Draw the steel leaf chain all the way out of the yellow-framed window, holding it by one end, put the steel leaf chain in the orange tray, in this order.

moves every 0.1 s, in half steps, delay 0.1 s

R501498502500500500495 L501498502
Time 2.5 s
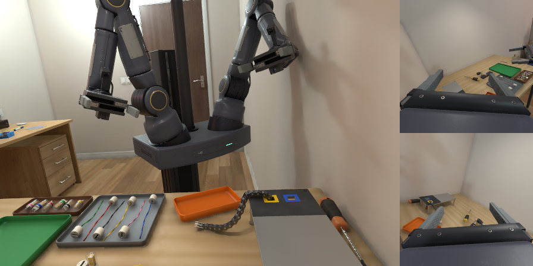C515 R444519405552507415421465449110e436441467 L540498421443507418423529557110e567444530

R509508495505496503500
R523522487511490509488
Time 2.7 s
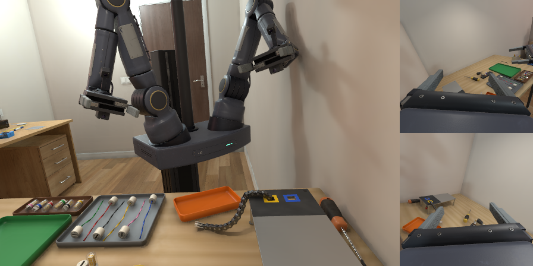C515 R445520405552508415422465449110e436441467 L540498421443507418423529557110e567444530

R535534477517486514500
R546544472522482519492 L499500502
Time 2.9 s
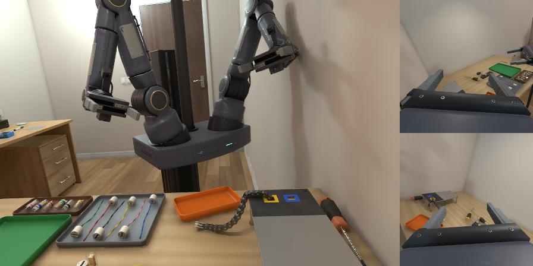C515 R448523402555514418425464444098e436441467 L540498421443507418423529557110e567444530

R550548471526480519500
R552548470527478521493
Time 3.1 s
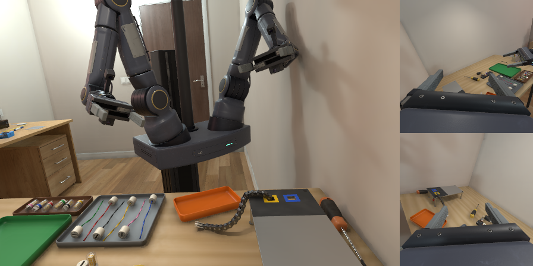C515 R453528399559524423432464436090e436441468 L540498421443507418423529557110e567444530

R549548469527478521500
R547548470527480521493
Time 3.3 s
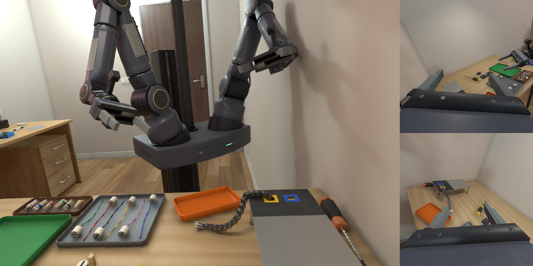C515 R458533396563536431440466427083e435441468 L540498421443507418423529557110e567444530

R550550471527480521500
R549550473527478521493
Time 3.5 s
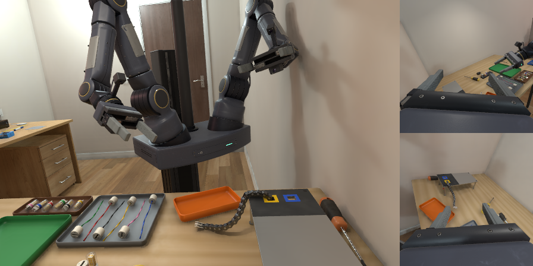C515 R463538392565547440448470420076e432442466 L540498421443507418423529557110e567444530

R546548472527478521500
R548548472525480522492
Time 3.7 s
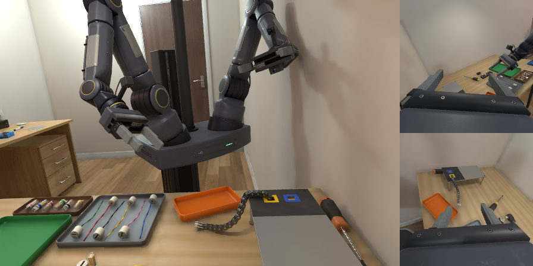C515 R469544389565558451457475413069e430444462 L540498421443507418423529557110e567444530

R548546472525480522500
R546544472525480520493
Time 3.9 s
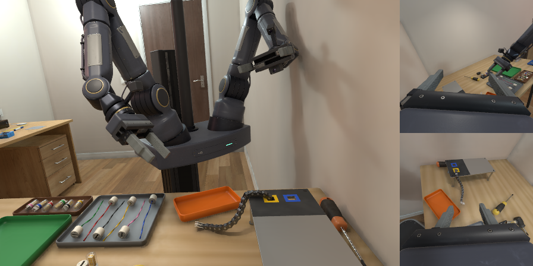C515 R474549386564567462466480408061e427446456 L540498421443507418423529557110e567444530

R545544470526480519500
R544546473526478519496
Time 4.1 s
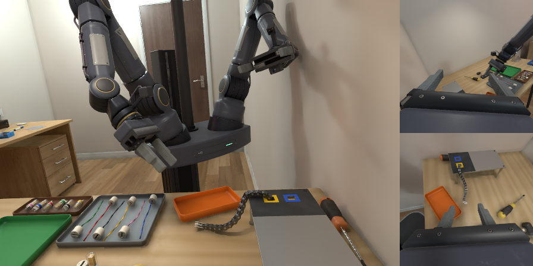C515 R479554383561574473474486404054e425449448 L540498421443507418423529557110e567444530

R539540476523482521500
R530532483518486518500
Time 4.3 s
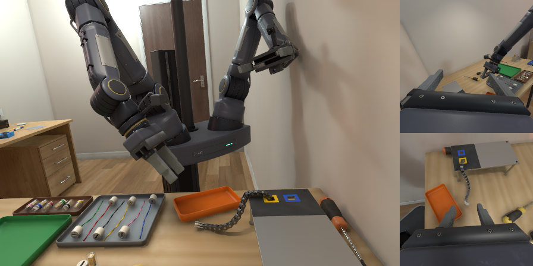C515 R483559379558580485483494402050e426453439 L540498421443507418423529557110e567444530

R518518491512492511500
R506508498
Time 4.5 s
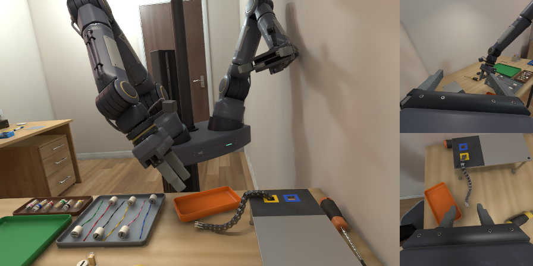C515 R487562377553584493488499401050e430455432 L540498421443507418423529557110e567444530

hold
R499498504500500500500
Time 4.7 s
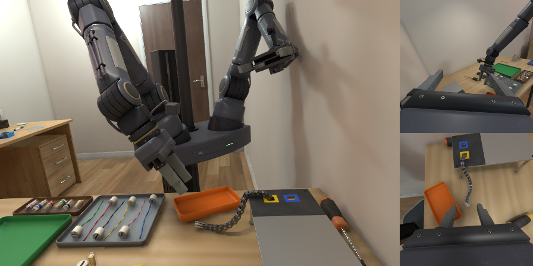C515 R487562377552585494488500401050e432456430 L540498421443507418423529557110e567444530

R499498502
hold
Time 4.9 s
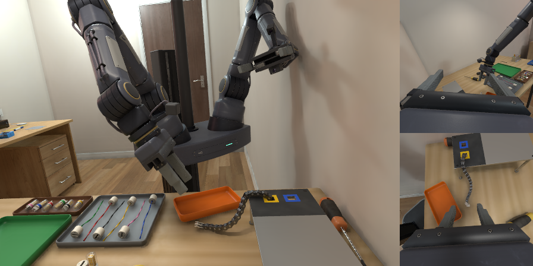C515 R487562377552585494488500401050e432456430 L540498421443507418423529557110e567444530

R499498502500500500481
R504510501502500499500
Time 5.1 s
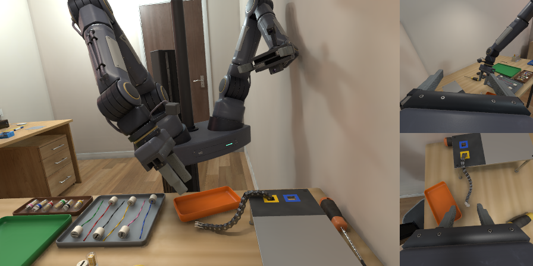C515 R487562377552585494488500401050e432456430 L540498421443507418423529557110e567444530

R515528500506504498500
R526552497512506497500
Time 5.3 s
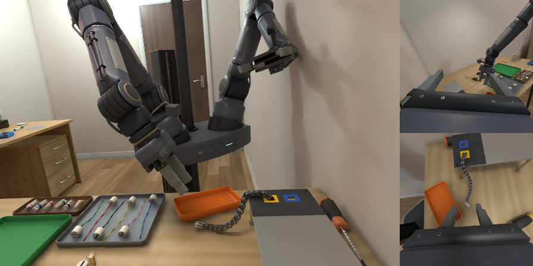C515 R487564377553585495488501401038e432457429 L540498421443507418423529557110e567444530

R536574496516510497500
R532576497514510498500
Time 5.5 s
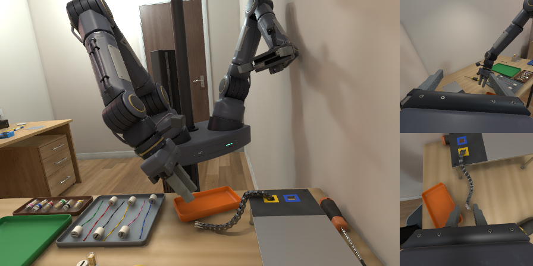C515 R491570377554584498485507401031e433460424 L540498421443507418423529557110e567444530

R519566501508504498500
R506550500504502499500
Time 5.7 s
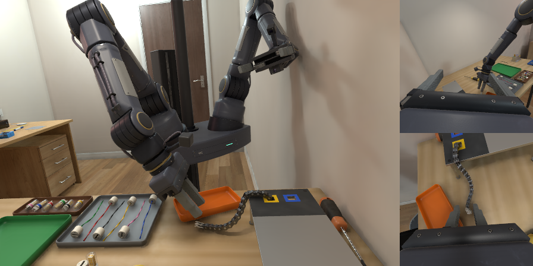C515 R494579376554584500482512402031e435466417 L540498421443507418423529557110e567444530

R501538502
R499528502
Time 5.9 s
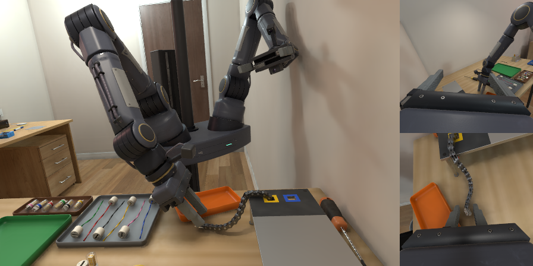C515 R494584376554584501482513403031e435470413 L540498421443507418423529557110e567444530

R499520502
R501510502498500501500
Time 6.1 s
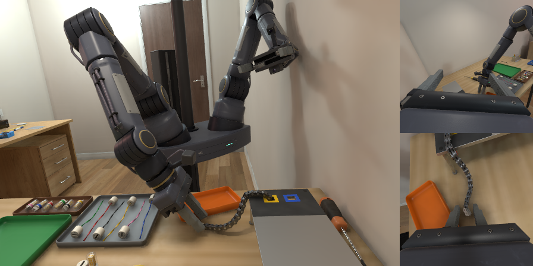C515 R494587376554584501482513403031e435473412 L540498421443507418423529557110e567444530

R501504502
hold
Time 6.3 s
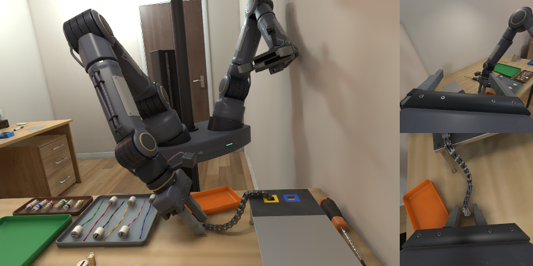C515 R494588376554584501482512402031e435474411 L540498421443507418423529557110e567444530

R501498502500500500469
hold
hold
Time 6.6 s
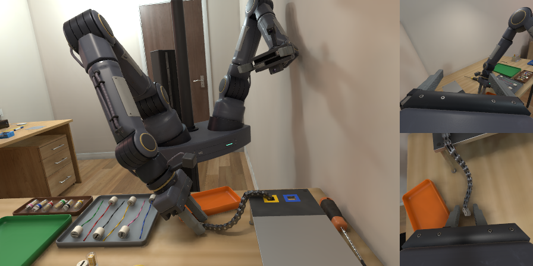C515 R494588376554584501482512402031e435474411 L540498421443507418423529557110e567444530

hold
hold
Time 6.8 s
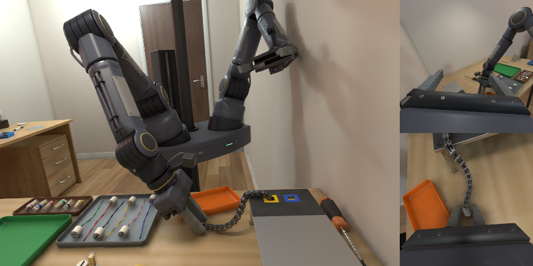C515 R494588376554584501482512402019e435474411 L540498421443507418423529557110e567444530

hold
hold
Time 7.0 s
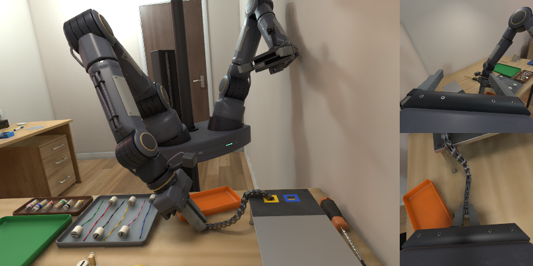C515 R494588376554584501482512402011e435474411 L540498421443507418423529557110e567444530

hold
hold
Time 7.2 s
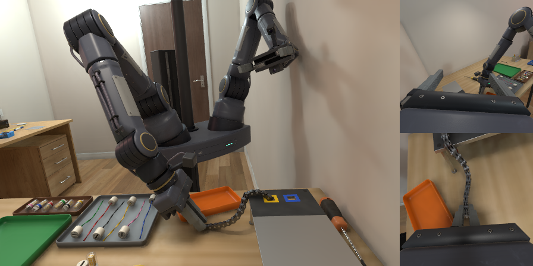C515 R494588376554584501482512402011e435474411 L540498421443507418423529557110e567444530

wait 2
R499498504
hold
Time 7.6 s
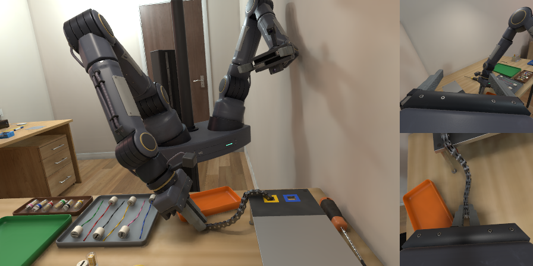C515 R494588376554584501482512402011e435474411 L540498421443507418423529557110e567444530

hold
hold
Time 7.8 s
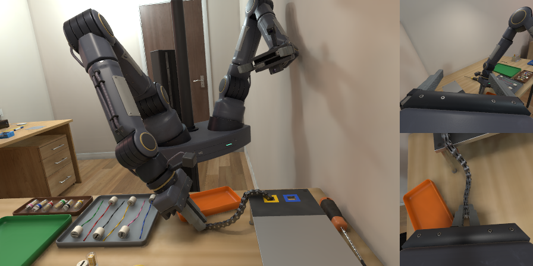C515 R494588376554584501482512402011e435474411 L540498421443507418423529557110e567444530

hold
R501496502
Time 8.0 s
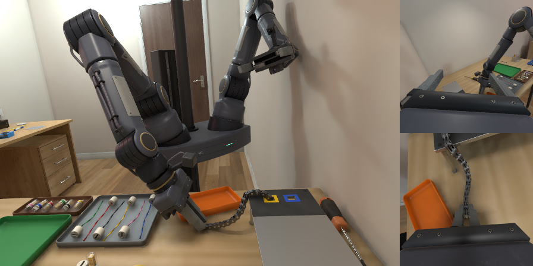C515 R494588376554584501482512402011e435474411 L540498421443507418423529557110e567444530

R504478501e495490510
R508456500498502499500e498474521
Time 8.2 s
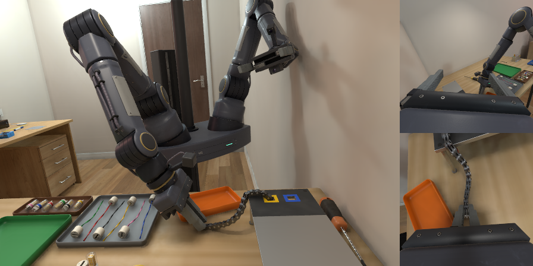C515 R494588376554584501482513403011e435473411 L540498421443507418423529557110e567444530

R514428498496504499500e506454536
R520408498496504499500
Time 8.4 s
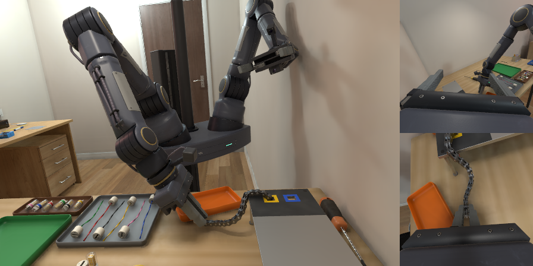C515 R495583376554584500481512403011e435471413 L540498421443507418423529557110e567444530

R528396496495504497500
R532396497497504497500
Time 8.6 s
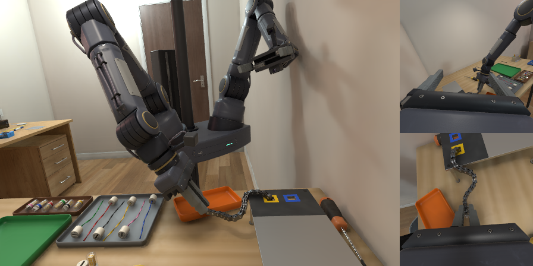C515 R497574376554584497479510403011e436465418 L540498421443507418423529557110e567444530

R538398493497504497500
R541398492495504497500
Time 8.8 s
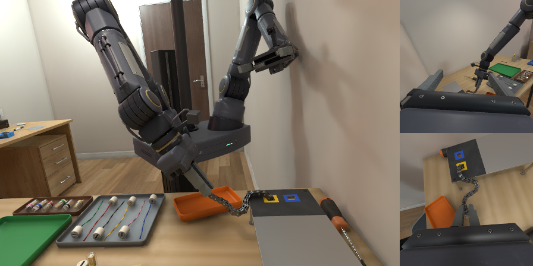C515 R500563375555583496478509403011e437459424 L540498421443507418423529557110e567444530

R546402493496504499500
R548402492496504499500
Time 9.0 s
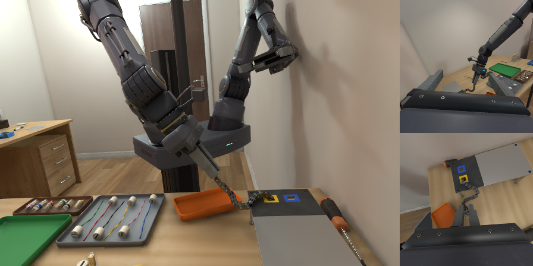C515 R505553374556583493477508403011e439455429 L540498421443507418423529557110e567444530

R547404490495504497500
R549404490495504497500
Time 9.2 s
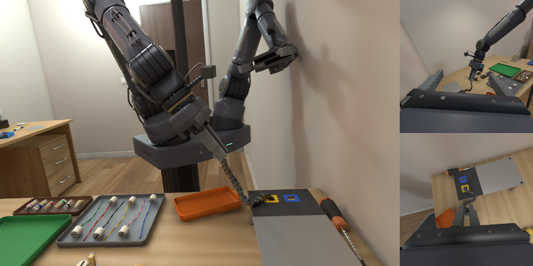C515 R510543373556583491475507403011e441452433 L540498421443507418423529557110e567444530

R544412494495504497500
R540416495495504497500
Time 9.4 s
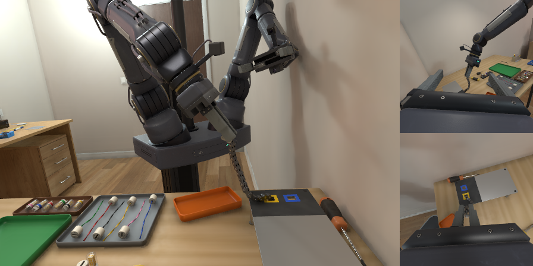C515 R515533372556582489474505404011e442450436 L540498421443507418423529557110e567444530

R534424494
R532424495498504499500
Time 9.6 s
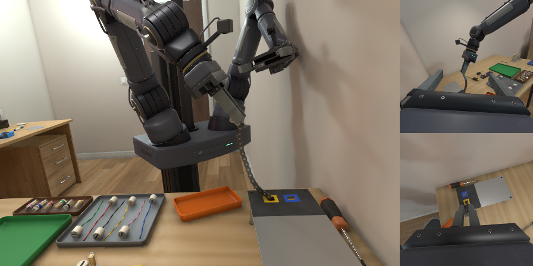C515 R519524371557581487472504404011e443449438 L540498421443507418423529557110e567444530

R528424496495504497500
R526422497495504497500
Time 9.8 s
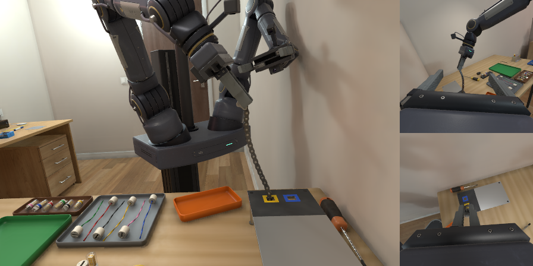C515 R523516370557581486471503404011e444448439 L540498421443507418423529557110e567444530

R522420498497504497500
R518424499498504499500
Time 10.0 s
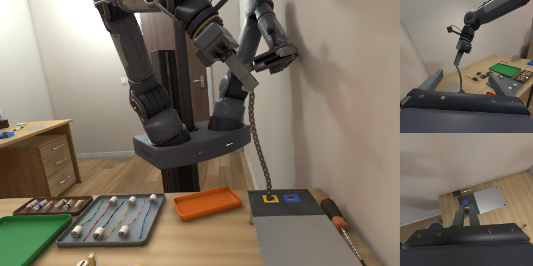C515 R526508370557580483470502405011e444447441 L540498421443507418423529557110e567444530

R512438499498502499500
R508454500498502499500
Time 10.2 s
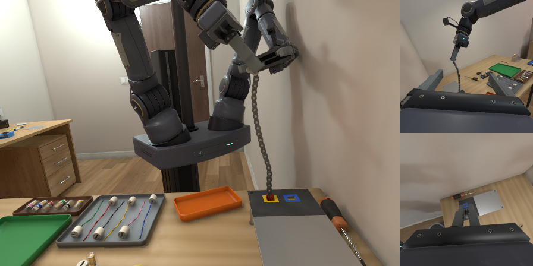C515 R528500369557580482468501405011e445447441 L540498421443507418423529557110e567444530

R504474501
hold
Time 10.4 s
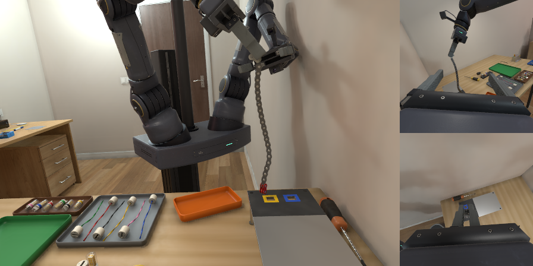C515 R529495369557580481468500405011e446447442 L540498421443507418423529557110e567444530

hold
hold
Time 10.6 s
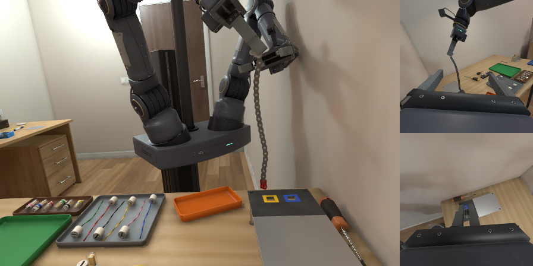C515 R529494369557579480468500405011e446447442 L540498421443507418423529557110e567444530

hold
R499496502
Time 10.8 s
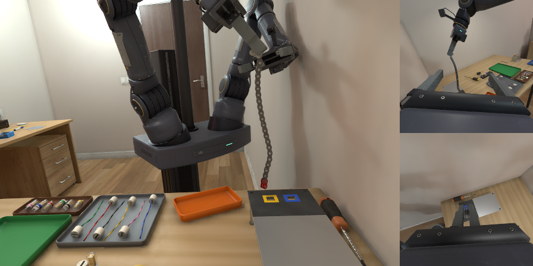C515 R529494369558579480468500405011e446447442 L540498421443507418423529557110e567444530

hold
hold
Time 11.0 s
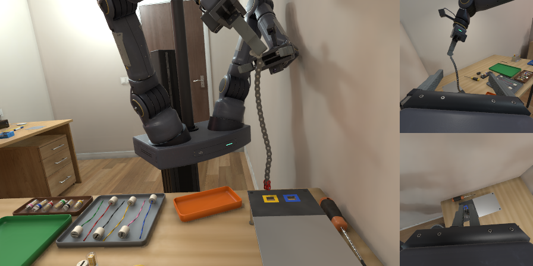C515 R529494369558579481468500405011e446447442 L540498421443507418423529557110e567444530

hold
hold
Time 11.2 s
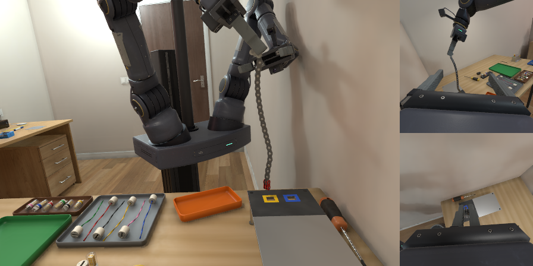C515 R529494369558579480468500405011e446447442 L540498421443507418423529557110e567444530

hold
hold
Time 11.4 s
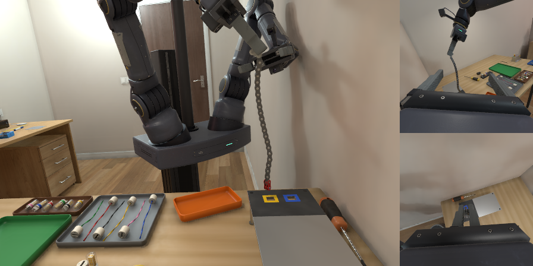C515 R529494369558579480468500405011e446447442 L540498421443507418423529557110e567444530

hold
hold
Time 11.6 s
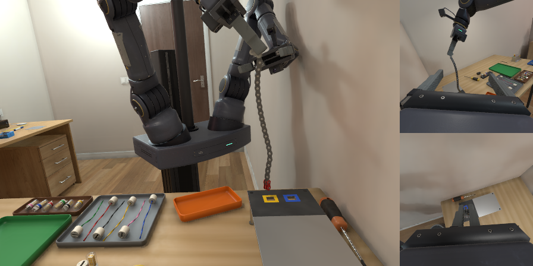C515 R529494369558579480468500405011e446447442 L540498421443507418423529557110e567444530

hold
hold
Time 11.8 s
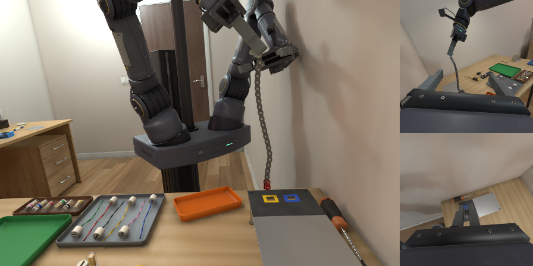C515 R529494369558579480468500405011e446447442 L540498421443507418423529557110e567444530

hold
hold
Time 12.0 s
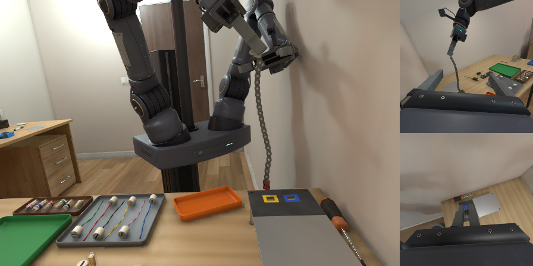C515 R529494369558579480468500405011e446447442 L540498421443507418423529557110e567444530

hold
hold
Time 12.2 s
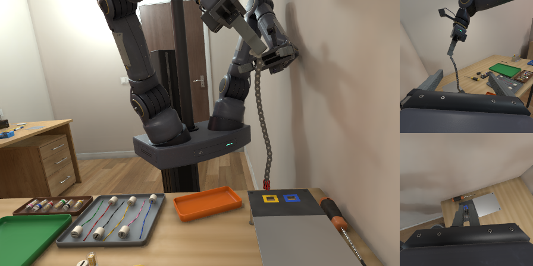C515 R529494369558579480468500405011e446447442 L540498421443507418423529557110e567444530

hold
hold
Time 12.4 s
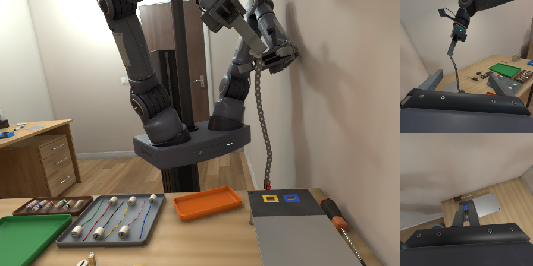C515 R529494369558579480468500405011e446447442 L540498421443507418423529557110e567444530

hold
hold
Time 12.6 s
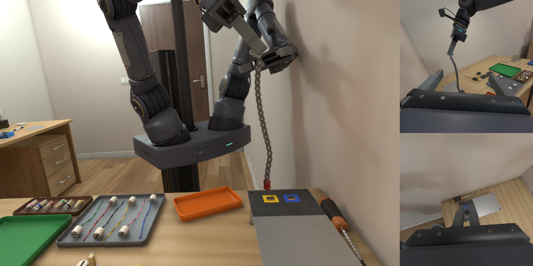C515 R529494369558579480468500405011e446447442 L540498421443507418423529557110e567444530

hold
hold
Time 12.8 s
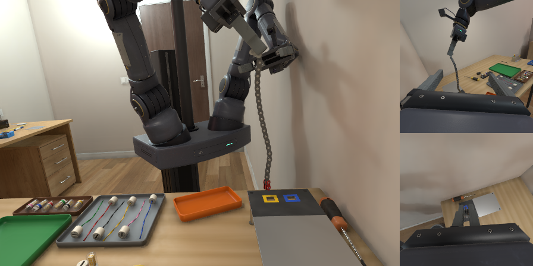C515 R529494369558579480468500405011e446447442 L540498421443507418423529557110e567444530

hold
hold
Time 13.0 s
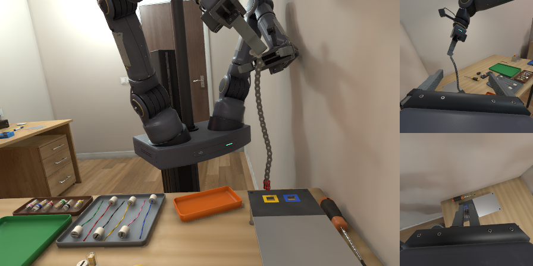C515 R529494369558579480468500405011e446447442 L540498421443507418423529557110e567444530

hold
hold
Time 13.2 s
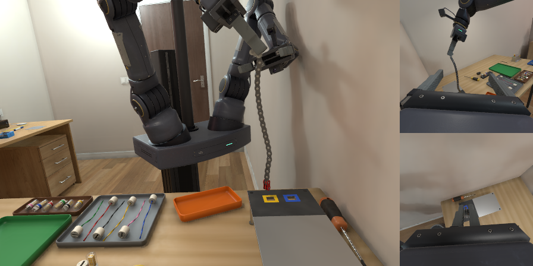C515 R529494369558579480468500405011e446447442 L540498421443507418423529557110e567444530

hold
hold
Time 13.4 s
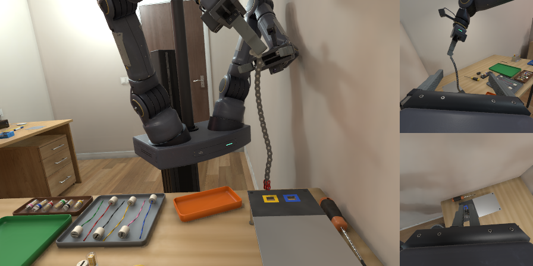C515 R529494369558579480468500405011e446447442 L540498421443507418423529557110e567444530

hold
hold
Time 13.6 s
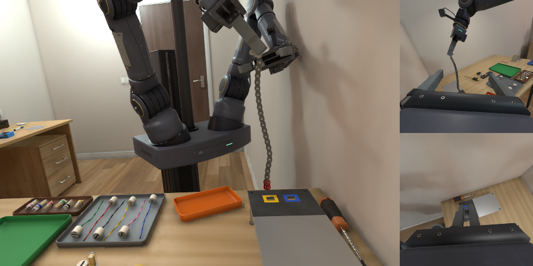C515 R529494369558579480468500405011e446447442 L540498421443507418423529557110e567444530

hold
hold
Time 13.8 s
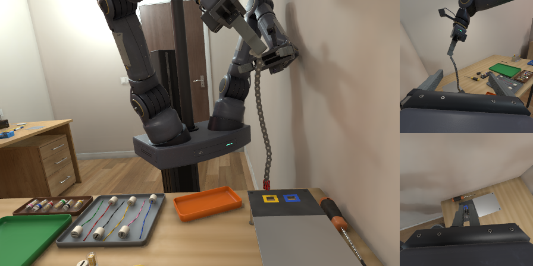C515 R529494369558579480468500405011e446447442 L540498421443507418423529557110e567444530

hold
hold
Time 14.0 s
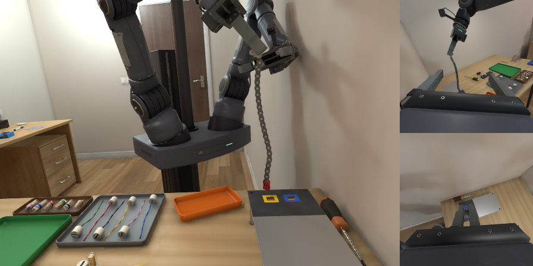C515 R529494369558579480468500405011e446447442 L540498421443507418423529557110e567444530

hold
hold
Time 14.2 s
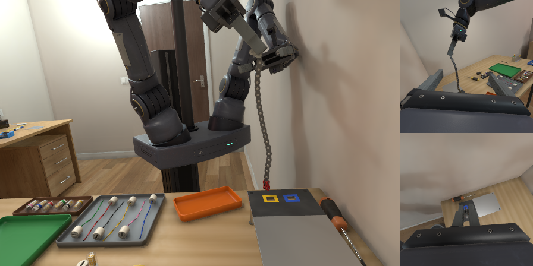C515 R529494369558579480468500405011e446447442 L540498421443507418423529557110e567444530

hold
hold
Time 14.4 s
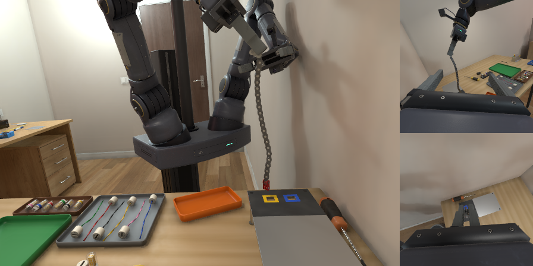C515 R529494369558579480468500405011e446447442 L540498421443507418423529557110e567444530

hold
hold
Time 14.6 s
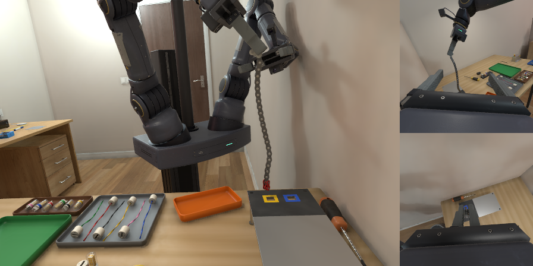C515 R529494369558579480468500405011e446447442 L540498421443507418423529557110e567444530

hold
hold
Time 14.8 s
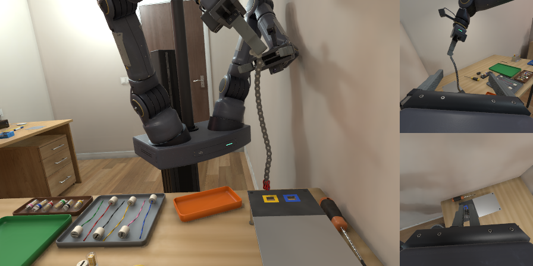C515 R529494369558579480468500405011e446447442 L540498421443507418423529557110e567444530

hold
hold
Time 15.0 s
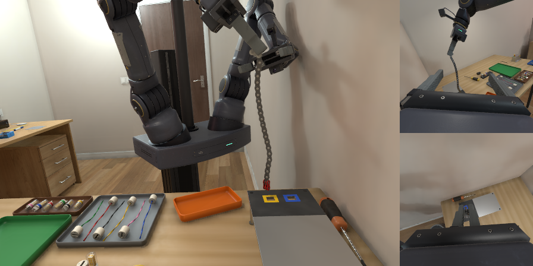C515 R529494369558579480468500405011e446447442 L540498421443507418423529557110e567444530

hold
hold
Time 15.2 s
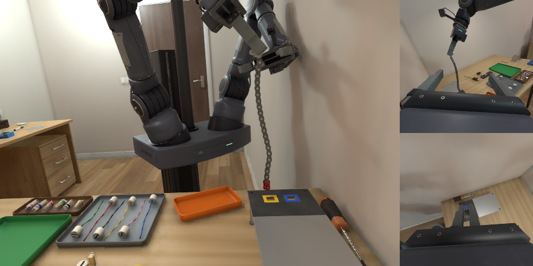C515 R529494369558579480468500405011e446447442 L540498421443507418423529557110e567444530

hold
hold
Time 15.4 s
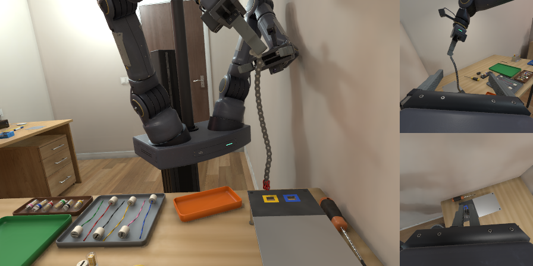C515 R529494369558579480468500405011e446447442 L540498421443507418423529557110e567444530

hold
hold
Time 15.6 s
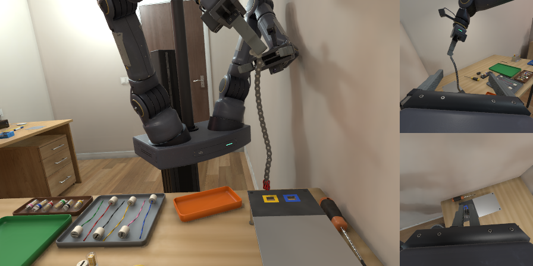C515 R529494369558579480468500405011e446447442 L540498421443507418423529557110e567444530

hold
hold
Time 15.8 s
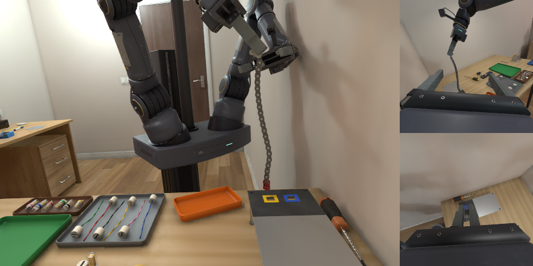C515 R529494369558579480468500405011e446447442 L540498421443507418423529557110e567444530

hold
hold
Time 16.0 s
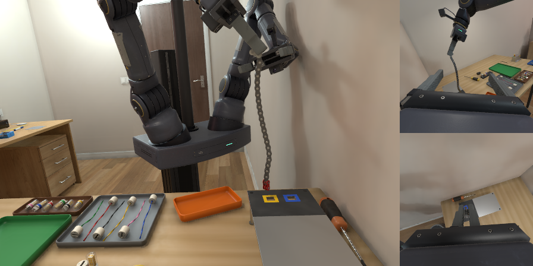C515 R529494369558579480468500405011e446447442 L540498421443507418423529557110e567444530

hold
hold
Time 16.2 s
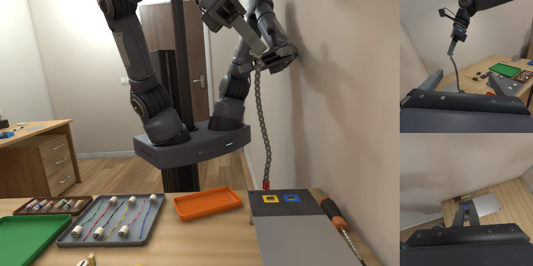C515 R529494369558579480468500405011e446447442 L540498421443507418423529557110e567444530

hold
hold
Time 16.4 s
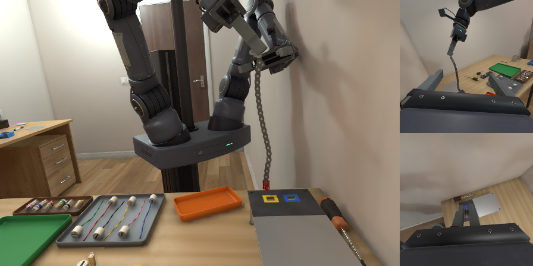C515 R529494369558579480468500405011e446447442 L540498421443507418423529557110e567444530

hold
hold
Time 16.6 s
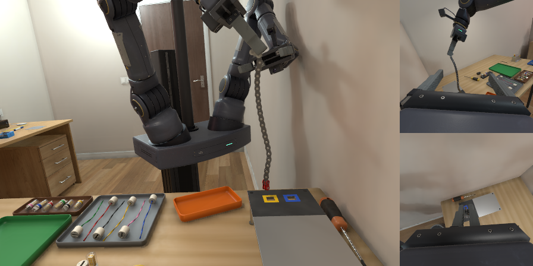C515 R529494369558579480468500405011e446447442 L540498421443507418423529557110e567444530

hold
hold
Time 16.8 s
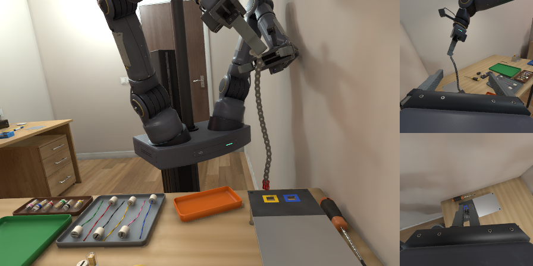C515 R529494369558579480468500405011e446447442 L540498421443507418423529557110e567444530

hold
hold
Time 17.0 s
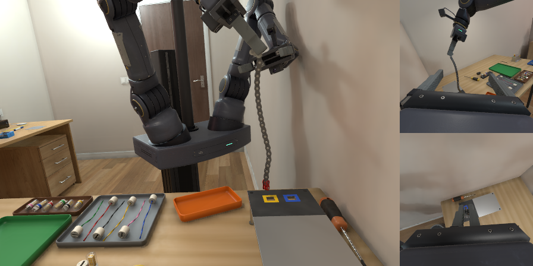C515 R529494369558579480468500405011e446447442 L540498421443507418423529557110e567444530

hold
hold
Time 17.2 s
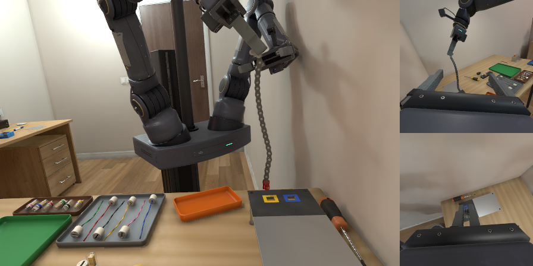C515 R529494369558579480468500405011e446447442 L540498421443507418423529557110e567444530

hold
hold
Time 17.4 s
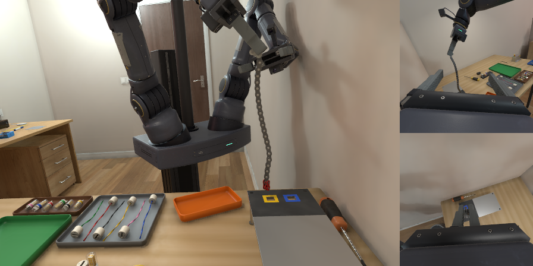C515 R529494369558579480468500405011e446447442 L540498421443507418423529557110e567444530

hold
hold
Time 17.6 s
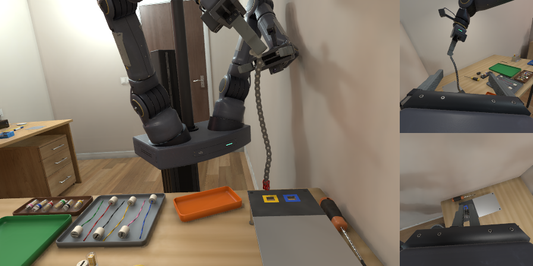C515 R529494369558579480468500405011e446447442 L540498421443507418423529557110e567444530

hold
hold
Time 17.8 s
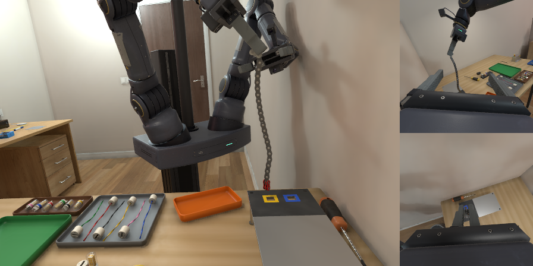C515 R529494369558579480468500405011e446447442 L540498421443507418423529557110e567444530

hold
hold
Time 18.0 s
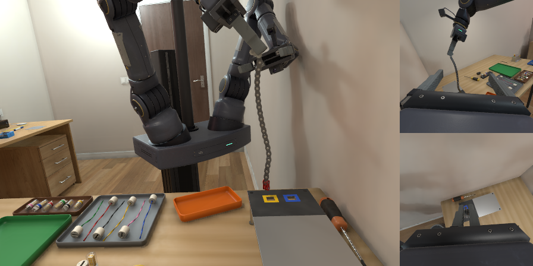C515 R529494369558579480468500405011e446447442 L540498421443507418423529557110e567444530

hold
hold
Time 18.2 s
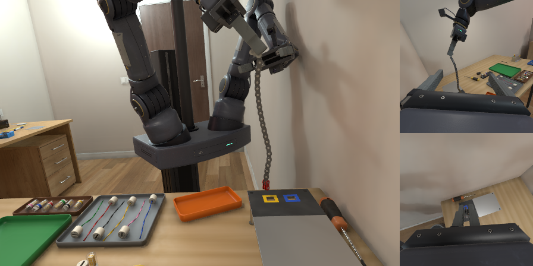C515 R529494369558579480468500405011e446447442 L540498421443507418423529557110e567444530

hold
hold
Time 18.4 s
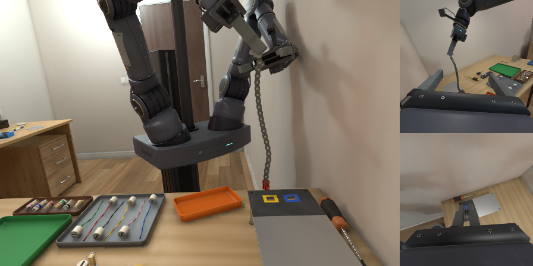C515 R529494369558579480468500405011e446447442 L540498421443507418423529557110e567444530

hold
hold
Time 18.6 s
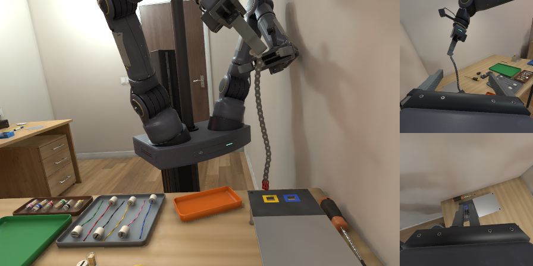C515 R529494369558579480468500405011e446447442 L540498421443507418423529557110e567444530

hold
hold
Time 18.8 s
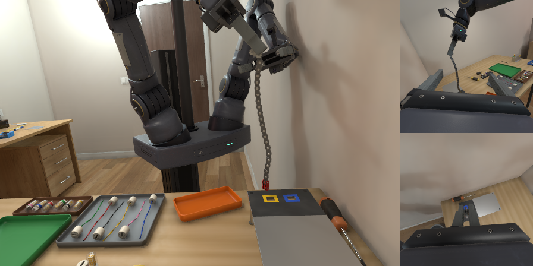C515 R529494369558579480468500405011e446447442 L540498421443507418423529557110e567444530

hold
hold
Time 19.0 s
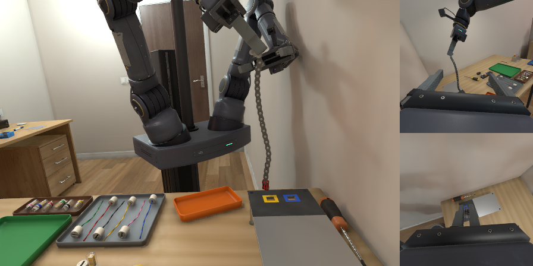C515 R529494369558579480468500405011e446447442 L540498421443507418423529557110e567444530

hold
hold
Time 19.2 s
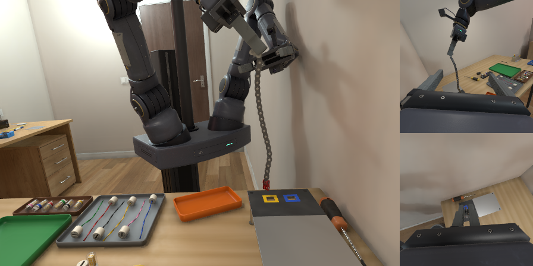C515 R529494369558579480468500405011e446447442 L540498421443507418423529557110e567444530

hold
hold
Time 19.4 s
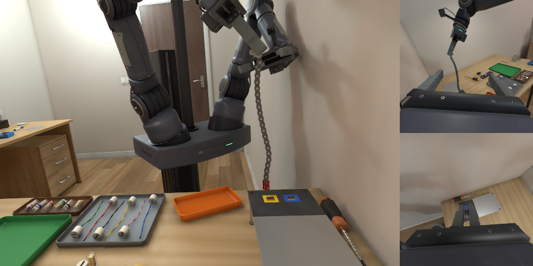C515 R529494369558579480468500405011e446447442 L540498421443507418423529557110e567444530

hold
hold
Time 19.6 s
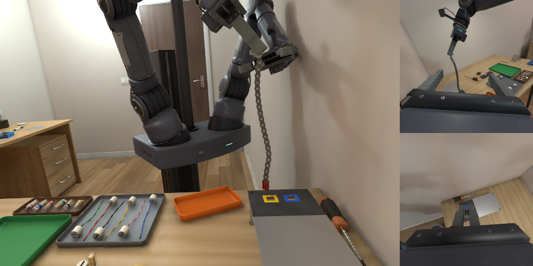C515 R529494369558579480468500405011e446447442 L540498421443507418423529557110e567444530

hold
hold
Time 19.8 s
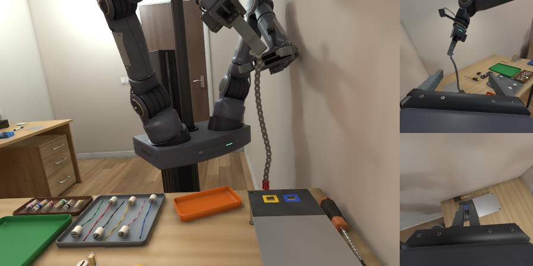C515 R529494369558579480468500405011e446447442 L540498421443507418423529557110e567444530

hold
hold
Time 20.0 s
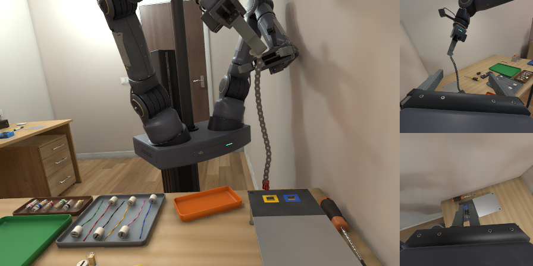C515 R529494369558579480468500405011e446447442 L540498421443507418423529557110e567444530

hold
hold
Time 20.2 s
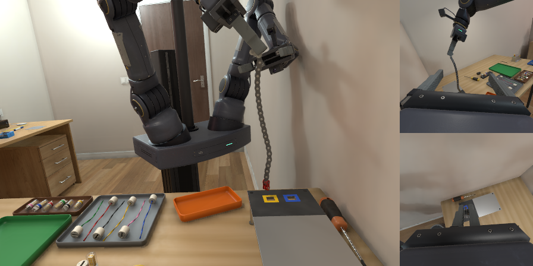C515 R529494369558579480468500405011e446447442 L540498421443507418423529557110e567444530

hold
hold
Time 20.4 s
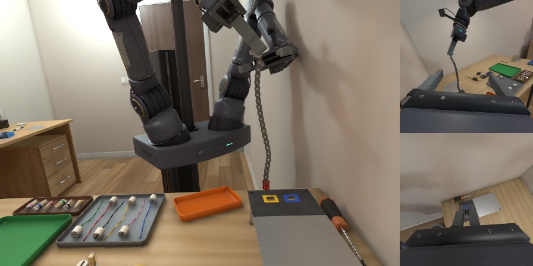C515 R529494369558579480468500405011e446447442 L540498421443507418423529557110e567444530

hold
hold
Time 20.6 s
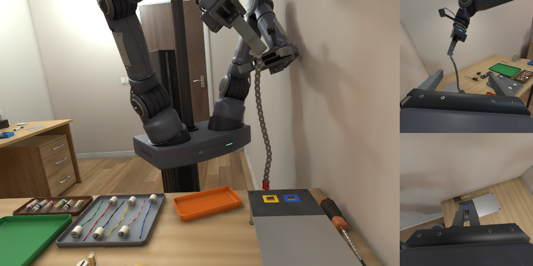C515 R529494369558579480468500405011e446447442 L540498421443507418423529557110e567444530

hold
hold
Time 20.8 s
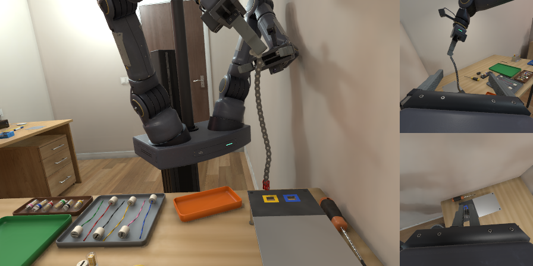C515 R529494369558579480468500405011e446447442 L540498421443507418423529557110e567444530

hold
hold
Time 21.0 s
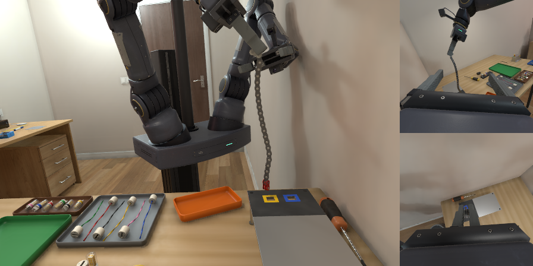C515 R529494369558579480468500405011e446447442 L540498421443507418423529557110e567444530

hold
hold
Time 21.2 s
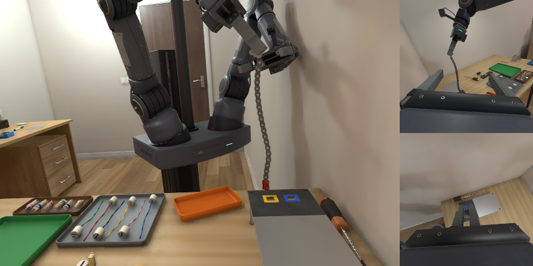C515 R529494369558579480468500405011e446447442 L540498421443507418423529557110e567444530

hold
hold
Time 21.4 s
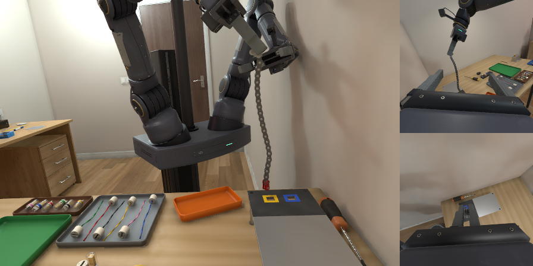C515 R529494369558579480468500405011e446447442 L540498421443507418423529557110e567444530

hold
hold
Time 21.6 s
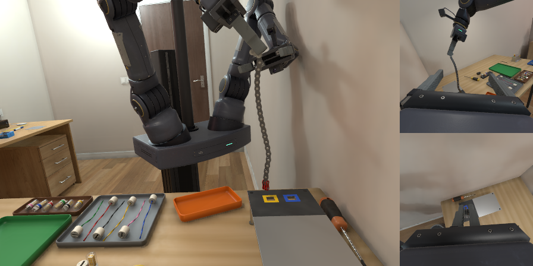C515 R529494369558579480468500405011e446447442 L540498421443507418423529557110e567444530

hold
hold
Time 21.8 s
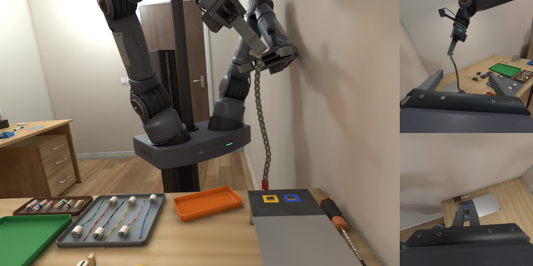C515 R529494369558579480468500405011e446447442 L540498421443507418423529557110e567444530

hold
hold
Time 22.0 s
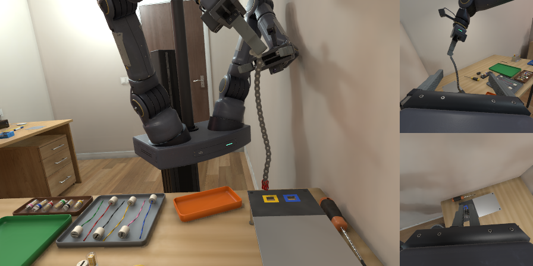C515 R529494369558579480468500405011e446447442 L540498421443507418423529557110e567444530

hold
hold
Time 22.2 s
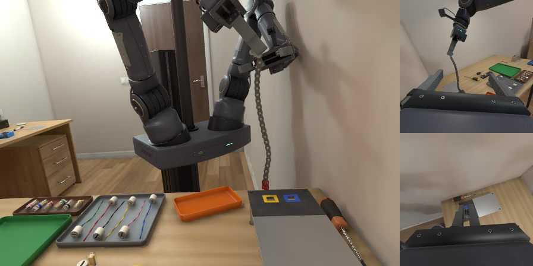C515 R529494369558579480468500405011e446447442 L540498421443507418423529557110e567444530

hold
hold
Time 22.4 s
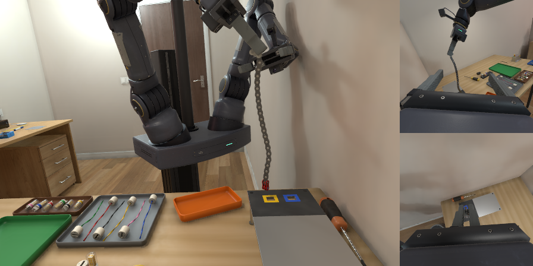C515 R529494369558579480468500405011e446447442 L540498421443507418423529557110e567444530

hold
hold
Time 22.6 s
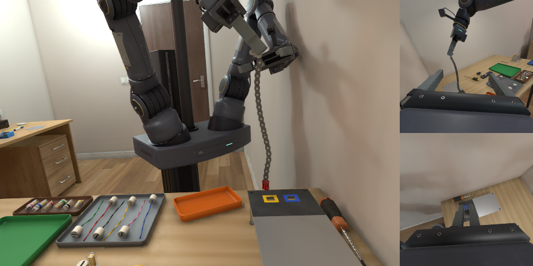C515 R529494369558579480468500405011e446447442 L540498421443507418423529557110e567444530

hold
hold
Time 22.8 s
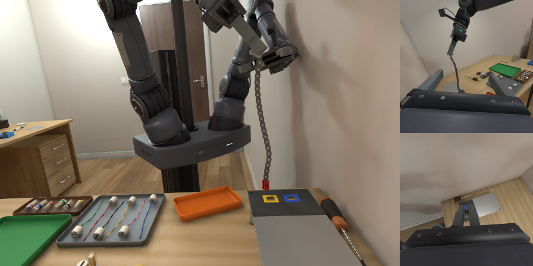C515 R529494369558579480468500405011e446447442 L540498421443507418423529557110e567444530

hold
hold
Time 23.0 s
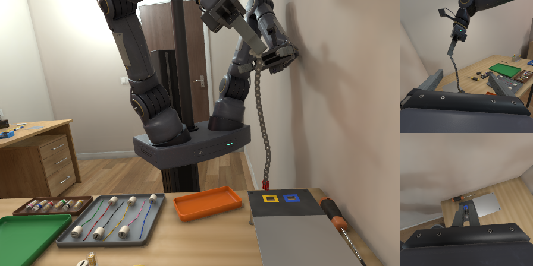C515 R529494369558579480468500405011e446447442 L540498421443507418423529557110e567444530

hold
hold
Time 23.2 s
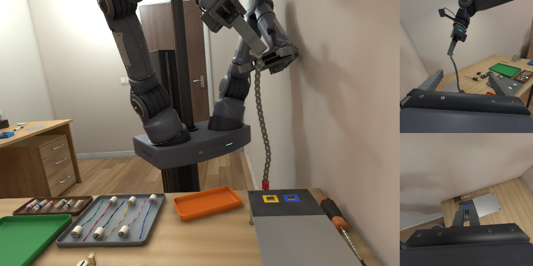C515 R529494369558579480468500405011e446447442 L540498421443507418423529557110e567444530

hold
hold
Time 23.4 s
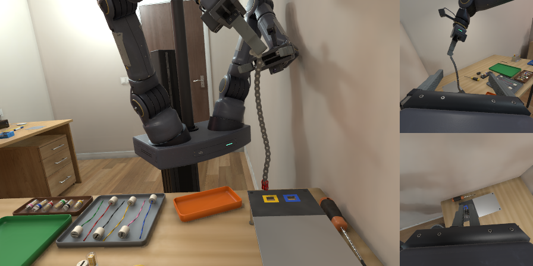C515 R529494369558579480468500405011e446447442 L540498421443507418423529557110e567444530

hold
hold
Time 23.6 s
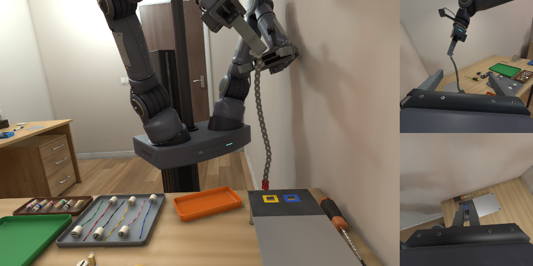C515 R529494369558579480468500405011e446447442 L540498421443507418423529557110e567444530

hold
hold
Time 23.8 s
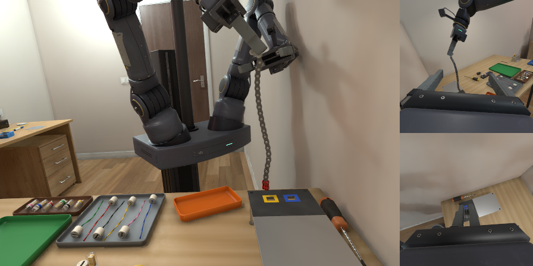C515 R529494369558579480468500405011e446447442 L540498421443507418423529557110e567444530

hold
hold
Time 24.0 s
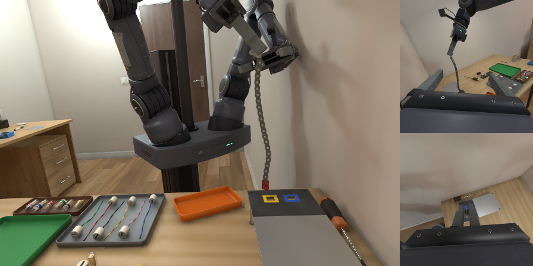C515 R529494369558579480468500405011e446447442 L540498421443507418423529557110e567444530

hold
hold
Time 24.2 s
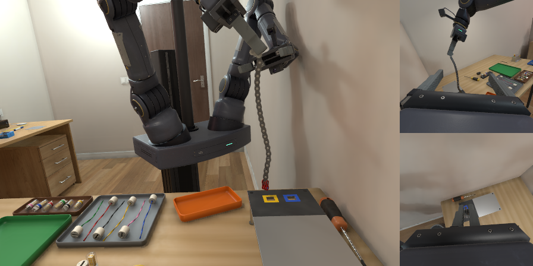C515 R529494369558579480468500405011e446447442 L540498421443507418423529557110e567444530

hold
hold
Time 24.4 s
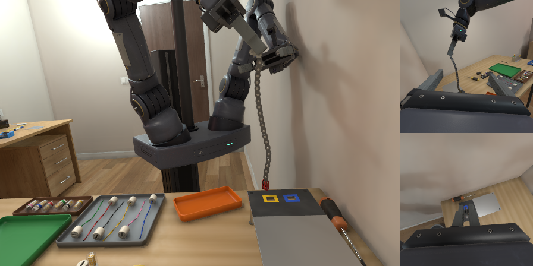C515 R529494369558579480468500405011e446447442 L540498421443507418423529557110e567444530

hold
hold
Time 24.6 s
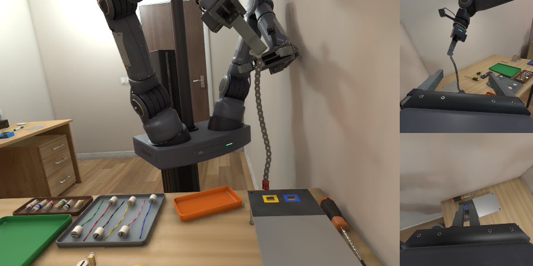C515 R529494369558579480468500405011e446447442 L540498421443507418423529557110e567444530

R490498507
R477498515501500502500
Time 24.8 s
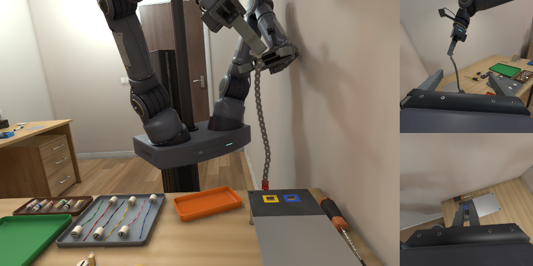C515 R529494369558579480468500405011e446447442 L540498421443507418423529557110e567444530

R458496527501502502500
R440498538501502504500
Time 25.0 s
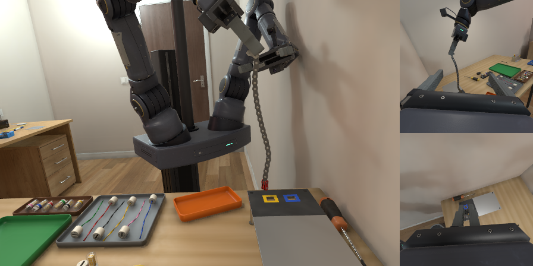C515 R527494370557580480468500405011e444446443 L540498421443507418423529557110e567444530

R422498548502502506500 L499498502
R413498552504502507500
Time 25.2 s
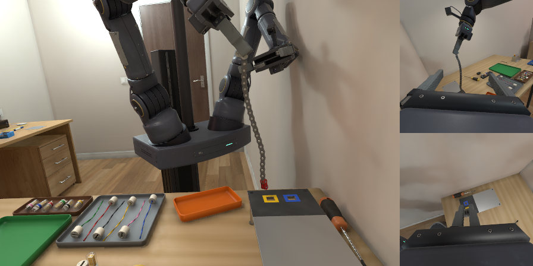C515 R521494374556580480467500406011e440445448 L540498421443507418423529557110e567444530

R407498554504504507500
R409500551504504507500
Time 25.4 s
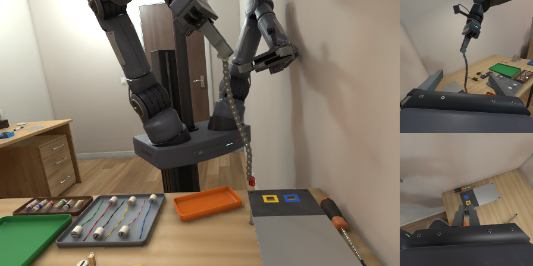C515 R512494379554582480466500406011e434444454 L540498421443507418423529557110e567444530

R413506552502504508500
R416518549502504506500
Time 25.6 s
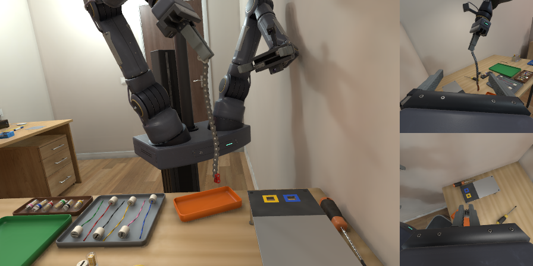C515 R502495384552583480464500407011e429444461 L540498421443507418423529557110e567444530

R431538541504502505500
R451556533
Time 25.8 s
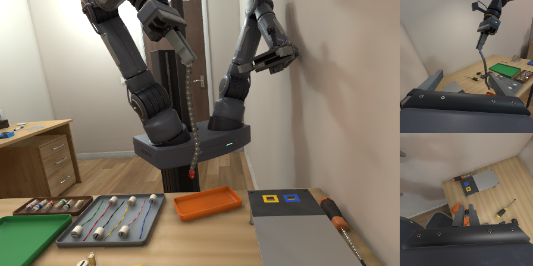C515 R494496389550584480463500407011e424444468 L540498421443507418423529557110e567444529

R483572521501500504500
R509586516
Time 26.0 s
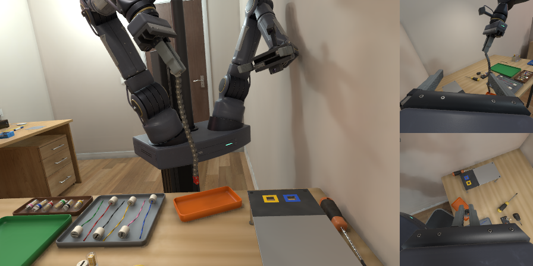C515 R488502393549585481463500407011e422445472 L540498421443507418423529557110e567444529

R532592516
R542592517
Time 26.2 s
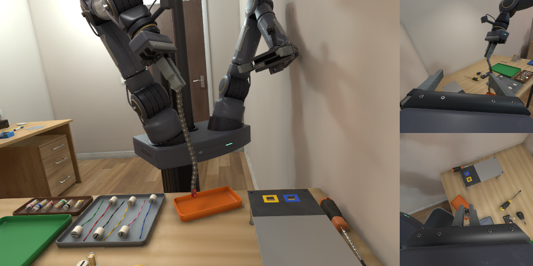C515 R489511394548586481463500407011e422445472 L540498421443507418423529557110e567444529

R547590520
R548592522
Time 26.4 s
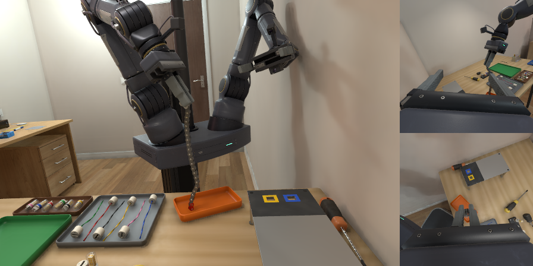C515 R493522396548586481463500407011e424444468 L540498421443507418423529557110e567444529

R543592519
R532590516
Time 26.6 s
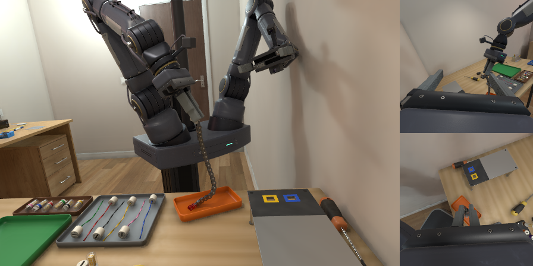C515 R498532398547586481463500407011e428444463 L540498421443507418423529557110e567444529

R515590515
R499592511
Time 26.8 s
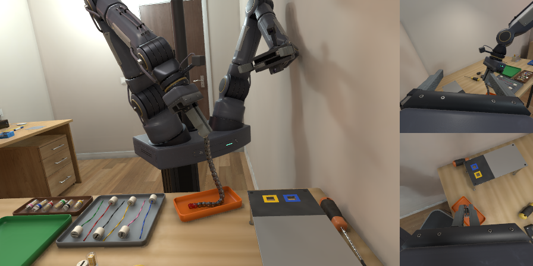C515 R502541399548586481463500407011e432444457 L540498421443507418423529557110e567444529

R482592503
R470592498
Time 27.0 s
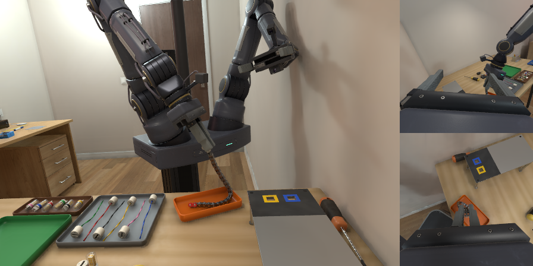C515 R503552400548586481463500407011e436445450 L540498421443507418423529557110e567444530

R457590496
R452582493
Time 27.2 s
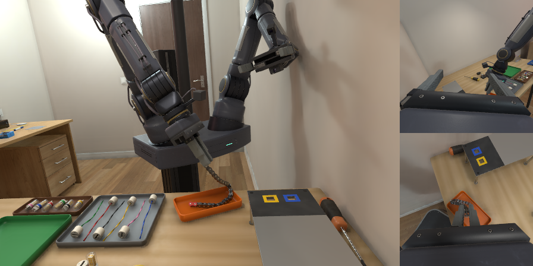C515 R500561400548586481462500407011e437448442 L540498421443507418423529557110e567444530

R452568493
R455556494
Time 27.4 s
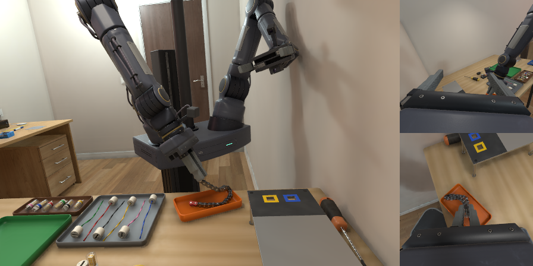C515 R495571399548586481462500407011e432454433 L540498421443507418423529557110e567444530

R465540495
R478528496
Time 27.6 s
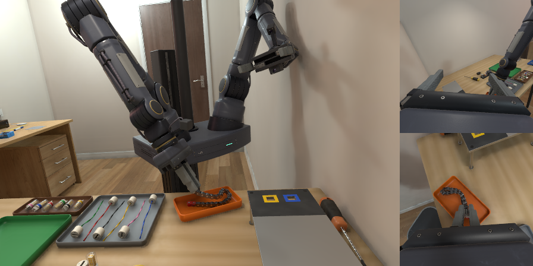C515 R490577398548586481463500407011e426460428 L540498421443507418423529557110e567444530

R489518499
R496510501
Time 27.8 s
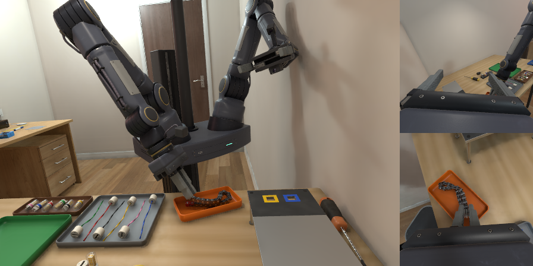C515 R488580397548586481463500407011e423463426 L540498421443507418423529557110e567444530

R499504502
hold
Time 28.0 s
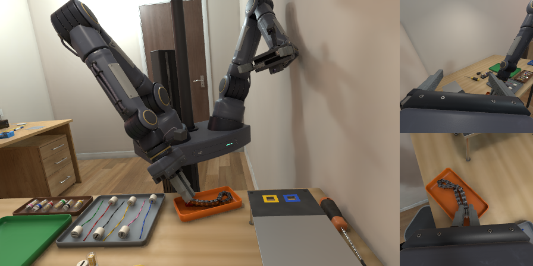C515 R487582397548586481463500407011e422464425 L540498421443507418423529557110e567444530

hold
hold
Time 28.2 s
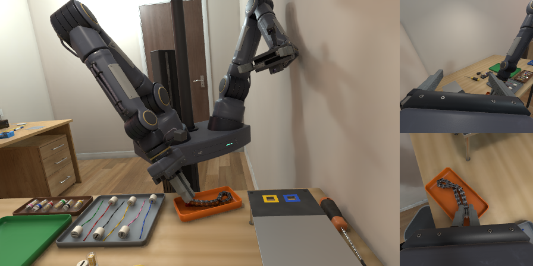C515 R487582397548586481463500407011e422465425 L540498421443507418423529557110e567444530

R501498502500500500517
hold
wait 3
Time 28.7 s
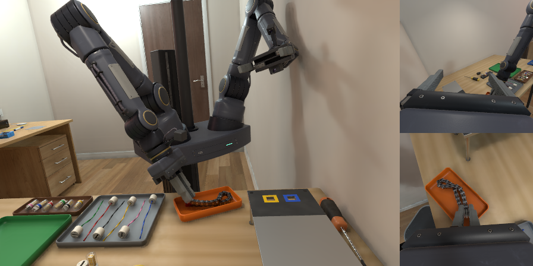C515 R487582397548586481463500407011e422464425 L540498421443507418423529557110e567444530

hold
hold
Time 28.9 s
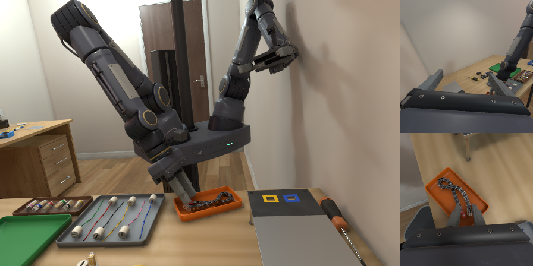C515 R487582397548586481463500407028e422464425 L540498421443507418423529557110e567444530

hold
R499490502
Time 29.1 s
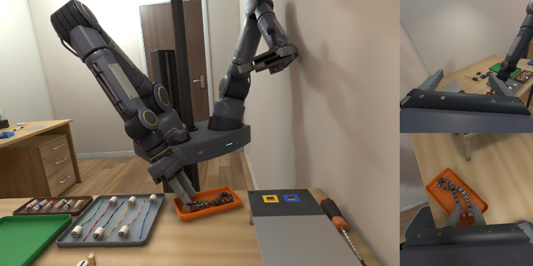C515 R487582397548586481463500407028e422464425 L540498421443507418423529557110e567444530

R499476502
R497456505
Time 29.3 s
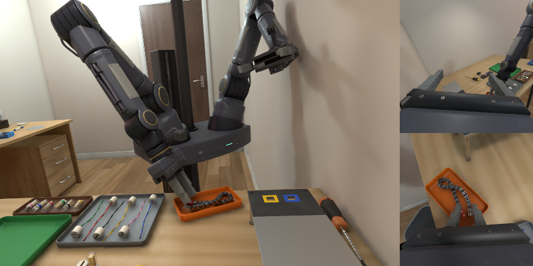C515 R487581397548586481463500407028e422464425 L540498421443507418423529557110e567444530

R492438507e515448565
R482424509
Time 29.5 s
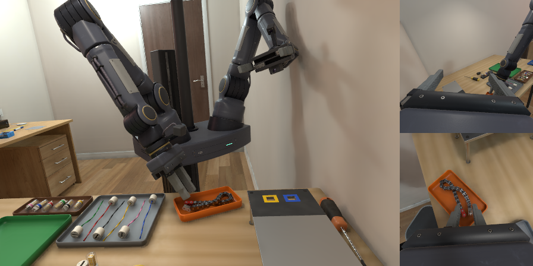C515 R487577397548586481462500407028e424460429 L540498421443507418423529557110e567444530

R468418513
R465418516
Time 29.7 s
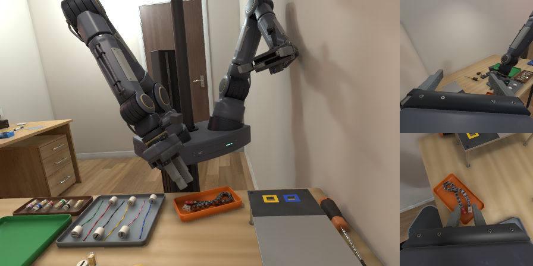C515 R485569398548586481462500407028e425453438 L540498421443507418423529557110e567444530

R465422516
R473438514
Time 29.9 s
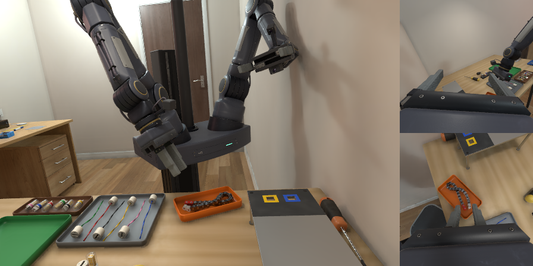C515 R481561400548586480462500407028e427448450 L540498421443507418423529557110e567444530

R480456510
R489476505
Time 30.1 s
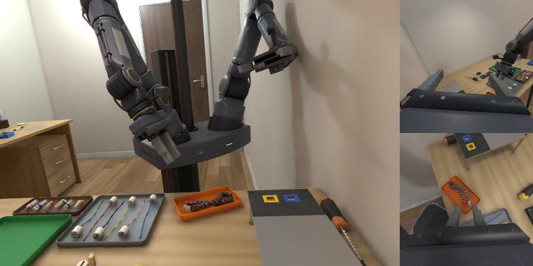C515 R478554401548586480462500407028e429444459 L540498421443507418423529557110e567444529

R495488504
hold
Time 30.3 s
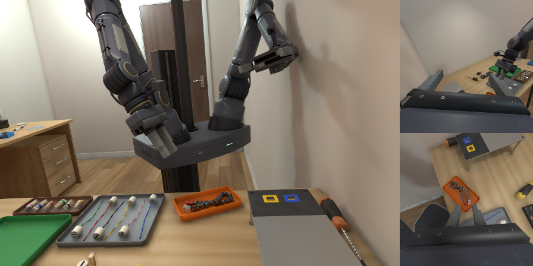C515 R477551402548586481462500407028e429443463 L540498421443507418423529557110e567444529

hold
hold
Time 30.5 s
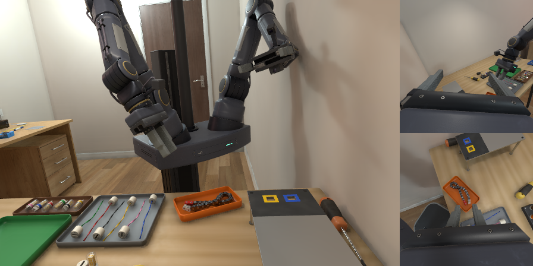C515 R477551402548586481462500407028e430443463 L540498421443507418423529557110e567444529

hold
hold
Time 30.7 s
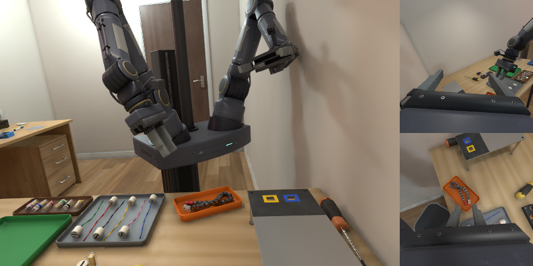C515 R477551402548586481462500407028e430443463 L540498421443507418423529557110e567444529

hold
hold
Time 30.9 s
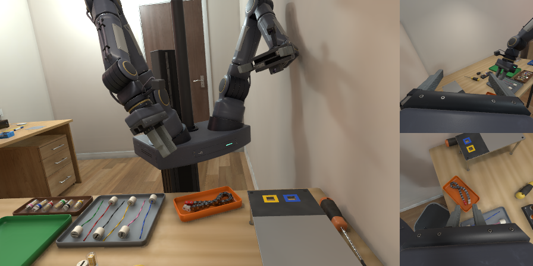C515 R477551402548586481462500407028e430443463 L540498421443507418423529557110e567444530

hold
hold
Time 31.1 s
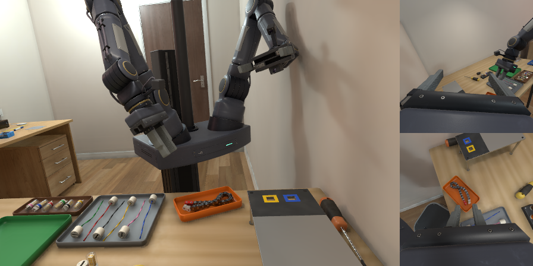C515 R477551402548586481463500407028e430443463 L540498421443507418423529557110e567444530

done
